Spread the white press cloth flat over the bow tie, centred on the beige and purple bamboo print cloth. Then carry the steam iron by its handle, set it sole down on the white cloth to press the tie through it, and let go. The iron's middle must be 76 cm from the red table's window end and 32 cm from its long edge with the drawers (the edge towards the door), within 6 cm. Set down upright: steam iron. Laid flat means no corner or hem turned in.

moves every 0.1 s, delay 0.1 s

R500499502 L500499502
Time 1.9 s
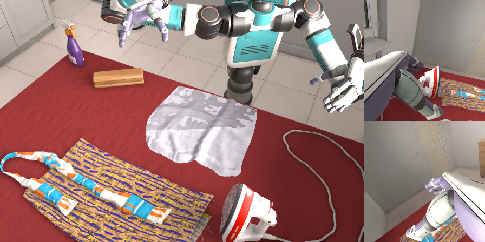C548 R476629439515545412403489477093t515490622i521603619m504605623r487605619l472601598e440657529 L598660420419557491502519598093t515510622i521397619m504395623r487394619l472399598e656712480

R501503500501499501500 L500499500
R502508499502498501500
R502516500504497503500t500504500i500497501m500496500r500496500l500498501
R503526500507495505500t500507500i500494502m500493500r500493500l500495503
R504535498510493506500t500510500i500491503m500490500r500490500l500493504
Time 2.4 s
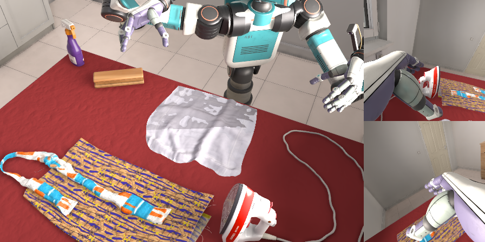C548 R476635439517550415405487473093t515492622i521602620m504603623r488603620l472600599e440657532 L598659420419557491502519598093t515510622i521397619m504395623r487394619l472399598e655712480

R504541494511491507500t500510500i500490503m500489500r500490500l500494503 L500500501
R502545491512490508500t500511500i500489502m500489500r500489500l501493503
R500546490513491508500t500511500i500489501m500489500r500489500l501492503
R501546489513491508500t500504500i500499500m500499500r500495500
R502546489512490508500t500510500i500496501m500498500r500496500l500495502
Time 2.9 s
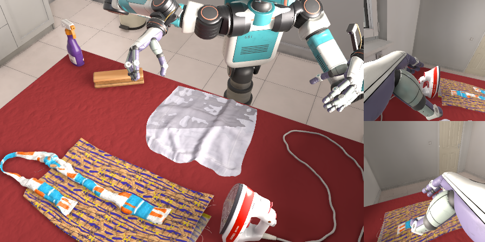C548 R478659435521570432413482454063t515508622i521586623m504587623r488586620l472589604e441656541 L598659420419557491502519598093t515510622i521397619m504395623r487394619l472399598e656712480

R504546491512490508500t500496500i500497500m500498500r500499500l499500500
R505545493513491508500t500498500m500495500r500497500l500498501
R507546494513491508500t500500499
R509546495512491508500t500503500
R510546498512491508500t500507499i500496500m500498499
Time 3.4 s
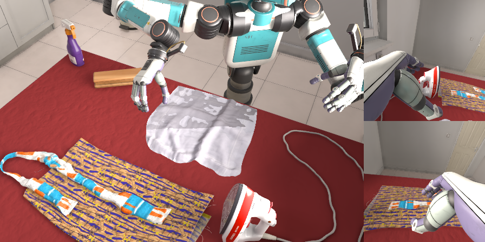C548 R481686431520587455426483435058t515510622i521583623m504583623r488583620l472585606e441655537 L598659420419557491502519598093t515510622i521397619m504395623r487394619l472399598e656712480

R511546499512490508500t501518498i500489500m500494499
R512546501512490508500t500501500i500501500m500499500
R514546503512491508500i500504500m500501501
R515546506512491509500
R515546509513491509500m500502500
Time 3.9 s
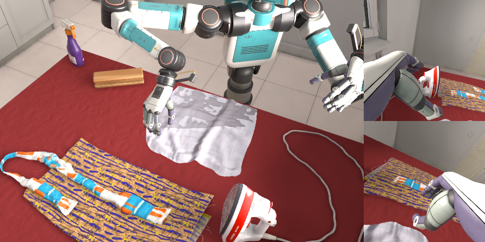C548 R487712432511597480442490419051t515515622i521581623m504581623r488583620l472585606e440659525 L598659420419557491502519598093t515510622i521397619m504395623r487394619l472399598e656712480

R515542511512492507500
R514536511510493506500t500499500
R510527510507494505500
R506517508504496503500
R504509505502498501500
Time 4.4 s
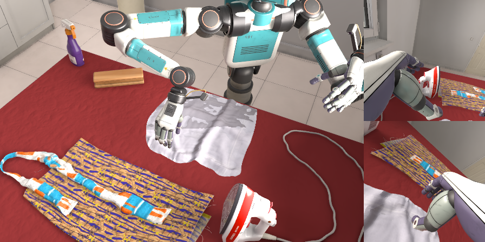C548 R494732438501600499454499411055t515513622i521582623m504583623r488583620l472585606e441668513 L598659420419557491502519598093t515510622i521397619m504395623r487394619l472399598e656712480

hold
hold
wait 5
R500503500
R500508500
R501515501
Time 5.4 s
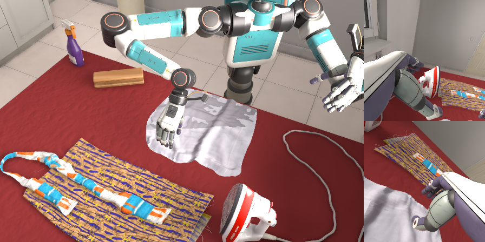C548 R494734439500600500455500411055t515513622i521582623m504583623r488583620l472585606e441669512 L598659420419557491502519598093t515510622i521397619m504395623r487394619l472399598e656712480

R501520501
R501522500
R501519500500501500500
R500514501
R500510501
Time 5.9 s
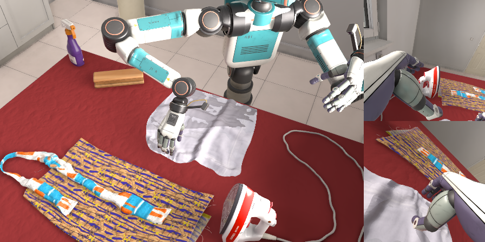C548 R495744439500600500455500411055t515513622i521582623m504583623r488583620l472585606e442673509 L598659420419557491502519598093t515510622i521397619m504395623r487394619l472399598e656712480

R500508500
R500507500
R500504500
R500502501
hold
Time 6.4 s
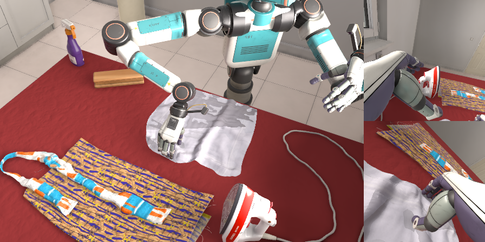C548 R495749439500600500454500411055t515513622i521582623m504583623r488583620l472585606e442675508 L598659420419557491502519598093t515510622i521397619m504395623r487394619l472399598e656712480

R500500500
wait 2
Rt500501500i500498500m500498500r500499500l500498500
Rt500505500i500497500m500499500r500496500l500495501
Rt501516498i500491500m500496500r500494500l500494501
Rt502525494i499487499m500493499
Rt502526492i499485498m500491498r500496500l500497501
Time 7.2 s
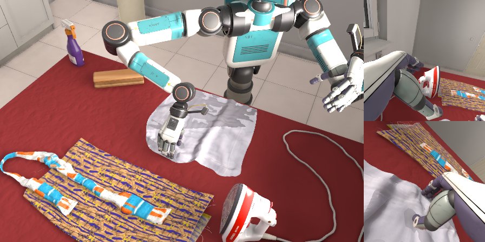C548 R495749439500600500454500411047t515518622i521579623m504581623r488580620l472580606e442675508 L598659420419557491502519598093t515510622i521397619m504395623r487394619l472399598e656712480

Rt502523491i500485497m500490498r500496500l500496501
Rt501512496i500489498m500491499r500494500l500494501
Rt500499502i500496500r500492500l500492501
Rt499493505i500501501m500497501r500492500 L500499501
R500500500t499490505i500504501m500500501r500496500l500497500
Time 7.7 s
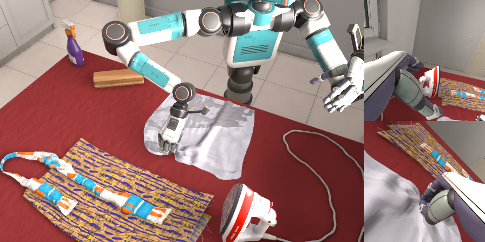C548 R495749439500600500454500411003t517546614i521560621m504567621r488571620l472573608e442675508 L598659421419557491502519598093t515510622i521397619m504395623r487394619l472399598e656712480

R500500500t498486505i500508501m500503501r500502500l500501500
Rt498484504i500510501m500505501r500505500l500504500
Rt499487503
hold
Rt500500501m500499501r500498500 L500499501
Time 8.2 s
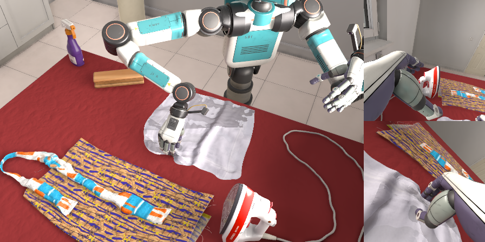C548 R495749439500600500454500411029t515527621i521570622m504571622r488571620l472573608e442675508 L598659420419557491502519598093t515510622i521397619m504395623r487394619l472399598e655712480

Ri500499500m500497500l500498500
hold
hold
Ri500499501
hold
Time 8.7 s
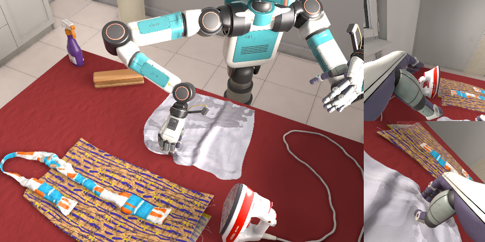C548 R495749439500600500454500411028t515526622i521570622m504569623r488569620l472571608e442675508 L597659420419557491502519598093t515510622i521397619m504395623r487394619l472399598e655712480

Rt500504499i500501500r500498500l500498500
Rt501512497i500497499m500496499r500495500l500495500
Rt502517495i500493499m500495499
Rt502521492i500489498m500493498
Rt503521490i500487497m500492498r500498500l501498500
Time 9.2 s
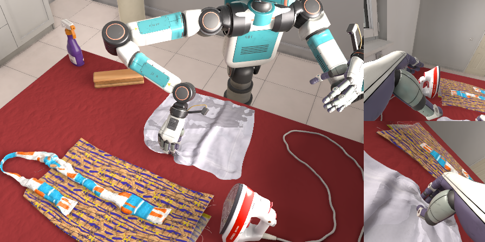C548 R495749439500600500454500411011t516539619i521566622m504565622r488565620l472567608e442675508 L598659420419557491502519598093t515510622i521397619m504395623r487394619l472399598e655712480

Rt503520489i500487496m500492497r500497500l501497500
Rt502516492i500488496m500493498 L500499502
Rt502516491i499486496m500494499r500497500l500497500
R501500499t502517490i499485495
Rt502518489i499482494m501494498r500497500l500497500
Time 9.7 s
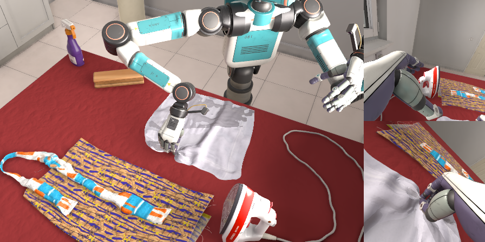C548 R495749439500600500454500411000t517550615i521562622m504557620r488561620l473563608e442676508 L597659420419557491502519598093t515510622i521397619m504395623r487394619l472399598e655712480

Rm501494498r500497500l500497500
Rt503519489i500481494l500497500
Rm500493497r500498500
Rt503519488i499480494
Rm500493497r500498500l500498500
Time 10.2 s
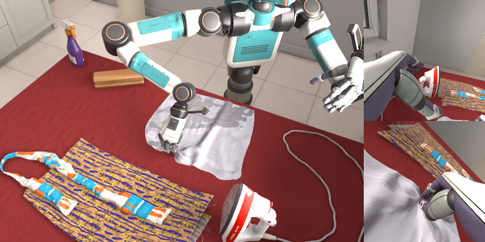C548 R495749439500600500454500411000t518551616i523563623m504555621r488558620l473559608e442676508 L598659420419557491502519598093t515510622i521397619m504395623r487394619l472399598e656712480

Rt502520487i497479493
Ri498478493m501493498r500498500
Rl500499500
Rt503521487m501493497
Rt502522486i498477492m500492496r500499500l500498500
R499500502r500498500
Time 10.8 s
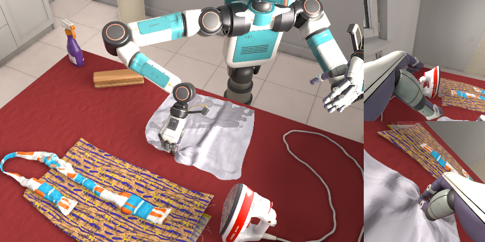C548 R495749439500600500454500411000t518550616i523563623m504554621r488555620l472557608e442676508 L598659420419557491502519598093t515510622i521397619m504395623r487394619l472399598e656712480

R498500503t502523486
Rm501493497l500499500
hold
Rt502522485m501492497r500499500l500499500
Ri494477492
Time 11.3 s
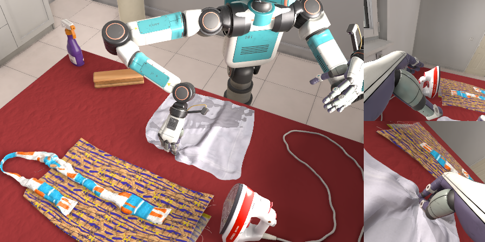C548 R495749439500600500454500411000t518552617i526562623m504553621r488553620l472555607e442675508 L598659420419557491502519598093t515510622i521397619m504395623r487394619l472399598e656712480

R500500500t502522485
R499498500
R498496498498500501500t504522485
R495492495496500502500
R492487491494500503500
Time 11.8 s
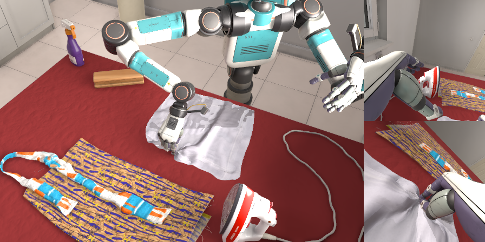C548 R494749439500600499454499411000t516552617i522563623m503553622r488552620l472554607e442675508 L597659420419557491502519598093t515510622i521397619m504395623r487394619l472399598e655712480

R491483489493500504500
R491483488493499504500 L501500501
R492486490494499503500
R494490494495500502500m502492496
R496494497 L500499500
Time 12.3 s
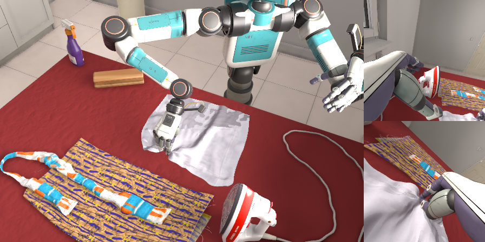C548 R489741433493599487455485412000t516552617i522563623m503553622r488552620l472554607e441672510 L598659420419557491502519598093t515510622i521397619m504395623r487394619l472399598e656712480

R499498499499500501500
hold
hold
hold
hold
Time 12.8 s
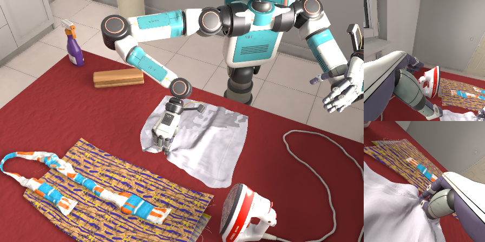C548 R488740432492598484455483412000t517552617i522563623m504553622r488552620l472554607e441671511 L598659420419557491502519598093t515510622i521397619m504395623r487394619l472399598e656712480

hold
R500499499
R500499500 L500499502
hold
hold
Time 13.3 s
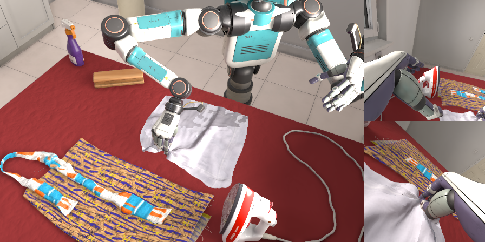C548 R488739432492598484455483412000t517552617i522563623m504553622r488552620l472554607e441671511 L597659421419557491503519598093t515510622i521397619m504395623r487394619l472399598e655712480

hold
hold
R498499496499500500500 L503497501
R494498492497500501500 L505495502
R487497486494500503500 L508491503
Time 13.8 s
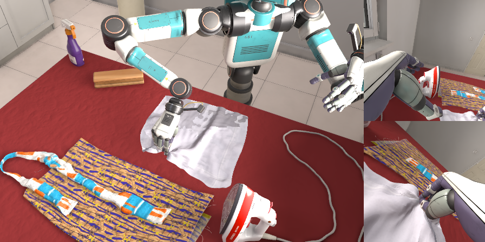C548 R488740431492598484455482412000t517552617i522563623m504553622r488552620l472554607e441672510 L598659420419557491502519598093t515510622i521397619m504395623r487394619l472399598e656712480

R481496480492500504500 L511487504
R478495475490500505500 L515483506
R475495471489500506500 L517481507
R474495469488500506500 L516483506
R474495469488500506500 L513486504
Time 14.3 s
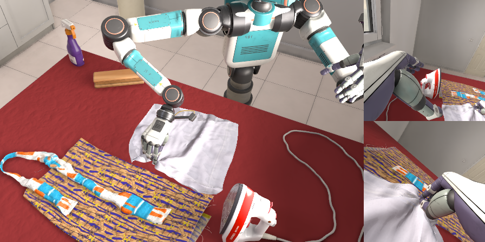C548 R477737418484594469458465416000t517552617i522563623m504553622r488552620l472554607e441672510 L605652423419557491502519598093t515510622i521397619m504395623r487394619l472399598e660706479

R474495469488500506500 L509490503
R474495469488500506500 L506493502
R473495470488500506500
R474495470488500506500
R474495469489500505500 L500500501
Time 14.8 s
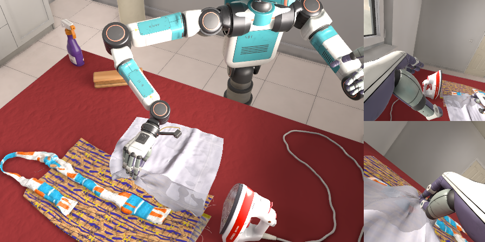C548 R462735400474582449463443426000t517552617i522563623m504553622r488552620l472554607e442677507 L609647424419557491502519598093t515510622i521397619m504395623r487394619l472399598e662702478

R474497469490500504500
R474498470492500504500
R475501470495500503500e507513486
R474503471
R474503472499501500500
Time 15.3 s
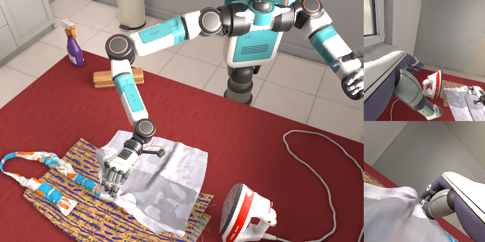C548 R448734382468571437468430436000t517552617i522563623m504553622r488552620l472554607e445685500 L609647424419557491502519598093t515510622i521397619m504395623r487394619l472399598e662702479

R475505472
R476506471
R476505471
R477504471
R480504474
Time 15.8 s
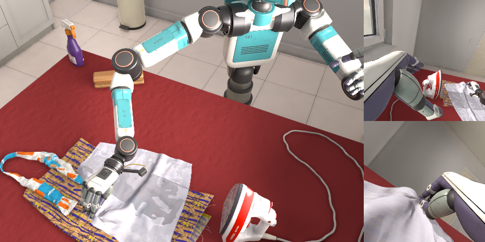C548 R434737366468571437468430437000t517552617i522563623m504553622r488552620l472554607e452694490 L609647424419557491502519598093t515510622i521397619m504395623r487394619l472399598e662702478

R482503478
R487501485
R493501492
R497500496
R499499499
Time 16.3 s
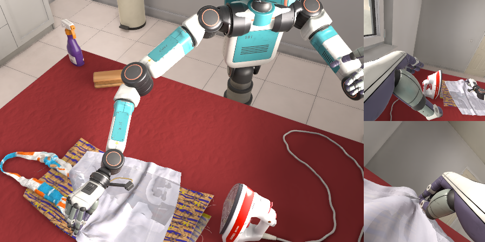C548 R425739356468571437468430437000t517552617i522563623m504553622r488552620l472554607e461700479 L609647424419557491502519598093t515510622i521397619m504395623r487394619l472399598e662702478

hold
hold
hold
hold
R501496501
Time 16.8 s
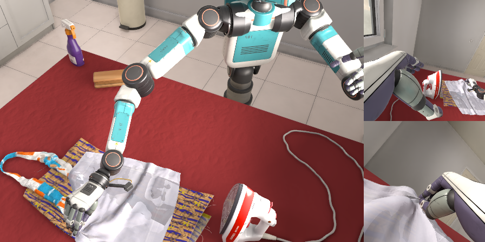C548 R425739356468571437468429437000t517552617i522563623m504553622r488552620l472554607e462700479 L609647424419557491502519598093t515510622i521397619m504395623r487394619l472399598e662702478

R503492503
R504486506e489487508
R505481508
R507478508
R509477508
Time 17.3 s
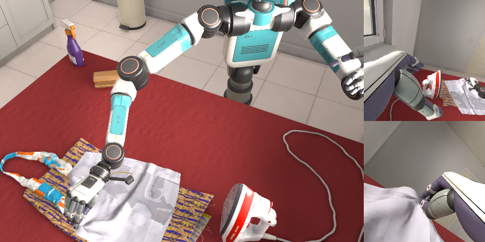C548 R426732359468571437468429437000t517552617i522563623m504553622r488552620l472554607e457695482 L609647424419557491502519598093t515510622i521397619m504395623r487394619l472399598e662702479

R508477508
R507479508
R505485506
R501490505
hold
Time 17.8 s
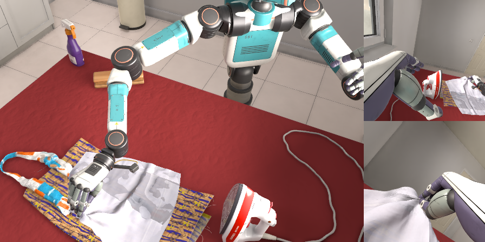C548 R430722362468571437468429437000t517552617i522563623m504553622r488552620l472554607e452689488 L610647424419557491502519598093t515510622i521397619m504395623r487394619l472399598e662702479

R500498501
hold
hold
hold
hold
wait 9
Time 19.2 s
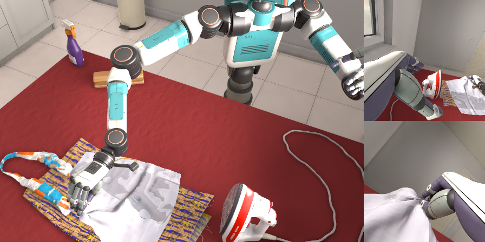C548 R430721363468571437468429437000t517552617i522563623m504553622r488552620l472554607e451688489 L609647424419557491502519598093t515510622i521397619m504395623r487394619l472399598e662702478

hold
hold
hold
R500499500
R499500501
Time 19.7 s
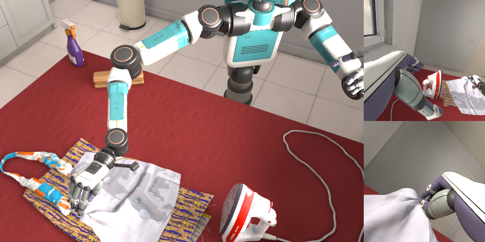C548 R431721362468571437468429437000t517552617i522563623m504553622r488552620l472554607e451688489 L610647425419557491502519598093t515510622i521397619m504395623r487394619l472399598e662702479

hold
R499499501
R500499500
hold
R501499500
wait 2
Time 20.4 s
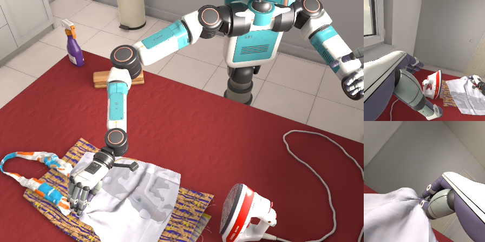C548 R430721363468571437468429437000t517552617i522563623m504553622r488552620l472554607e451688489 L609647424419557491502519598093t515510622i521397619m504395623r487394619l472399598e662702478

hold
hold
hold
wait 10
R500499501 L500499502
hold
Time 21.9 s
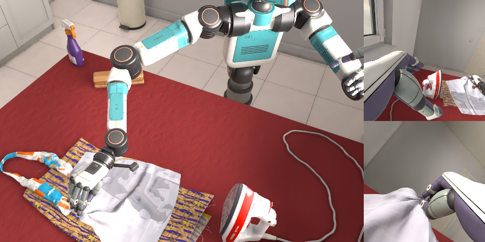C548 R430721363468571437468429437000t517552617i522563623m504553622r488552620l472554607e451688489 L609647424419557491503519598093t515510622i521397619m504395623r487394619l472399598e662702478

R501500499
R501500499
R501499500
hold
hold
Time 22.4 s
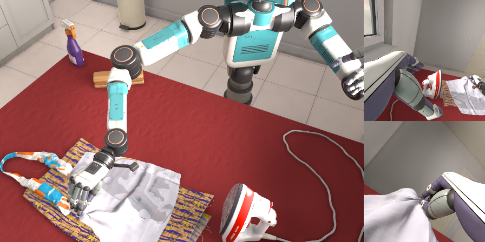C548 R430721362468571437468429437000t517552617i522563623m504553622r488552620l472554607e451688489 L610647424419557491502519598093t515510622i521397619m504395623r487394619l472399598e662702479

hold
R498499502
hold
hold
R501500500
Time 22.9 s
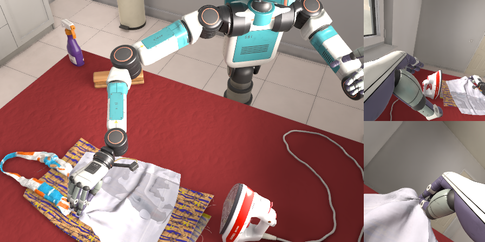C548 R430721363468571437468429437000t517552617i522563623m504553622r488552620l472554607e451688489 L609647424419557491502519598093t515510622i521397619m504395623r487394619l472399598e662702479

hold
R500499500
hold
hold
hold
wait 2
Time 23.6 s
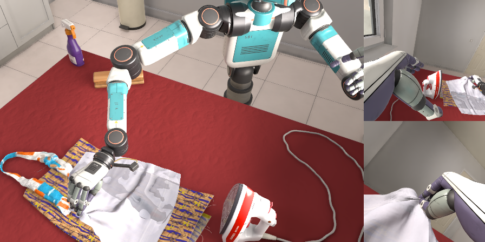C548 R430721362468571437468429437000t517552617i522563623m504553622r488552620l472554607e451688489 L609647424419557491502519598093t515510622i521397619m504395623r487394619l472399598e662702478

hold
hold
hold
hold
hold
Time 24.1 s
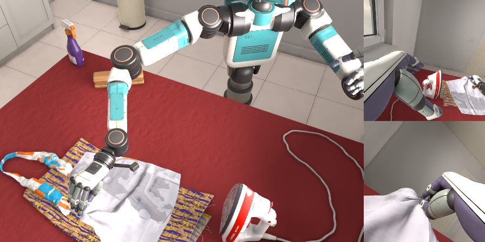C548 R431721362468571437468429437000t517552617i522563623m504553622r488552620l472554607e451688489 L610647424419557491502519598093t515510622i521397619m504395623r487394619l472399598e662702479

hold
hold
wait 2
R500499501
hold
hold
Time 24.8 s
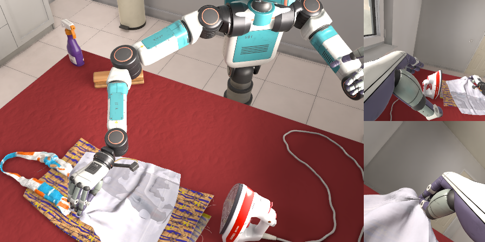C548 R430721363468571437468429437000t517552617i522563623m504553622r488552620l472554607e451688489 L609647424419557491502519598093t515510622i521397619m504395623r487394619l472399598e662702479

R500500500
hold
hold
hold
hold
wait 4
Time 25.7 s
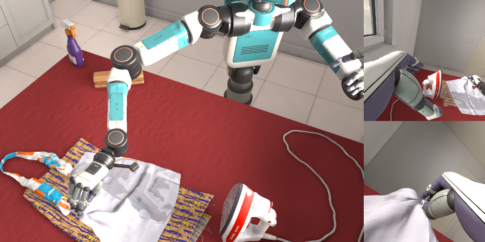C548 R430721362468571437468429437000t517552617i522563623m504553622r488552620l472554607e451688488 L609647424419557491502519598093t515510622i521397619m504395623r487394619l472399598e662702478

hold
R500499500
R501499499
R501499499
hold
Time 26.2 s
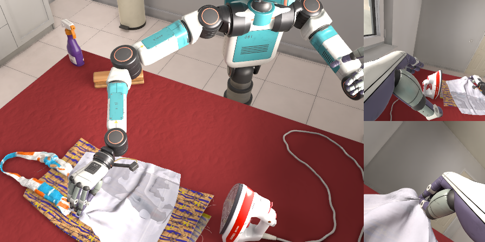C548 R430721363468571437468429437000t517552617i522563623m504553622r488552620l472554607e451688489 L609647424419557491502519598093t515510622i521397619m504395623r487394619l472399598e662702479

hold
hold
R499499502 L499499501
hold
hold
hold
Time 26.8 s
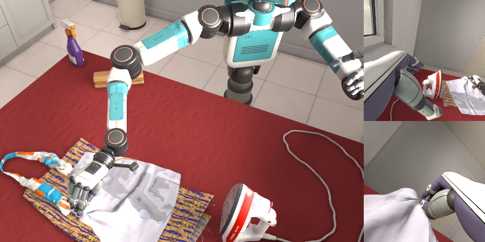C548 R430721362468571437468429437000t517552617i522563623m504553622r488552620l472554607e451688489 L609647424419557491502519598093t515510622i521397619m504395623r487394619l472399598e662702478

hold
hold
hold
hold
hold
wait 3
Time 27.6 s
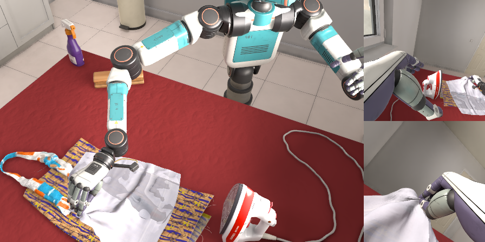C548 R430721362468571437468429437000t517552617i522563623m504553622r488552620l472554607e451688489 L610647424419557491502519598093t515510622i521397619m504395623r487394619l472399598e662702479

R500500500 L500500500
R499500501
hold
hold
hold
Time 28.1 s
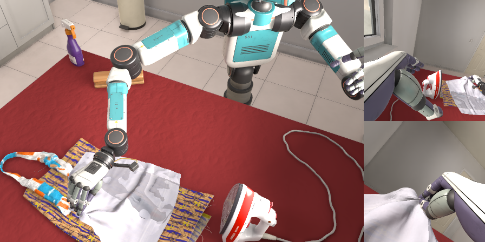C548 R430721363468571437468429437000t517552617i522563623m504553622r488552620l472554607e451688489 L609647424419557491502519598093t515510622i521397619m504395623r487394619l472399598e662702479

hold
R501499500
hold
hold
hold
hold
L500499500
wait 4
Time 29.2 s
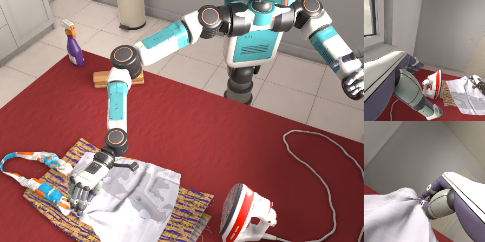C548 R430721362468571437468429437000t517552617i522563623m504553622r488552620l472554607e451688489 L610647424419557491502519598093t515510622i521397619m504395623r487394619l472399598e662702479

hold
L500500501
hold
R500499501
L500500500
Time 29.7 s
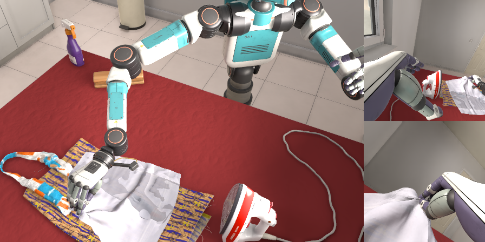C548 R430721363468571437467429437000t517552617i522563623m504553622r488552620l472554607e451688489 L609647425419557491503519598093t515510622i521397619m504395623r487394619l472399598e662702479

L501500500
hold
hold
hold
hold
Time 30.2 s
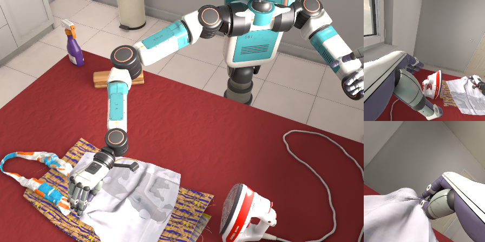C548 R430721362468571437468429437000t517552617i522563623m504553622r488552620l472554607e451688489 L610647424419557491502519598093t515510622i521397619m504395623r487394619l472399598e662702479

L499499500
hold
hold
hold
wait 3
R500499500
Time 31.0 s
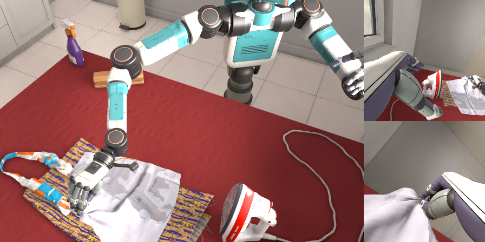C548 R430721363468571437468429437000t517552617i522563623m504553622r488552620l472554607e451688489 L609647424419557491502519598093t515510622i521397619m504395623r487394619l472399598e662702478

hold
hold
hold
R500500500 L500500501
R499500501 L499500500
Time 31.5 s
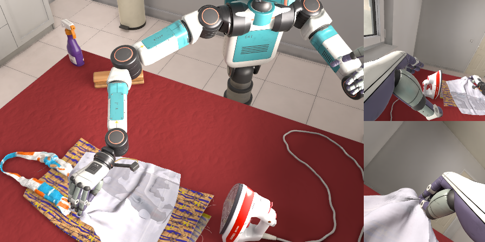C548 R431721362468571437468429437000t517552617i522563623m504553622r488552620l472554607e451688489 L610647424419557491502519598093t515510622i521397619m504395623r487394619l472399598e662702479

hold
hold
hold
hold
R504500502
R507502505
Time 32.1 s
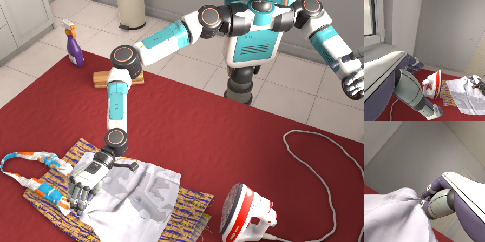C548 R430721363468571437468429437000t517552617i522563623m504553622r488552620l472554607e451688489 L609647424419557491502519598093t515510622i521397619m504395623r487394619l472399598e662702478

R512504510
R516506513
R519507515
R520507516
R520508516
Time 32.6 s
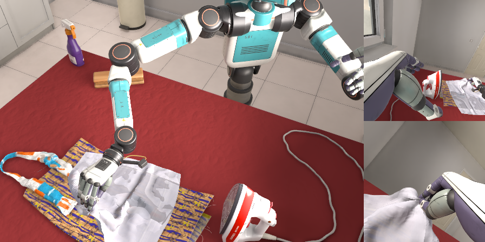C548 R437724368468571437468429437000t517552617i522563623m504553622r488552620l472554607e449687493 L609647424419557491502519598093t515510622i521397619m504395623r487394619l472399598e662702479

R518507515
R513505511
R508503507
R504501503
hold
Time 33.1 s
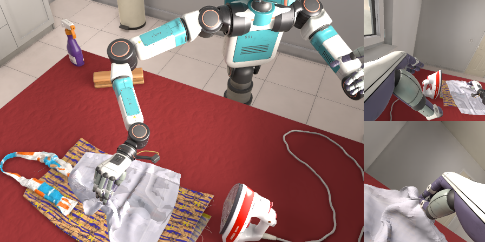C548 R446727375468571437468429437000t517552617i522563623m504553622r488552620l472554607e447686496 L609647424419557491502519598093t515510622i521397619m504395623r487394619l472399598e662702479

hold
L500499501
R500499500
R501499499
hold
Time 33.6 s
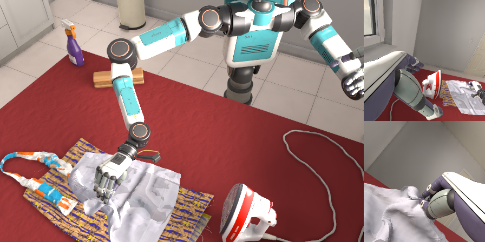C548 R446727375468571437468429437000t517552617i522563623m504553622r488552620l472554607e447686497 L609647424419557491502519598093t515510622i521397619m504395623r487394619l472399598e662702479

hold
hold
R500503501
R499507501
R500514499
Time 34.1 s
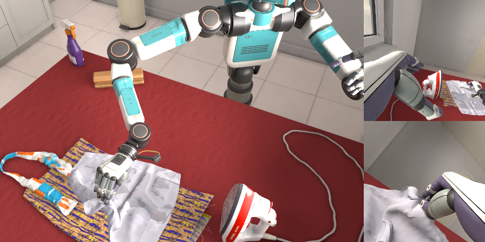C548 R446728375468571437468429437000t517552617i522563623m504553622r488552620l472554607e447687496 L610647424419557491502519598093t515510622i521397619m504395623r487394619l472399598e662702479

R501518497e505508492
R502520496e505507493
R501518496
R501514498
R501508499t503522485
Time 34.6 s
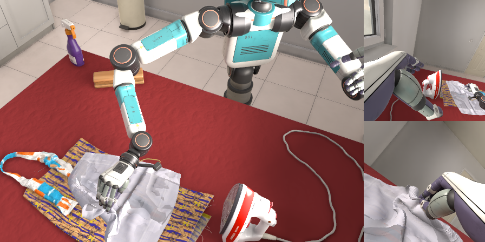C548 R446737373468571437468429437000t517552617i522563623m504553622r488552620l472554607e450691493 L609647424419557491502519598093t515510622i521397619m504395623r487394619l472399598e662702478

R500504500t501511493i498484495m500499498r499505500l499505501
Rt499487502i499500499m500508500r499517501l498513501
Rt498470505i500511500m500519501r500518500l500519500
Rt497466506i499512500r501516499l501517500
R500499500m500516501r501509499 L500500500
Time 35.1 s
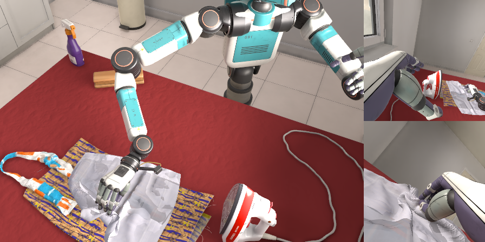C548 R447740373468571437468429437005t517542619i522564622m504561622r487566621l471566608e451692492 L610647425419557491502519598093t515510622i521397619m504395623r487394619l472399598e662702479

Rt500491501m500507500l501505499
Ri500501500 L500499500
hold
hold
R500500501
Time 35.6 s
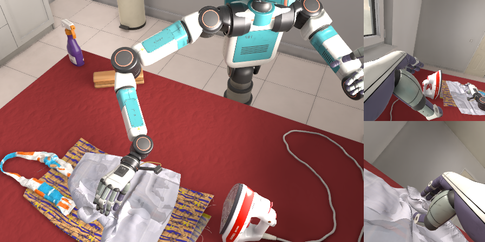C548 R447740373468571437468429437041t515520622i521575623m504575623r488575620l472577607e450692492 L609647424419557491502519598093t515510622i521397619m504395623r487394619l472399598e662702478

R500500500
hold
R501499500
hold
hold
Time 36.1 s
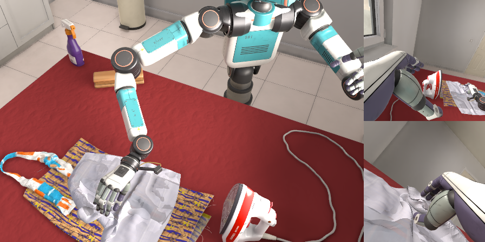C548 R447740373468571437468429437041t515520622i521575623m504575623r488575620l472577607e451692492 L609647424419557491502519598093t515510622i521397619m504395623r487394619l472399598e662702478

R499496500501498501500
R497492500503497502500
R495487499507495502500
R493484498510493503500
R491484498512491504500
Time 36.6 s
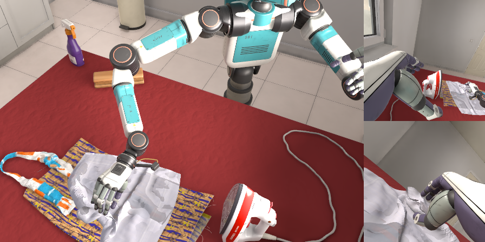C548 R445736372469575441474434430041t515520622i521575623m504575623r488575620l472577607e449690493 L610647424419557491502519598093t515510622i521397619m504395623r487394619l472399598e662702478

R490488499512490504500
R488492498512490504500
R487495498513490505500
R487496498513490505500
R487496499512491505500
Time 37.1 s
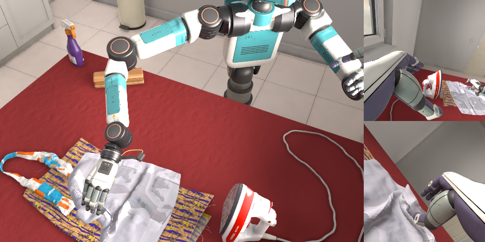C548 R439732372472585455493451413041t515520622i521575623m504575623r488575620l472577607e448683494 L609647424419557491502519598093t515510622i521397619m504395623r487394619l472399598e662702478

R489497498512491505500 L500500500
R490497496513490504500
R489496496513490504500
R489497497512490505500 L501499500
R489498498512490505500
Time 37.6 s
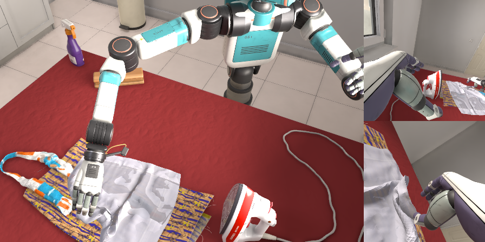C548 R432730370472591470513473405041t515520622i521575623m504575623r488575620l472577607e450679488 L609647424419557491502519598093t515510622i521397619m504395623r487394619l472399598e662702478

R490498499511491504500
R492498500508493503500 L499500501
R495498500505495502500
R498498500503498501500
hold
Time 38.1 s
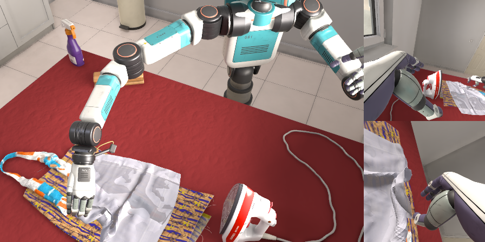C548 R428730370470593481527489404041t515520622i521575623m504575623r488575620l472577607e456679480 L609647424419557491502519598093t515510622i521397619m504395623r487394619l472399598e662702478

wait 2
L500499500
R500499500
Re498500501 L500498501e499501496
Re497503501 Le499502493
Re496507502 Le500502492
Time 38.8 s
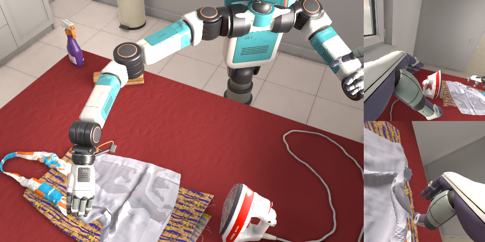C548 R428730370470593482526490404041t515520622i521575623m504575623r488575620l472577607e456679479 L609647424419557491502519598093t515510622i521397619m504395623r487394619l472399598e662702478

R500497501e496509503 Le500501491
Re496511503 Le501502490
Re496512502 L500498501e501502490
Re497513501 Le501502489
Re497514501 Le500502489
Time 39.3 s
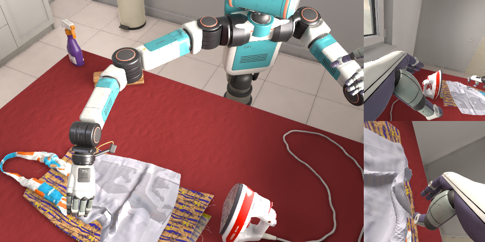C548 R428730370470594482526490404041t515520622i521575623m504575623r488575620l472577607e454684480 L610647424419557491502519598093t515510622i521397619m504395623r487394619l472399598e662704473

Re497515500 Le500502489
R499500500e497515500 Le500502489
Re498516500 Le499502489
Re498516499 L500499501e499502490
Re498514499 Le500502492
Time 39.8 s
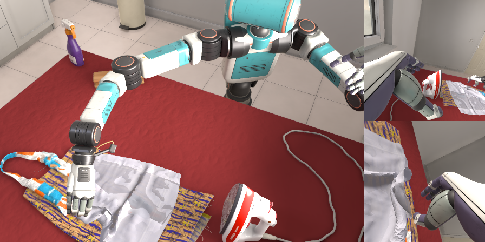C548 R428729370470593481526490404041t515520622i521575623m504575623r488575620l472577607e452692480 L609647424419557491502519598093t515510622i521397619m504395623r487394619l472399598e662705467

R500500501e499512499 Le500502493
R501500500e499510498 L501500501e500502495
Re500509498 Le501502496
R500500500
Re500504499 L500501500e500502498
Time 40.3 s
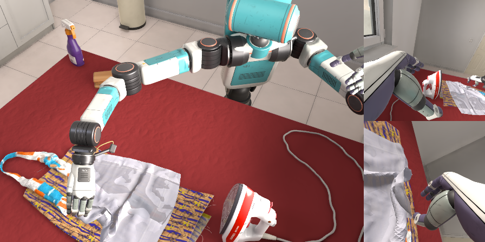C548 R428730370470593481526489404041t515520622i521575623m504575623r488575620l472577607e452699480 L609647424419557491502519598093t515510622i521397619m504395623r487394619l472399598e662705463

L500500501
hold
hold
hold
hold
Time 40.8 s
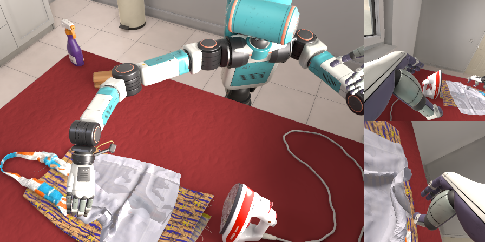C548 R428729370470593481526489404041t515520622i521575623m504575623r488575620l472577607e452700479 L609647424419557491502519598093t515510622i521397619m504395623r487394619l472399598e662705463

R499504499
R497509498501500500500
R495516497502500501500
R494520495503500501500
R494521496503500501500
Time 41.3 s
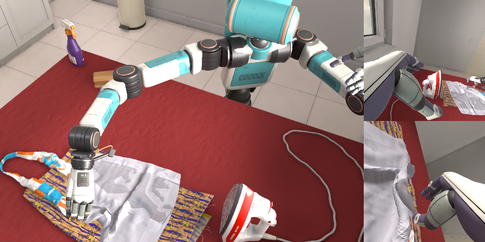C548 R426735369469594484526492404041t515520622i521575623m504575623r488575620l472577607e453701478 L609647424419557491502519598093t515510622i521397619m504395623r487394619l472399598e662706463

R496520497502500501500
R497516498
R499513499
R500509500
R500505501
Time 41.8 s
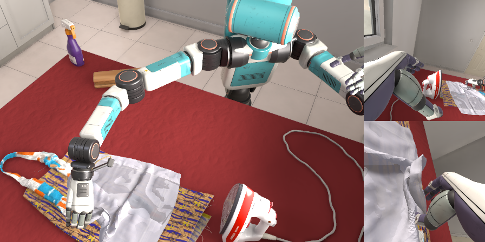C548 R425744367468594486526495404041t515520622i521575623m504575623r488575620l472577607e455703474 L609647424419557491502519598093t515510622i521397619m504395623r487394619l472399598e662706463

R500502501
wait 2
Rt500503500i500499500m500499500r500498500l500498500
Rt500506500i500496500m500496500r500495500l500494500
Rt500506500i500496500r500495500l500496500
Rt500505500i500496500m500496500r500495500l500495500
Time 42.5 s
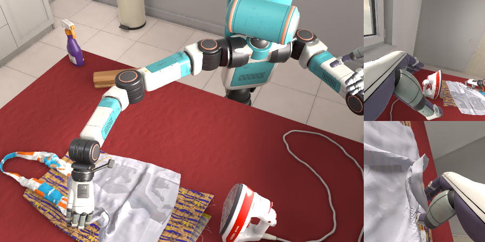C548 R425745368468594486526495404035t515523622i521573623m504573623r488572620l472573607e455704474 L609647424419557491502519598093t515510622i521397619m504395623r487394619l472399598e662706463

Rt500505500i500496500m500496500r500495500l500493500
Rt500504500i500496500m500496500r500494500l500492500
Rt500505500i500496500m500496500r500494500l500494500
Rt500505500i500495500m500496500r500494500l500496500
R500499501t500505500m500496500r500494500l500497500
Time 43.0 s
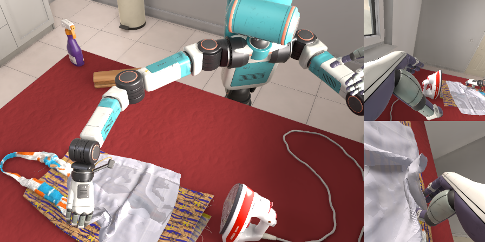C548 R424745368468594486526495404022t515530622i521567623m504567623r488563620l472564607e455704474 L609647424419557491502519598093t515510622i521397619m504395623r487394619l472399598e662706463

Rt499505500i500495500m500496501r500494500l500497500
Rt499505499i500495499m500496500r500494500
Rt500504500i500495499m500495500r500494500l500498500
Rt500504500m500494500r500494500l500497500
Rt500504500i500499500m500495500r500494500
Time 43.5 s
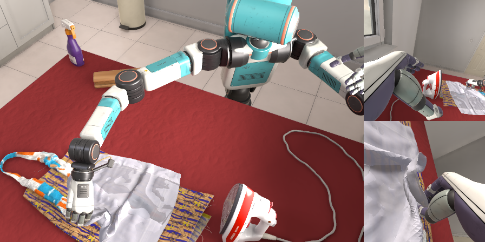C548 R424745368468594486526495404008t515537622i521559622m504560623r488554620l472560607e454704475 L609647424419557491502519598093t515510622i521397619m504395623r487394619l472399598e662706463

Rt500505500m500495500r500495500l500498500
R500499500t500505500m500495500l500498500
Rt500505500i500497499m500495500l500498500
Rt500505500i500496499m500495500l500497500
Rt500505499m500494499l500496499
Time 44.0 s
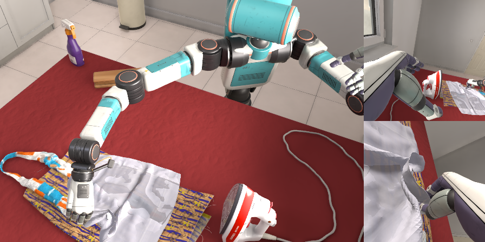C548 R425745368468594486526495404000t515543623i521557622m504553624r488548620l472557607e455704474 L609647424419557491502519598093t515510622i521397619m504395623r487394619l472399598e662706463

Rt500505499i500502501l500495499
Rt500504499i500501501l500495499
Rt500502499i500498500m501495499
Ri500496499
Ri500495499
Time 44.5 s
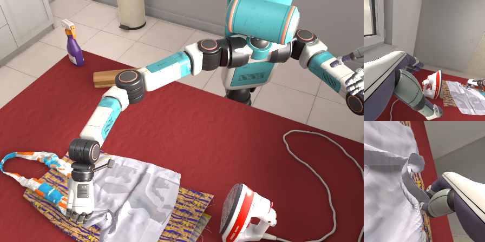C548 R425745368468594486526495404000t516543623i521557622m503551624r488548620l472550606e455704474 L609647424419557491502519598093t515510622i521397619m504395623r487394619l472399598e662706463

Ri500495499
Ri500495499
Ri500495498
Ri500495498
Rt501516493i499492498m501494497
R500499501t503529484i498486494m501490494
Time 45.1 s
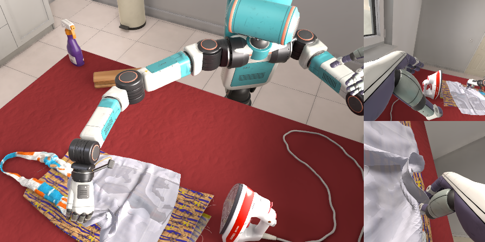C548 R425745367468594486527495404000t516541623i522553621m504550624r488548620l472550606e455704474 L610647424419557491502519598093t515510622i521397619m504395623r487394619l472399598e662706463

Rt505539474i497480491m501486492
R499500501
Rt505536476m502490494
Ri497479490m501489494
hold
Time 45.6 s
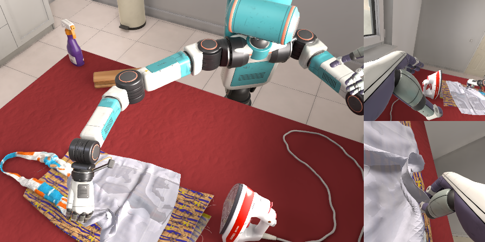C548 R425745368468594486526495404000t516545622i522554621m504547623r488548620l472550606e455704474 L609647424419557491502519598093t515510622i521397619m504395623r487394619l472399598e662706463

hold
hold
R499497499499501499500
R497494498497503498500
R494489498494505497500
R490485497492508497500
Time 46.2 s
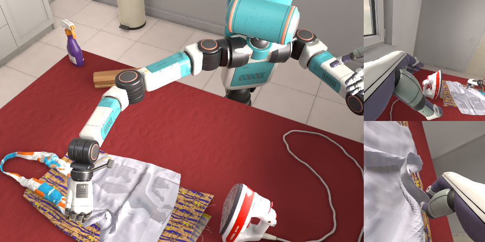C548 R424744367469594485524492403000t516545622i522554621m504546623r488548620l472550606e455704474 L609647424419557491502519598093t515510622i521397619m504395623r487394619l472399598e662706463

R488483496490510496500
R488484495490510495500
R486488495490510495500
R486492495489511495500
R485495495489511495500
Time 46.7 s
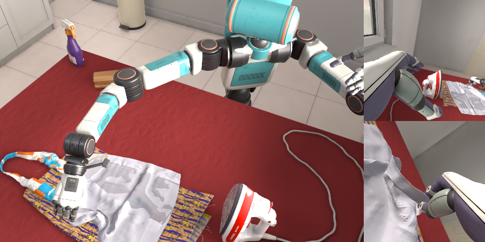C548 R418737364473593473506474404000t516545622i522554621m504546623r488548620l472550606e453703477 L609647424419557491502519598093t515510622i521397619m504395623r487394619l472399598e662706463

R485496495489511495500
R486496495490510495500
R488497495491509496500
R490497497493507497500
R494498498495504498500
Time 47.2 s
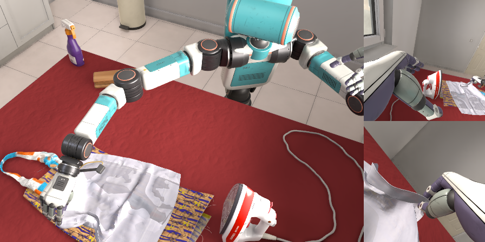C548 R410734361475589461484457411000t516546622i522554621m504546622r488548620l472550606e453705478 L609647424419557491502519598093t515510622i521397619m504395623r487394619l472399598e662706463

R499499498
R501499499
hold
R500499500
hold
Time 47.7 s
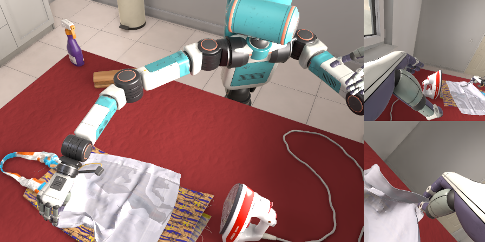C548 R409734360476587458480453414000t516546622i522554621m504546622r488548620l472550606e453705477 L610647424419557491502519598093t515510622i521397619m504395623r487394619l472399598e662706463

hold
R499500502
R498500501500501500500
R497500499499502499500
R496501496497504499500e503498497
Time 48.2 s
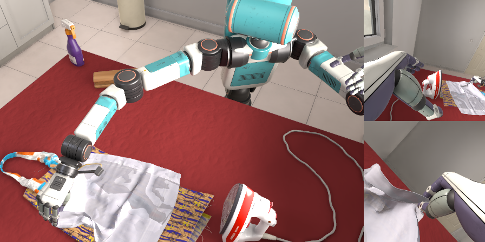C548 R408734360475587458479453414000t516546622i522554621m504546622r488548620l472550606e453705477 L609647424419557491502519598093t515510622i521397619m504395623r487394619l472399598e662706463

R492504492494508498500
R489505489492511498500
R488507488492512498500
R488506488492512498500
R491504491494509498500
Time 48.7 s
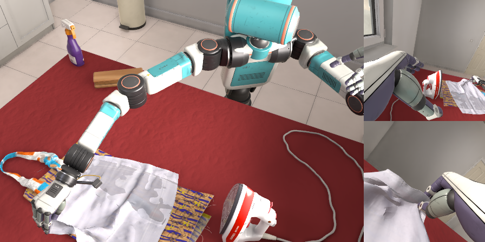C548 R403737354471583453463444426000t516546622i522554621m504546622r488548620l472550606e457707471 L609647424419557491502519598093t515510622i521397619m504395623r487394619l472399598e662706463

R494502494496506499500
R497500497
R499500499499501500500
R500499500
hold
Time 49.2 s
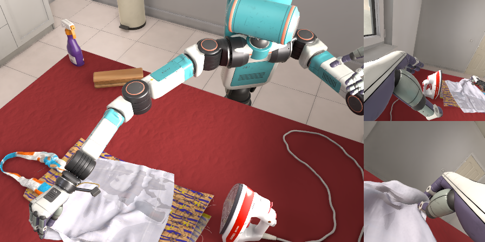C548 R400738352468581451457441432000t516546622i522554621m504546622r488548620l472550606e461709466 L609647424419557491502519598093t515510622i521397619m504395623r487394619l472399598e662706463

hold
hold
R500500500 L500500500
R499500501 L499500500
R499499501 L499499500
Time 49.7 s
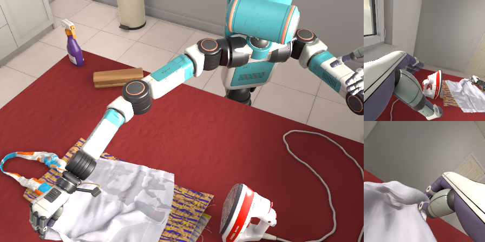C548 R401738352468581451457441432000t516546622i522554621m504546622r488548620l472550606e461709466 L610647424419557491502519598093t515510622i521397619m504395623r487394619l472399598e662706463

hold
hold
hold
R501499500
Rt504526484i498485494m501497497r499504501l499504501
Rt501502496i499502500m499513501r499515501l498512502
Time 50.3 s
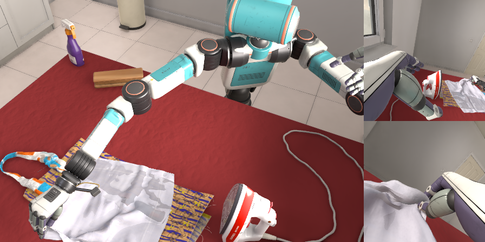C548 R400738352468581451457441432000t516546622i522554621m504546622r488548620l472550606e461709466 L609647424419557491502519598093t515510622i521397619m504395623r487394619l472399598e662706463

Rt499479501i500513502m499526502r499522500l500523501
Rt499474501i500517501m499526501r500520499
Rt499474502i500517501m501518500r501512499l502513500
Rt499489500i500509500m501507499r501506499l502507499
hold
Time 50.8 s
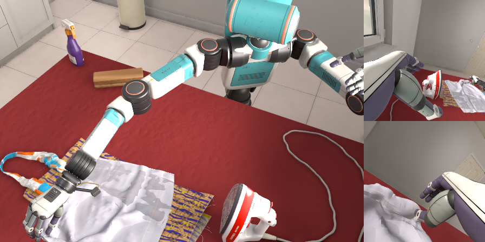C548 R401738352468581451457441432033t515524622i521572623m503572623r487572620l472573608e461709466 L609647424419557491502519598093t515510622i521397619m504395623r487394619l472399598e662706463

Ri500499500
Rt500501500
hold
hold
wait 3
R500495500t500497500i500503500m500502500r500503500l500502500
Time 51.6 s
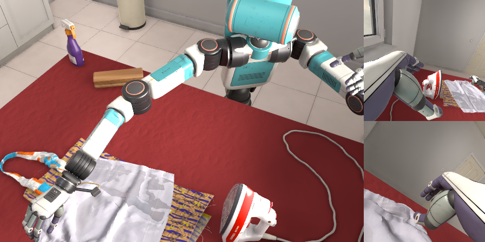C548 R401738352468581451457441432038t515521622i521574623m504574623r488574619l473577607e461709466 L609647424419557491502519598093t515510622i521397619m504395623r487394619l472399598e662706463

R500489500t500494500i500507500m500506500r500507500l499506499
R502481501t500490500i500510500m500509500r500510500l499508498
R505475503t500489500i500511500m500511500r500511500l500508498
R513472506500499501500l500507498 L500499502
R524475507500497502500
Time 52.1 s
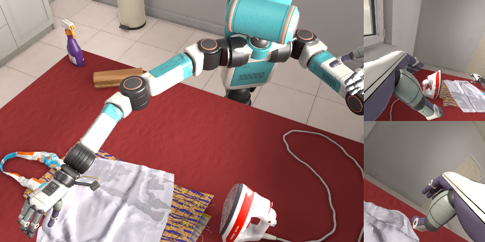C548 R402729353468581451457441432060t515511622i521585623m504585623r488586619l472585605e459706468 L609647425419557491503519598093t515510622i521397619m504395623r487394619l472399598e662706463

R536479508499496504500
R545482511499495505500
R549485513499495504500
R549486514499495504500
R549487514500495505500
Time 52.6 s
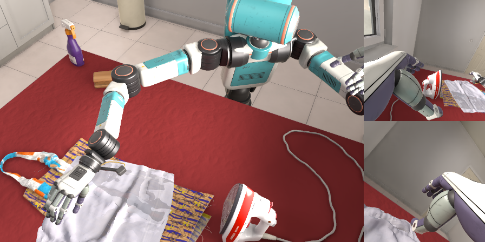C548 R424718358466577447467437430064t515508622i521588623m504588623r488588619l472589604e450704482 L609647424419557491502519598093t515510622i521397619m504395623r487394619l472399598e662706463

R548487514500495505500
R544488513500495504500
R538489511500496503500
R527493507500497502500
R516496504500498501500
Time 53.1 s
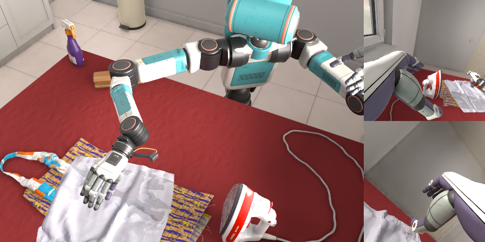C548 R448711365464574443478434428064t515508622i521588623m504588623r488588619l472589604e447703489 L609647424419557491502519598093t515510622i521397619m504395623r487394619l472399598e662706463

R507498502
hold
R501500500
hold
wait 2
R500499500
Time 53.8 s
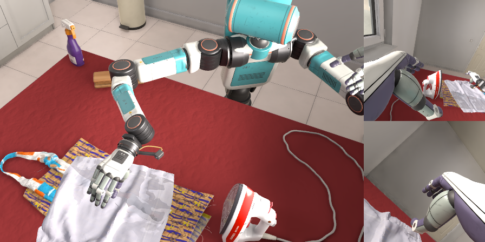C548 R450711365464574443479434428064t515508622i521588623m504588623r488588619l472589604e447703489 L609647424419557491502519598093t515510622i521397619m504395623r487394619l472399598e662706463

Re499496500
hold
R500498500
R499501500
hold
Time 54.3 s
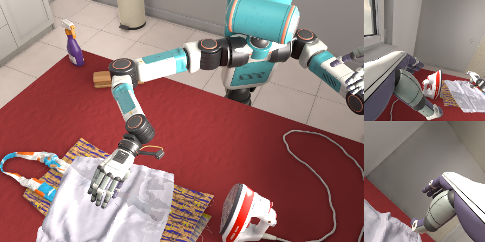C548 R451711365464574443479434428064t515508622i521588623m504588623r488588619l472589604e447702489 L610647425419557491502519598093t515510622i521397619m504395623r487394619l472399598e662706463

R502501505500499500500
R509505510501497499500
R518510518501495498500
R527516527502494497500
R532520532502492496500 L501499501
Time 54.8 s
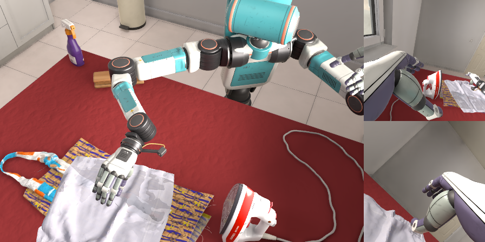C548 R455714369468575442481435427064t515508622i521588623m504588623r488588619l472589604e446702493 L609647424419557491502519598093t515510622i521397619m504395623r487394619l472399598e662706463

R534520534502491495500
R534521535503491495500
R534521534503491496500
R534521534503491496500
R534522534503491495500
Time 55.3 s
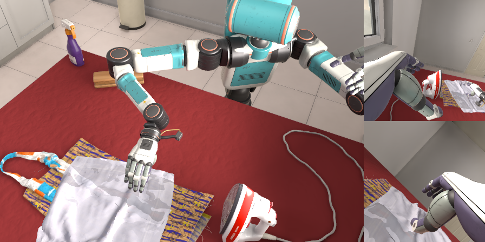C548 R474725388483579441489439422064t515508622i521588623m504588623r488588619l472589604e442701506 L609647424419557491502519598093t515510622i521397619m504395623r487394619l472399598e662706463

R531521531502492495500e497501518
R525520526502494496500
R517518517502495498500
R508517508
R502515502
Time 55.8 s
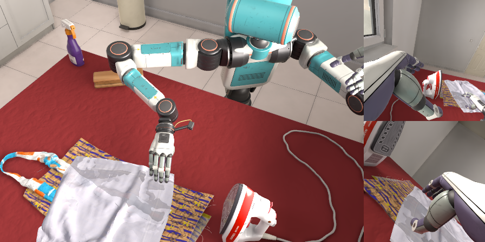C548 R489737403496582443495442418064t515508622i521588623m504588623r488588619l472589604e441701514 L609647424419557491502519598093t515510622i521397619m504395623r487394619l472399598e662706463

R501514501
R501512501
R500508501
R502504501
R507501502 L501500500
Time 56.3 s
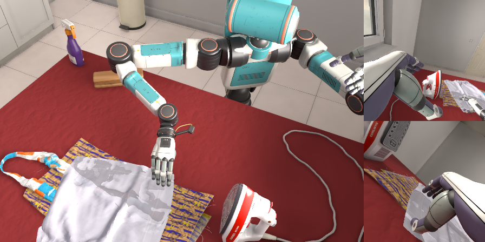C548 R490744404496582443496443418064t515508622i521588623m504588623r488588619l472589604e441702514 L609647424419557491503519598093t515510622i521397619m504395623r487394619l472399598e662705463

R511500504
R513500505t501498500
R514500506
R514500507
R512500506
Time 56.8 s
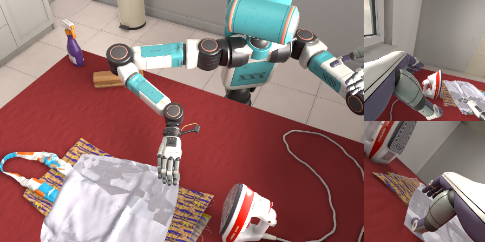C548 R496744405496582443496443418064t514509622i521588623m504588623r488588619l472589604e441702511 L609647424419557491502519598093t515510622i521397619m504395623r487394619l472399598e662706463

R508500505t501497500
R504500503
R502501501
hold
hold
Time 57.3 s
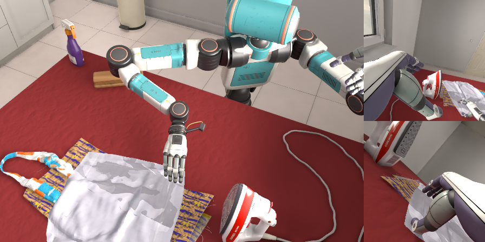C548 R499744407496582443496443418064t515509622i521588623m504588623r488588619l472589604e441702509 L609647424419557491502519598093t515510622i521397619m504395623r487394619l472399598e662706463

R503500501
R506500502t502496501
R509500504
R511500505
R509501504
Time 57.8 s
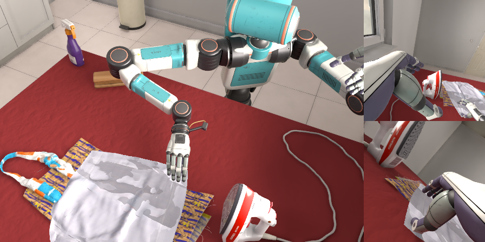C548 R502744409496582443496443418064t515509622i521588623m504588623r488588619l472589604e442703508 L609647424419557491502519598093t515510622i521397619m504395623r487394619l472399598e662706463

R507501502t501495500
L500499501
R501501500
L500500499
Rt502494500
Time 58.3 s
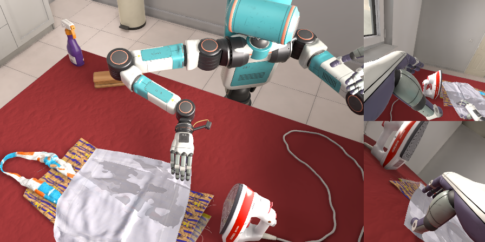C548 R505744410496582443496443418064t515509622i521588623m504588623r488588619l472589604e442703505 L609647424419557491502519598093t515510622i521397619m504395623r487394619l472399598e662706463

R499500500
R499497499t502494499
R499492497
R499482494
R500474491499500501500t499502500
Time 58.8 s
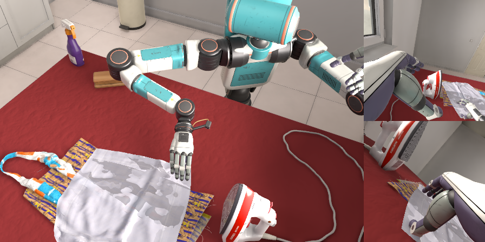C548 R505742409496582443496443418069t517503621i521588623m504588623r488588619l472589604e442703506 L609647424419557491502519598093t515510622i521397619m504395623r487394619l472399598e662706463

R505467488498500502500t498504501
R512463486497500504500
R520462485496500507500 L500500500
R526462486496501509500
R530462489495501510500t500501500e519495453
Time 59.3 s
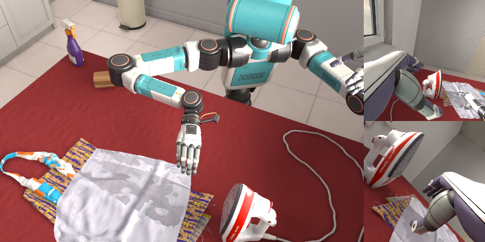C548 R511723401490579439500439421066t515507622i521588623m504588623r488588619l472589604e444703496 L609647424419557491502519598093t515510622i521397619m504395623r487394619l472399598e662706463

R532461492495500511500
R532461493495500511500
R531463492495501511500
R530462489494501511500
R530462486494500511500e531482465
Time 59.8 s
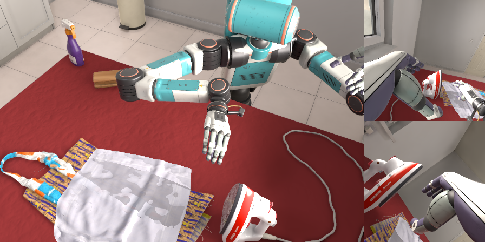C548 R528702396473569433513434426065t515508622i521588623m504588623r488588619l472589604e456699472 L609647424419557491502519598093t515510622i521397619m504395623r487394619l472399598e662706463

R531467483496501511500e533479467
R533475482498502511500
R536487480501502512500
R539496479504503513500
R542504478506504514500
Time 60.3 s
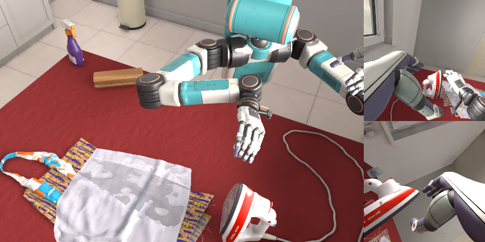C548 R545688385457560432525436427065t515508622i521588623m504588623r488588619l472589604e476689453 L609647424419557491502519598093t515510622i521397619m504395623r487394619l472399598e662706463

R544509476508505515500e555487475
R543511476508505515500
R543510477508505514500
R542512477508505514500
R539513477508505514500
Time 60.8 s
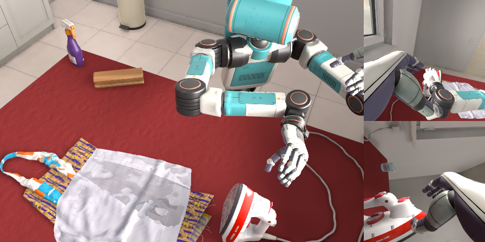C548 R568693373435554447532457416065t515508622i521588623m504588623r488588619l472589604e508683440 L609647424419557491502519598093t515510622i521397619m504395623r487394619l472399598e662706463

R532518478508505514500 L500500500
R524521480507504514500 L501500500
R512521485507503512500e532505501
R503521489506503510500
R498515493504502507500
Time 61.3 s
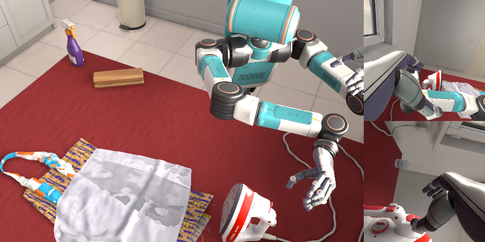C548 R581703363418542461533478408065t515508622i521588623m504588623r488588619l472589604e536685438 L610647424419557491502519598093t515510622i521397619m504395623r487394619l472399598e662706463

R497511495502501504500 L499499500
R498504498501501502500
R498501500 L499499501
hold
hold
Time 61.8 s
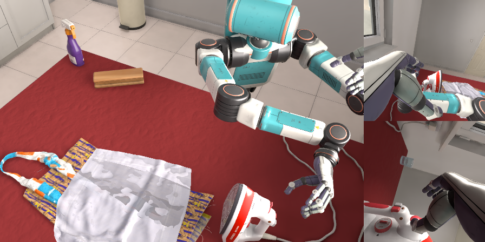C548 R580707361415538464532483407065t515508622i521588623m504588623r488588619l472589604e540688438 L610647424419557491502519598093t515510622i521397619m504395623r487394619l472399598e662705463

hold
hold
hold
R500499502
L500499501
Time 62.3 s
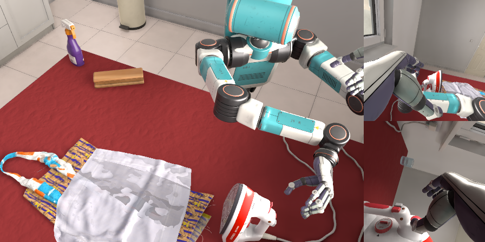C548 R580707361415538464532483407065t515508622i521588623m504588623r488588619l472589604e540688438 L610647424419557491502519598093t515510622i521397619m504395623r487394619l472399598e663706463

hold
R499500500
R499499501
R499501500501500501500 L499499501
R498506498502502503500
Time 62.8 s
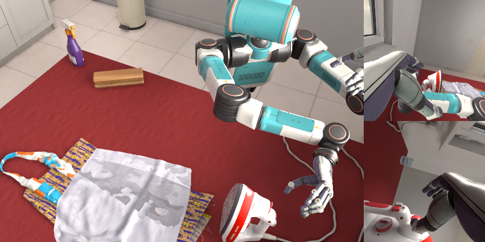C548 R580707361415538464532484407065t515508622i521588623m504588623r488588619l472589604e539688438 L610647424419557491502519598093t515510622i521397619m504395623r487394619l472399598e662706463

R496514495504504506500
R494523491506506510500
R492528489507507512500
R491530489507508513500
R488526490506508512500t500501500i500499500r500498500l500498501
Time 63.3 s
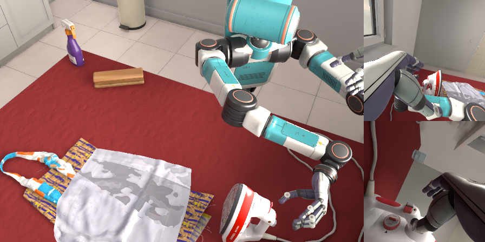C548 R576718357406526477523498403065t515508622i521588623m504588623r488588619l472589604e547694438 L609647424419557491502519598093t515510622i521397619m504395623r487394619l472399598e662706463

R485520493504507511500t500507500i499495501m500498500e516524505
R481513497501506510500t500501500i500498500m500499500l500499500e504521501
R477508499500506508500t500503500i500496500m500495500r500496500l500497501e495517499 L499499501
R477505500499505507500t500502500i500499500m500495500r500495500l500496501e491514497
R479506500498505507500m500495500r500495500l500495501e492514498
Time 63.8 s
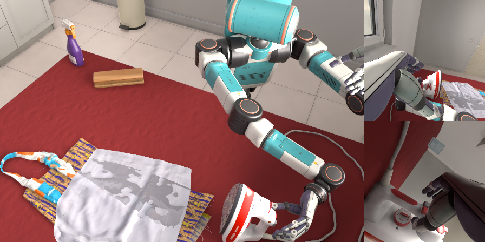C548 R566726355401509491509506401058t515511622i521583623m504585623r488584619l472586605e554706440 L609647424419557491503519598093t515510622i521397619m504395623r487394619l472399598e662706463

R482505500498504507500t500502500i500498500m500496500r500496500e495511499
R488503500499503505500t500502500i500499500e497506500
R493500501t500503500i500499500
R497500501500501501500i500499500
hold
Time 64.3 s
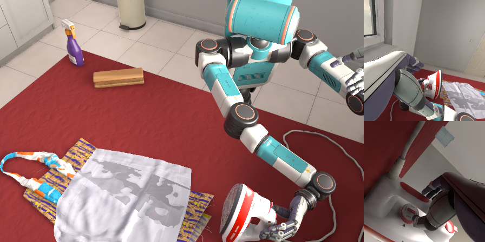C548 R559728355400500496504504400051t515515622i521582623m504580623r488580619l472581606e551710439 L610647424419557491502519598093t515510622i521397619m504395623r487394619l472399598e662706463

R499499500
R499499500t500504500i500496500m500496500r500496500l500496501
Rt500507500i500493500m500492500r500493500l500493502
Rt500510500i500493500m500490500r500490500l501490501
Ri500494500m500489500r500489500l501489501
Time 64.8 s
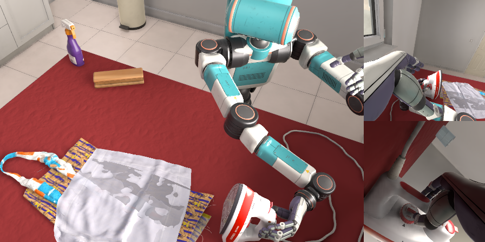C548 R558728355400500497503504400040t515520622i521576623m504574623r488575619l472577607e551710439 L609647424419557491502519598093t515510622i521397619m504395623r487394619l472399598e662706463

Rt500508500i500493500m500494500r500490500l500493500
Rt500504500i500491500m500494500r500495500l500495500
R499500500t500505499i500491499m500496499r500496500
Rt500506498m500498499r500497500l500495500
Rt502520492i500489497m500496498r500496500l500499500
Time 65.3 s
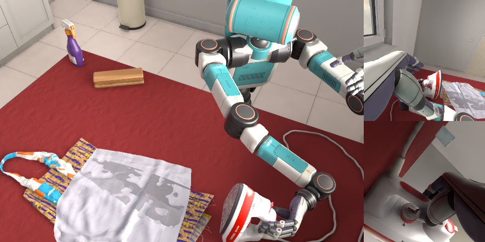C548 R559728355400500497503504400020t515529622i521564623m504563623r488563619l472567608e551710439 L609647424419557491502519598093t515510622i521397619m504395623r487394619l472399598e662706463

Rt503530486i499485495m500493497l501498500
R500500500t504533483i499484495m500492497r500495498l501496500
Rt504528485i499486495r500494498
R503500501t502515493i500488496m500496499l501492499
Rt501511497r500499500l502490499
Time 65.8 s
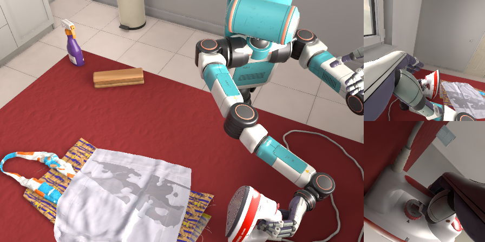C548 R558728355400500497503505400000t517546615i520555620m504555619r488557618l471567608e551710439 L609647424419557491502519598093t515510622i521397619m504395623r487394619l472399598e662706463

Rt500508498i500491497l502493499
Rt500503500i500495498m500501501l502498500
Rt499498502i500498500m500503502r500501501l503498500
Rt498495503i500500501m500504502r500502501l503498500
Rt498493504i500501501m500504502l503495500
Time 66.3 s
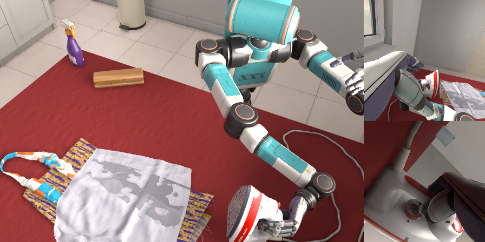C548 R558728355400500497503505400000t516544617i521556621m504555620r488557619l471566608e551710439 L609647424419557491502519598093t515510622i521397619m504395623r487394619l472399598e662706463

Rt498493503l502494499
R500499501t499493503i500501500m500503501 L500499502
Rt499493503
R500498501i500501500m500502501r500501500l501500500
R498496501500501503500i500502501l500502500
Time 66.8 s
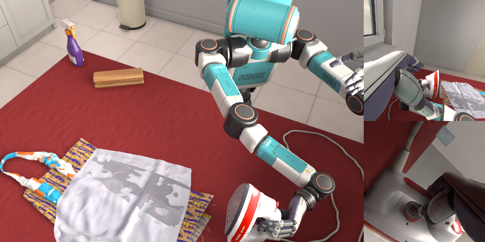C548 R558728355400500497503505400005t516539619i521559622m504560622r488558619l472562608e550710439 L609647424419557491502519598093t515510622i521397619m504395623r487394619l472399598e662706463

R494493501502502506500
R490489501503503510500t498494502r500501500
R485486502504504512500t498502500i500497499m500498499l501500500
R481488503505504513500t500515494i499489497m500495498r500498500
R478490503505504514500t503527486i499483494m500491496r500497499l501499500
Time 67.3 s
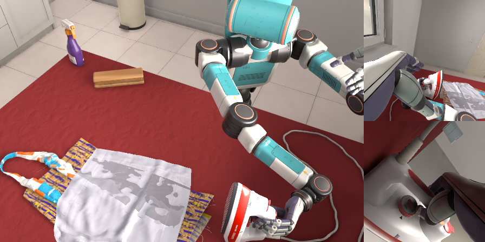C548 R553723356401485501498510401006t516538620i521559622m504560622r488559619l472565608e549710439 L610647424419557491502519598093t515510622i521397619m504395623r487394619l472399598e662706463

R477491503506504513500t503524487r500497499
R480491503505503512500t503518491i500487495r500497499l500499500
R484489502504502509500t503516491
R489486502503502506500t502509496i500490497m500499500r500499500
R495481502t501506498i499492497m500499501r500501500
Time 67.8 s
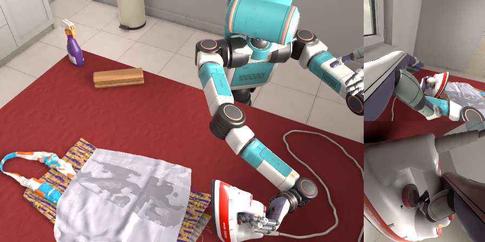C548 R543717357407464503489518402000t516548616i522556621m504553620r488556618l473564608e539708436 L609647424419557491502519598093t515510622i521397619m504395623r487394619l472399598e662706463

R500480501500500501500t501510496i498489496m500497500r500499500
R499482501t497515493i498487496m501495499l500499500
R498487501500501501500t496519489i499485494m501494497
Rt497521487i499483493m501492496r501497499
Rt497523485i499481492m500491495r501496499l500499500
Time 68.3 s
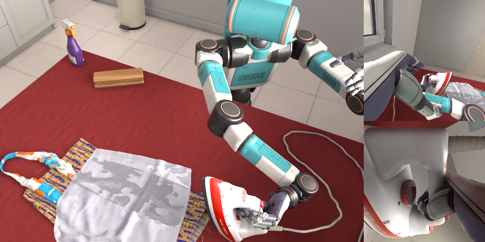C548 R542711357407463504488518402000t521547618i522556621m504554622r487557619l473563608e537704436 L609647424419557491502519598093t515510622i521397619m504395623r487394619l472399598e662705463

R500496502
Rl500499500
R500496501t497522486l500499500 L501499502
R500495501t496522486l500499500
R500495501502500502500m502491496l500499500
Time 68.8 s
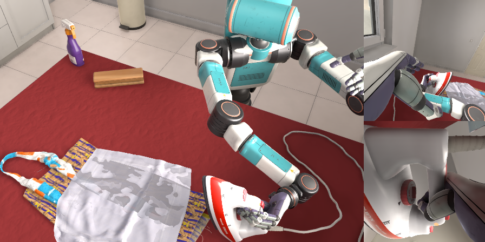C548 R542710357407463504488518402000t521548617i517556621m503554621r488556619l473562608e537704436 L609647424419557491502519598093t515510622i521397619m504395623r487394619l472399598e662706463

R498495502501500501500l500499500
R494495502500500499500l500499500
R488494504499500496500t495522486l500498500
R481492506498500492500
R474490507497501489500l500498500
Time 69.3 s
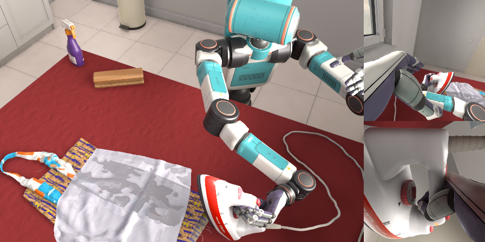C548 R538709358405468505489517402000t520548617i517556621m505553621r488556619l473560608e533702436 L609647424419557491503519598093t515510622i521397619m504395623r487394619l472399598e662706463

R470488508496501486500l500498500e465486501
R468487508495500485500l500498500e462486503
R467487509495501484500t495522486l500497500e462489505
R466488509495501484500m499491495e462492507
R465488509495501484500t494522486l501498500e462492509
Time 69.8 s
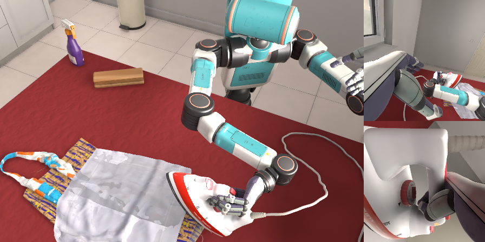C548 R521705362400497507493510401000t520548617i517556621m505553621r488556619l472557607e514696437 L610647424419557491502519598093t515510622i521397619m504395623r487394619l472399598e662706463

R465487510495501484500
R464487510495501484500m501491495r500496499l502499500
R464488509495501484500
R464491510495501484500
R463496510495501484500r501495498l502500500
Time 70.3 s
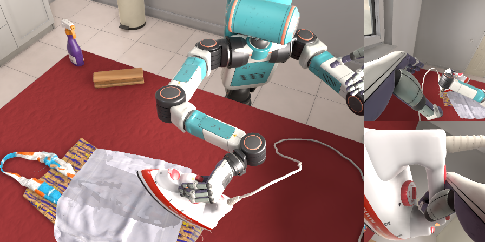C548 R502702366405529506494501400000t519547617i517556621m504552621r488556619l472556607e493694443 L609647424419557491502519598093t515510622i521397619m504395623r487394619l472399598e662706463

R459501511495501484500t495523486e462503522
R456506512495501484500e460505526
R455510513495501485500r500496499e460508530
R454514511496500485500r500497499e462510532
R452513512495501485500e465509533
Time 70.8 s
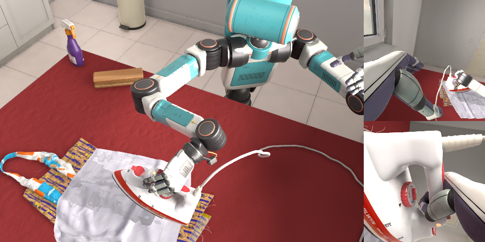C548 R479708372417556503492492401000t517548617i517556621m504551620r488554619l473557607e472697456 L609647424419557491502519598093t515510622i521397619m504395623r487394619l472399598e663706463

R452513513495501485500m501494497r500498499e467508536 L500499502
R454514512496500485500e471505536
R459514511496501486500m500497498
R468516509497501489500
R479517507498500492500
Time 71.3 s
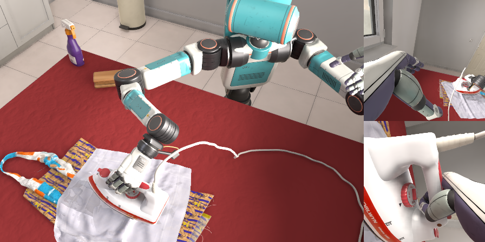C548 R454718378435576498487486402000t516548617i517556621m505550620r488553618l473557607e455701474 L609647424419557491502519598093t515510622i521397619m504395623r487394619l472399598e662706463

R489516504499500495500
R497514502
R500513501500500499500
R501509501
R501506502
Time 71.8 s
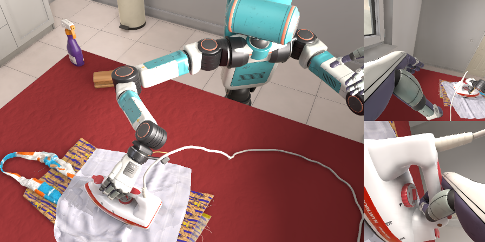C548 R449729379439579496487485402000t516548617i517556621m504550619r488553618l473557607e451704481 L609647424419557491502519598093t515510622i521397619m504395623r487394619l472399598e662706463

R502503501t498523485r500499500
R502500501500500499500l500499500
R501500501
R501499501
Rt499522486r501498499l502498500
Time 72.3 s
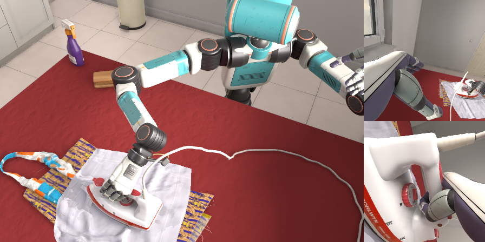C548 R449731379440580496486485402000t515548617i517557621m504550619r488554619l472557608e451704481 L609647424419557491502519598093t515510622i521397619m504395623r487394619l472399598e662706463

R501498501
R502498500i503480492
Rr500499500l501499500
hold
hold
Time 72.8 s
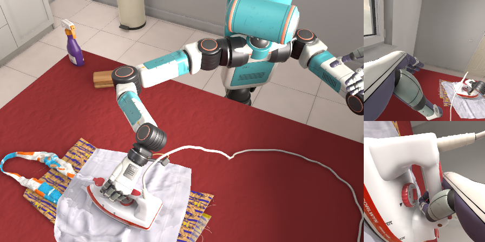C548 R449731379440580496486485402000t515548617i520556621m504550619r488553619l473557607e451704481 L609647424419557491502519598093t515510622i521397619m504395623r487394619l472399598e662706463

R501497501t499523486m500496499r500498499l502499500
R501499501t499518490i499485495m500497499
R501498502502500501500t499506497i500495499m500499500r500499500l500499500
R503496502503501502500t500499500i501500500m500501500r500501500l499500500
R505494501504501502500i501500500r500501500l500501500
R505493501505501502500t499500499i500501500m500502499r500502500l500502500
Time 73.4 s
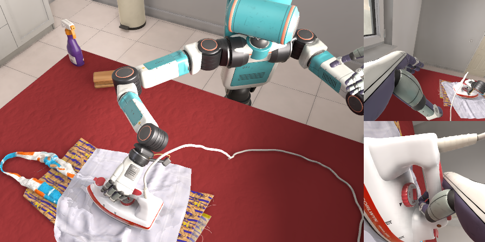C548 R450731379439579499486487402000t517546618i521557622m504550620r488554619l472557608e451704480 L609647424419557491502519598093t515510622i521397619m504395623r487394619l472399598e663706463

R505492501505502502500t498501499l500502500
R506491501505502502500t498500499i500503500m500503499r500503500l500504500
R506491502504501502500t497493501i500508501m500509501r501504499l500508500
R506491502504501502500t496485502i500516501m500515502r500511500l500510500 L501499502
R504493501504501502500t496480502i500520500m501518502r500516499l501511500
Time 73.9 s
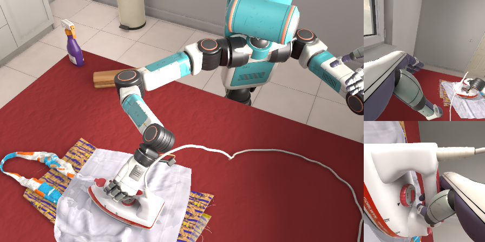C548 R453728380436577507484495401009t517537620i521564623m504559621r488561619l472564608e454704475 L610647425419557491502519598093t515510622i521397619m504395623r487394619l472399598e663706463

R503496501504501501500t497477501i500516499m501515502r500519498l501510500
Rt498476500m500512501r500514499l501510499 L499499500
R501498501501501501500t500487500i500506500m500510500r500509500l500512498
R501498501t501494500i500504501m500510500r499507501l499512497
R501498501t502496501i500509500m500511500r500508501l499511497
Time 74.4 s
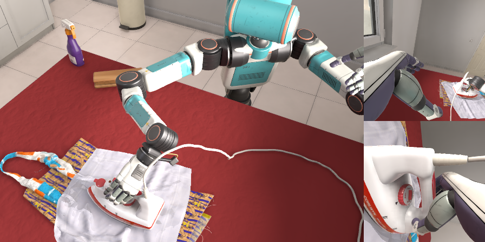C548 R454726380435575512482500402059t513508621i521584623m504581623r488583619l473581606e456703472 L609647424419557491502519598093t515510622i521397619m504395623r487394619l472399598e662706463

R501498501r500507501l499507498
R501497500i500503499
R502494500t500499500l500502499
R502491502i500499500
R502486503
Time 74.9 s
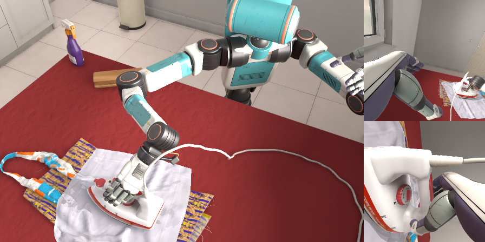C548 R455724380435575512482500402070t515505622i521590622m504590623r488591620l472590604e456703472 L609647424419557491502519598093t515510622i521397619m504395623r487394619l472399598e663706463

R503481503
R504478504e501491499
R504476506
R503473511498500499500
R503472516495500497500
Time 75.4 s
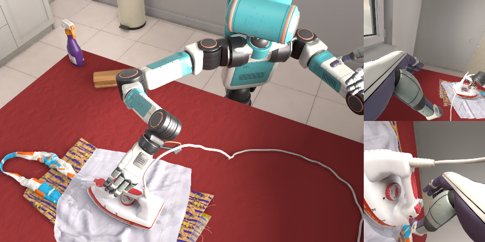C548 R457713383435575511482499402070t515505622i521590622m504590623r488591620l472591604e457700472 L609647424419557491502519598093t515510622i521397619m504395623r487394619l472399598e663706463

R503469524491500496500
R503468533489500495500
R503467538487500494500
R504468539486500493500
R504471536487500494500
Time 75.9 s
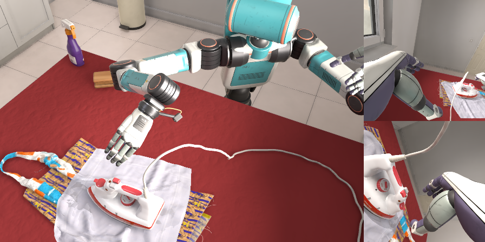C548 R458696398442581495482481404070t515505622i521590622m504590623r488591620l472591604e450698483 L609647424419557491502519598093t515510622i521397619m504395623r487394619l472399598e662706463

R503475531489500495500
R501483522492500496500
R500490514495500498500
R500495507498500499500
R500498503
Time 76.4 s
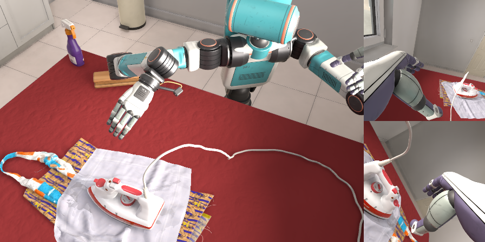C548 R460687410447583481480467408070t515505622i521590622m504590623r488591620l472591604e445697496 L610647424419557491502519598093t515510622i521397619m504395623r487394619l472399598e663706463

hold
hold
R501503497498499499500t500499500i500501500m500501500r500501500
R503507492495498498500t500497500i500503500m500503500r500503500l500502499
R505513486490498498500
R507518480486497497500
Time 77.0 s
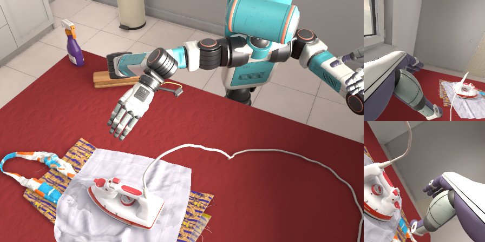C548 R461688409449583478481464409072t515504622i521591622m504591623r488592620l472591603e444698497 L609647424419557491502519598093t515510622i521397619m504395623r487394619l472399598e663706463

R507521477484496496500
R508522476483496495500
R509523477483496495500
R508523477483495496500
R505522479486496497500 L500499501
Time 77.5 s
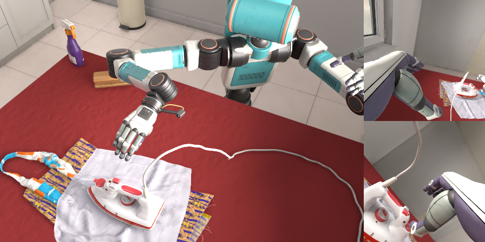C548 R465700395457576451483440422076t515502622i521593622m504593623r488594620l472593603e443700503 L610647424419557491502519598093t515510622i521397619m504395623r487394619l472399598e663706463

R503523480490497497500
R499522482494498498500 L499500499
R495520486497499499500
R494519487
R495517488
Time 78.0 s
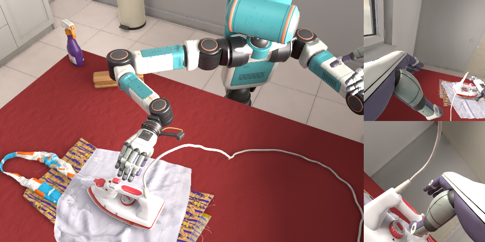C548 R466712384463568437484428432076t515502622i521593622m504593623r488594620l472593603e443701502 L609647424419557491502519598093t515510622i521397619m504395623r487394619l472399598e662705463

R496513491
R498508495
R500503498
hold
hold
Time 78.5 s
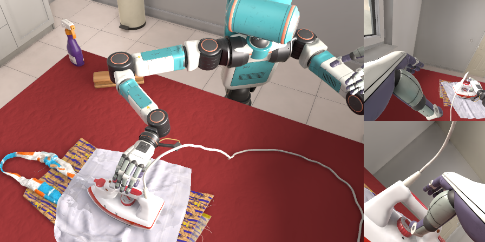C548 R464718380463568437484428432076t515502622i521593622m504593623r488594620l472593603e444702499 L609647424419557491502519598093t515510622i521397619m504395623r487394619l472399598e663705463

R498500497
R496501494
R496503493
R496505494
R497506497
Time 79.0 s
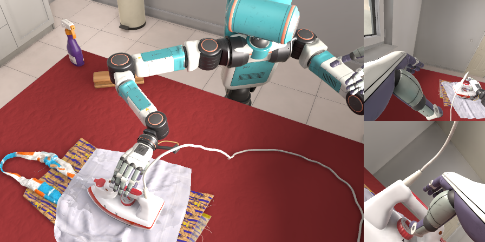C548 R463719377464568437484428432076t515502622i521593622m504593623r488594620l472593603e444703497 L609647424419557491502519598093t515510622i521397619m504395623r487394619l472399598e663706463

R499505499
R500504500
R500502501
R499501502
R497500502
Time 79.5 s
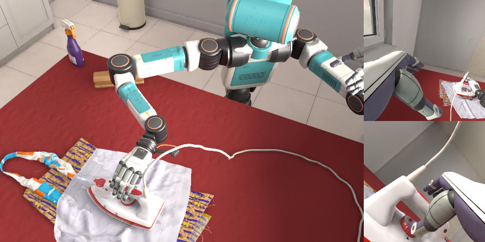C548 R462722376463568437484428432076t515502622i521593622m504593623r488594620l472593603e444703497 L609647424419557491502519598093t515510622i521397619m504395623r487394619l472399598e663706463

R496499502
R496499502
R496499502
hold
R499500501
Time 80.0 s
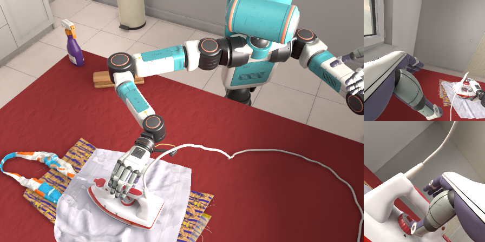C548 R460722377463568437484428432076t515502622i521593622m504593623r488594620l472593603e444703498 L609647424419557491502519598093t515510622i521397619m504395623r487394619l472399598e663706463

hold
hold
R499499501
L500500500
R501500499 L501500500
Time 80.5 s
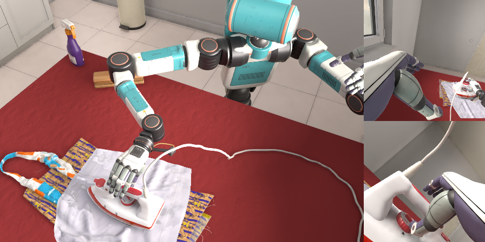C548 R460722378463568437484428432076t515502622i521593622m504593623r488594620l472593603e443703499 L609647425419557491503519598093t515510622i521397619m504395623r487394619l472399598e662706463

R502501500
R501502500
hold
R498501500t501498500
R495501501
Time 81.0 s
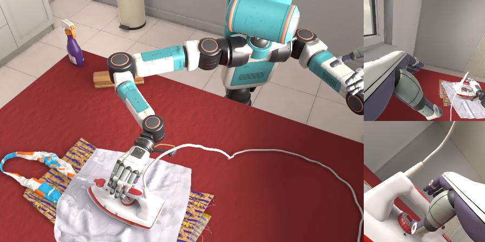C548 R460722377463568437484428432074t514504622i521593622m504593623r488594620l472593603e444703498 L610647424419557491502519598093t515510622i521397619m504395623r487394619l472399598e663706463

R494501501t502497500
R495501500
R496501500
R496501500t500496500
Rt499496500
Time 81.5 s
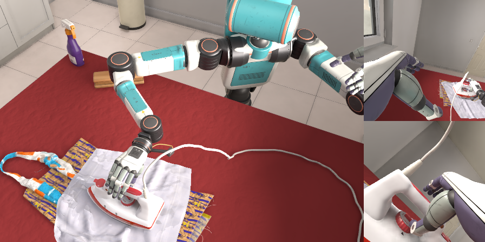C548 R459722377464568437484428432074t516504622i521593622m504593623r488594620l472593603e443703499 L609647424419557491502519598093t515510622i521397619m504395623r487394619l472399598e663706463

hold
Rt499495500
Rt499495500
hold
Rt498495499
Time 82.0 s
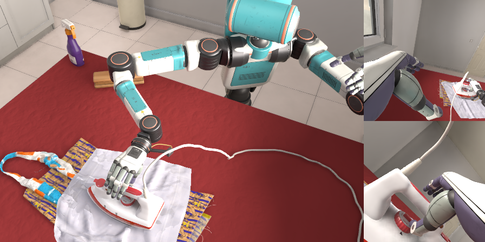C548 R458722377464568437484428432074t516503622i521593622m504593623r488594620l472593603e443703499 L609647425419557491502519598093t515510622i521397619m504395623r487394619l472399598e662706463

R498501500t498494499
R497501499
R497501499 L500499500
hold
R498502500t499495500
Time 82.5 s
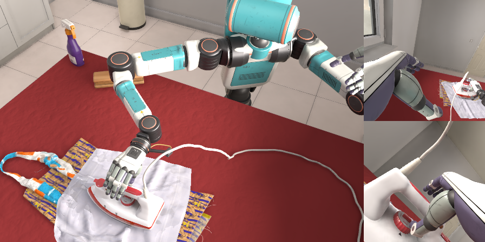C548 R457722377464568437484428432076t515502622i521593622m504593623r488594620l472593603e443703499 L609647424419557491502519598093t515510622i521397619m504395623r487394619l472399598e662706463

hold
hold
R499502500 L500500499
R498501500 L499500499
R498500501
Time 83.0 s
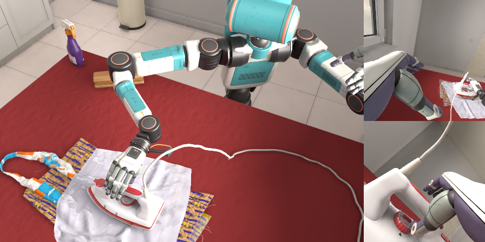C548 R457722377464568437484428432075t514502622i521593622m504593623r488594620l472593603e444703499 L610647425419557491502519598093t515510622i521397619m504395623r487394619l472399598e663705463

R499498502t500494499
R501494504
R504491507
R509489511t500501500
R513487515t501504501
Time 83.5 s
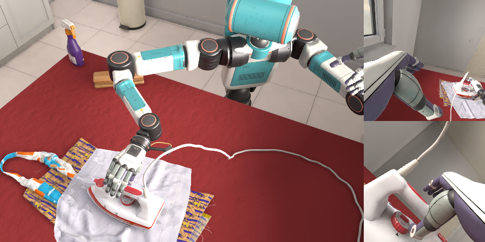C548 R458720378464568437484428432081t514497621i521593622m504593623r488594620l472593603e443702500 L609647424419557491502519598093t515510622i521397619m504395623r487394619l472399598e662706463

R514482519t501505501
R512477522
R511472524
R510470526
R508468529
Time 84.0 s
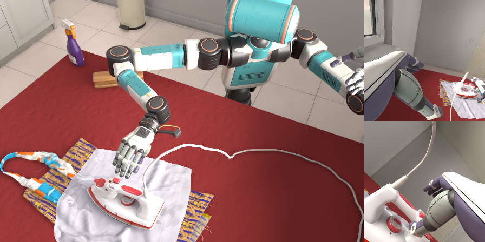C548 R465709389463568437484428432076t515502622i521593622m504593623r488594620l472593603e442700507 L609647424419557491502519598093t515510622i521397619m504395623r487394619l472399598e663706463

R506467531
R505466533
R505468533
R504474527e499502514
R503482519
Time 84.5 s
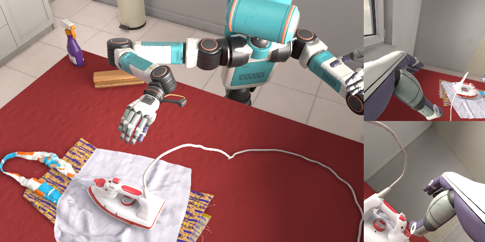C548 R468691406463568437484428432076t515502622i521593622m504593623r488594620l472593603e441697518 L609647424419557491502519598093t515510622i521397619m504395623r487394619l472399598e663706463

R501491509
hold
R500499500
hold
hold
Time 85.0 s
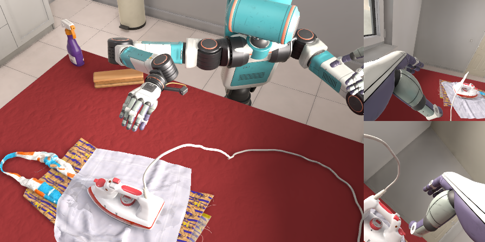C548 R469687411463568437484428432076t515502622i521593622m504593623r488594620l472593603e441698520 L609647424419557491502519598093t515510622i521397619m504395623r487394619l472399598e663706463

L500499501
R501500499 L501500500
L501500500
hold
hold
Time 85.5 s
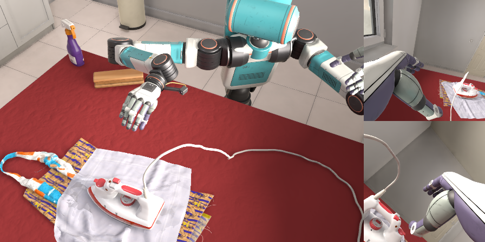C548 R469686411463568437484428432076t515502622i521593622m504593623r488594620l472593603e441698520 L609647424419557491502519598093t515510622i521397619m504395623r487394619l472399598e662706463

hold
hold
hold
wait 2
R499500501
hold
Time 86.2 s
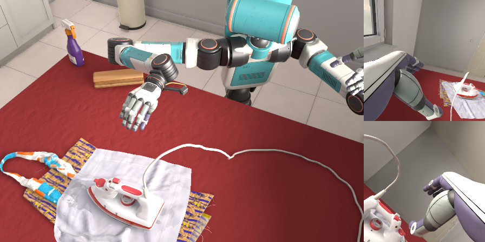C548 R469687411464568437484428432076t515502622i521593622m504593623r488594620l472593603e441698520 L610647424419557491502519598093t515510622i521397619m504395623r487394619l472399598e663706463

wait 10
L500499501
hold
hold
hold
hold
hold
R500499501
done
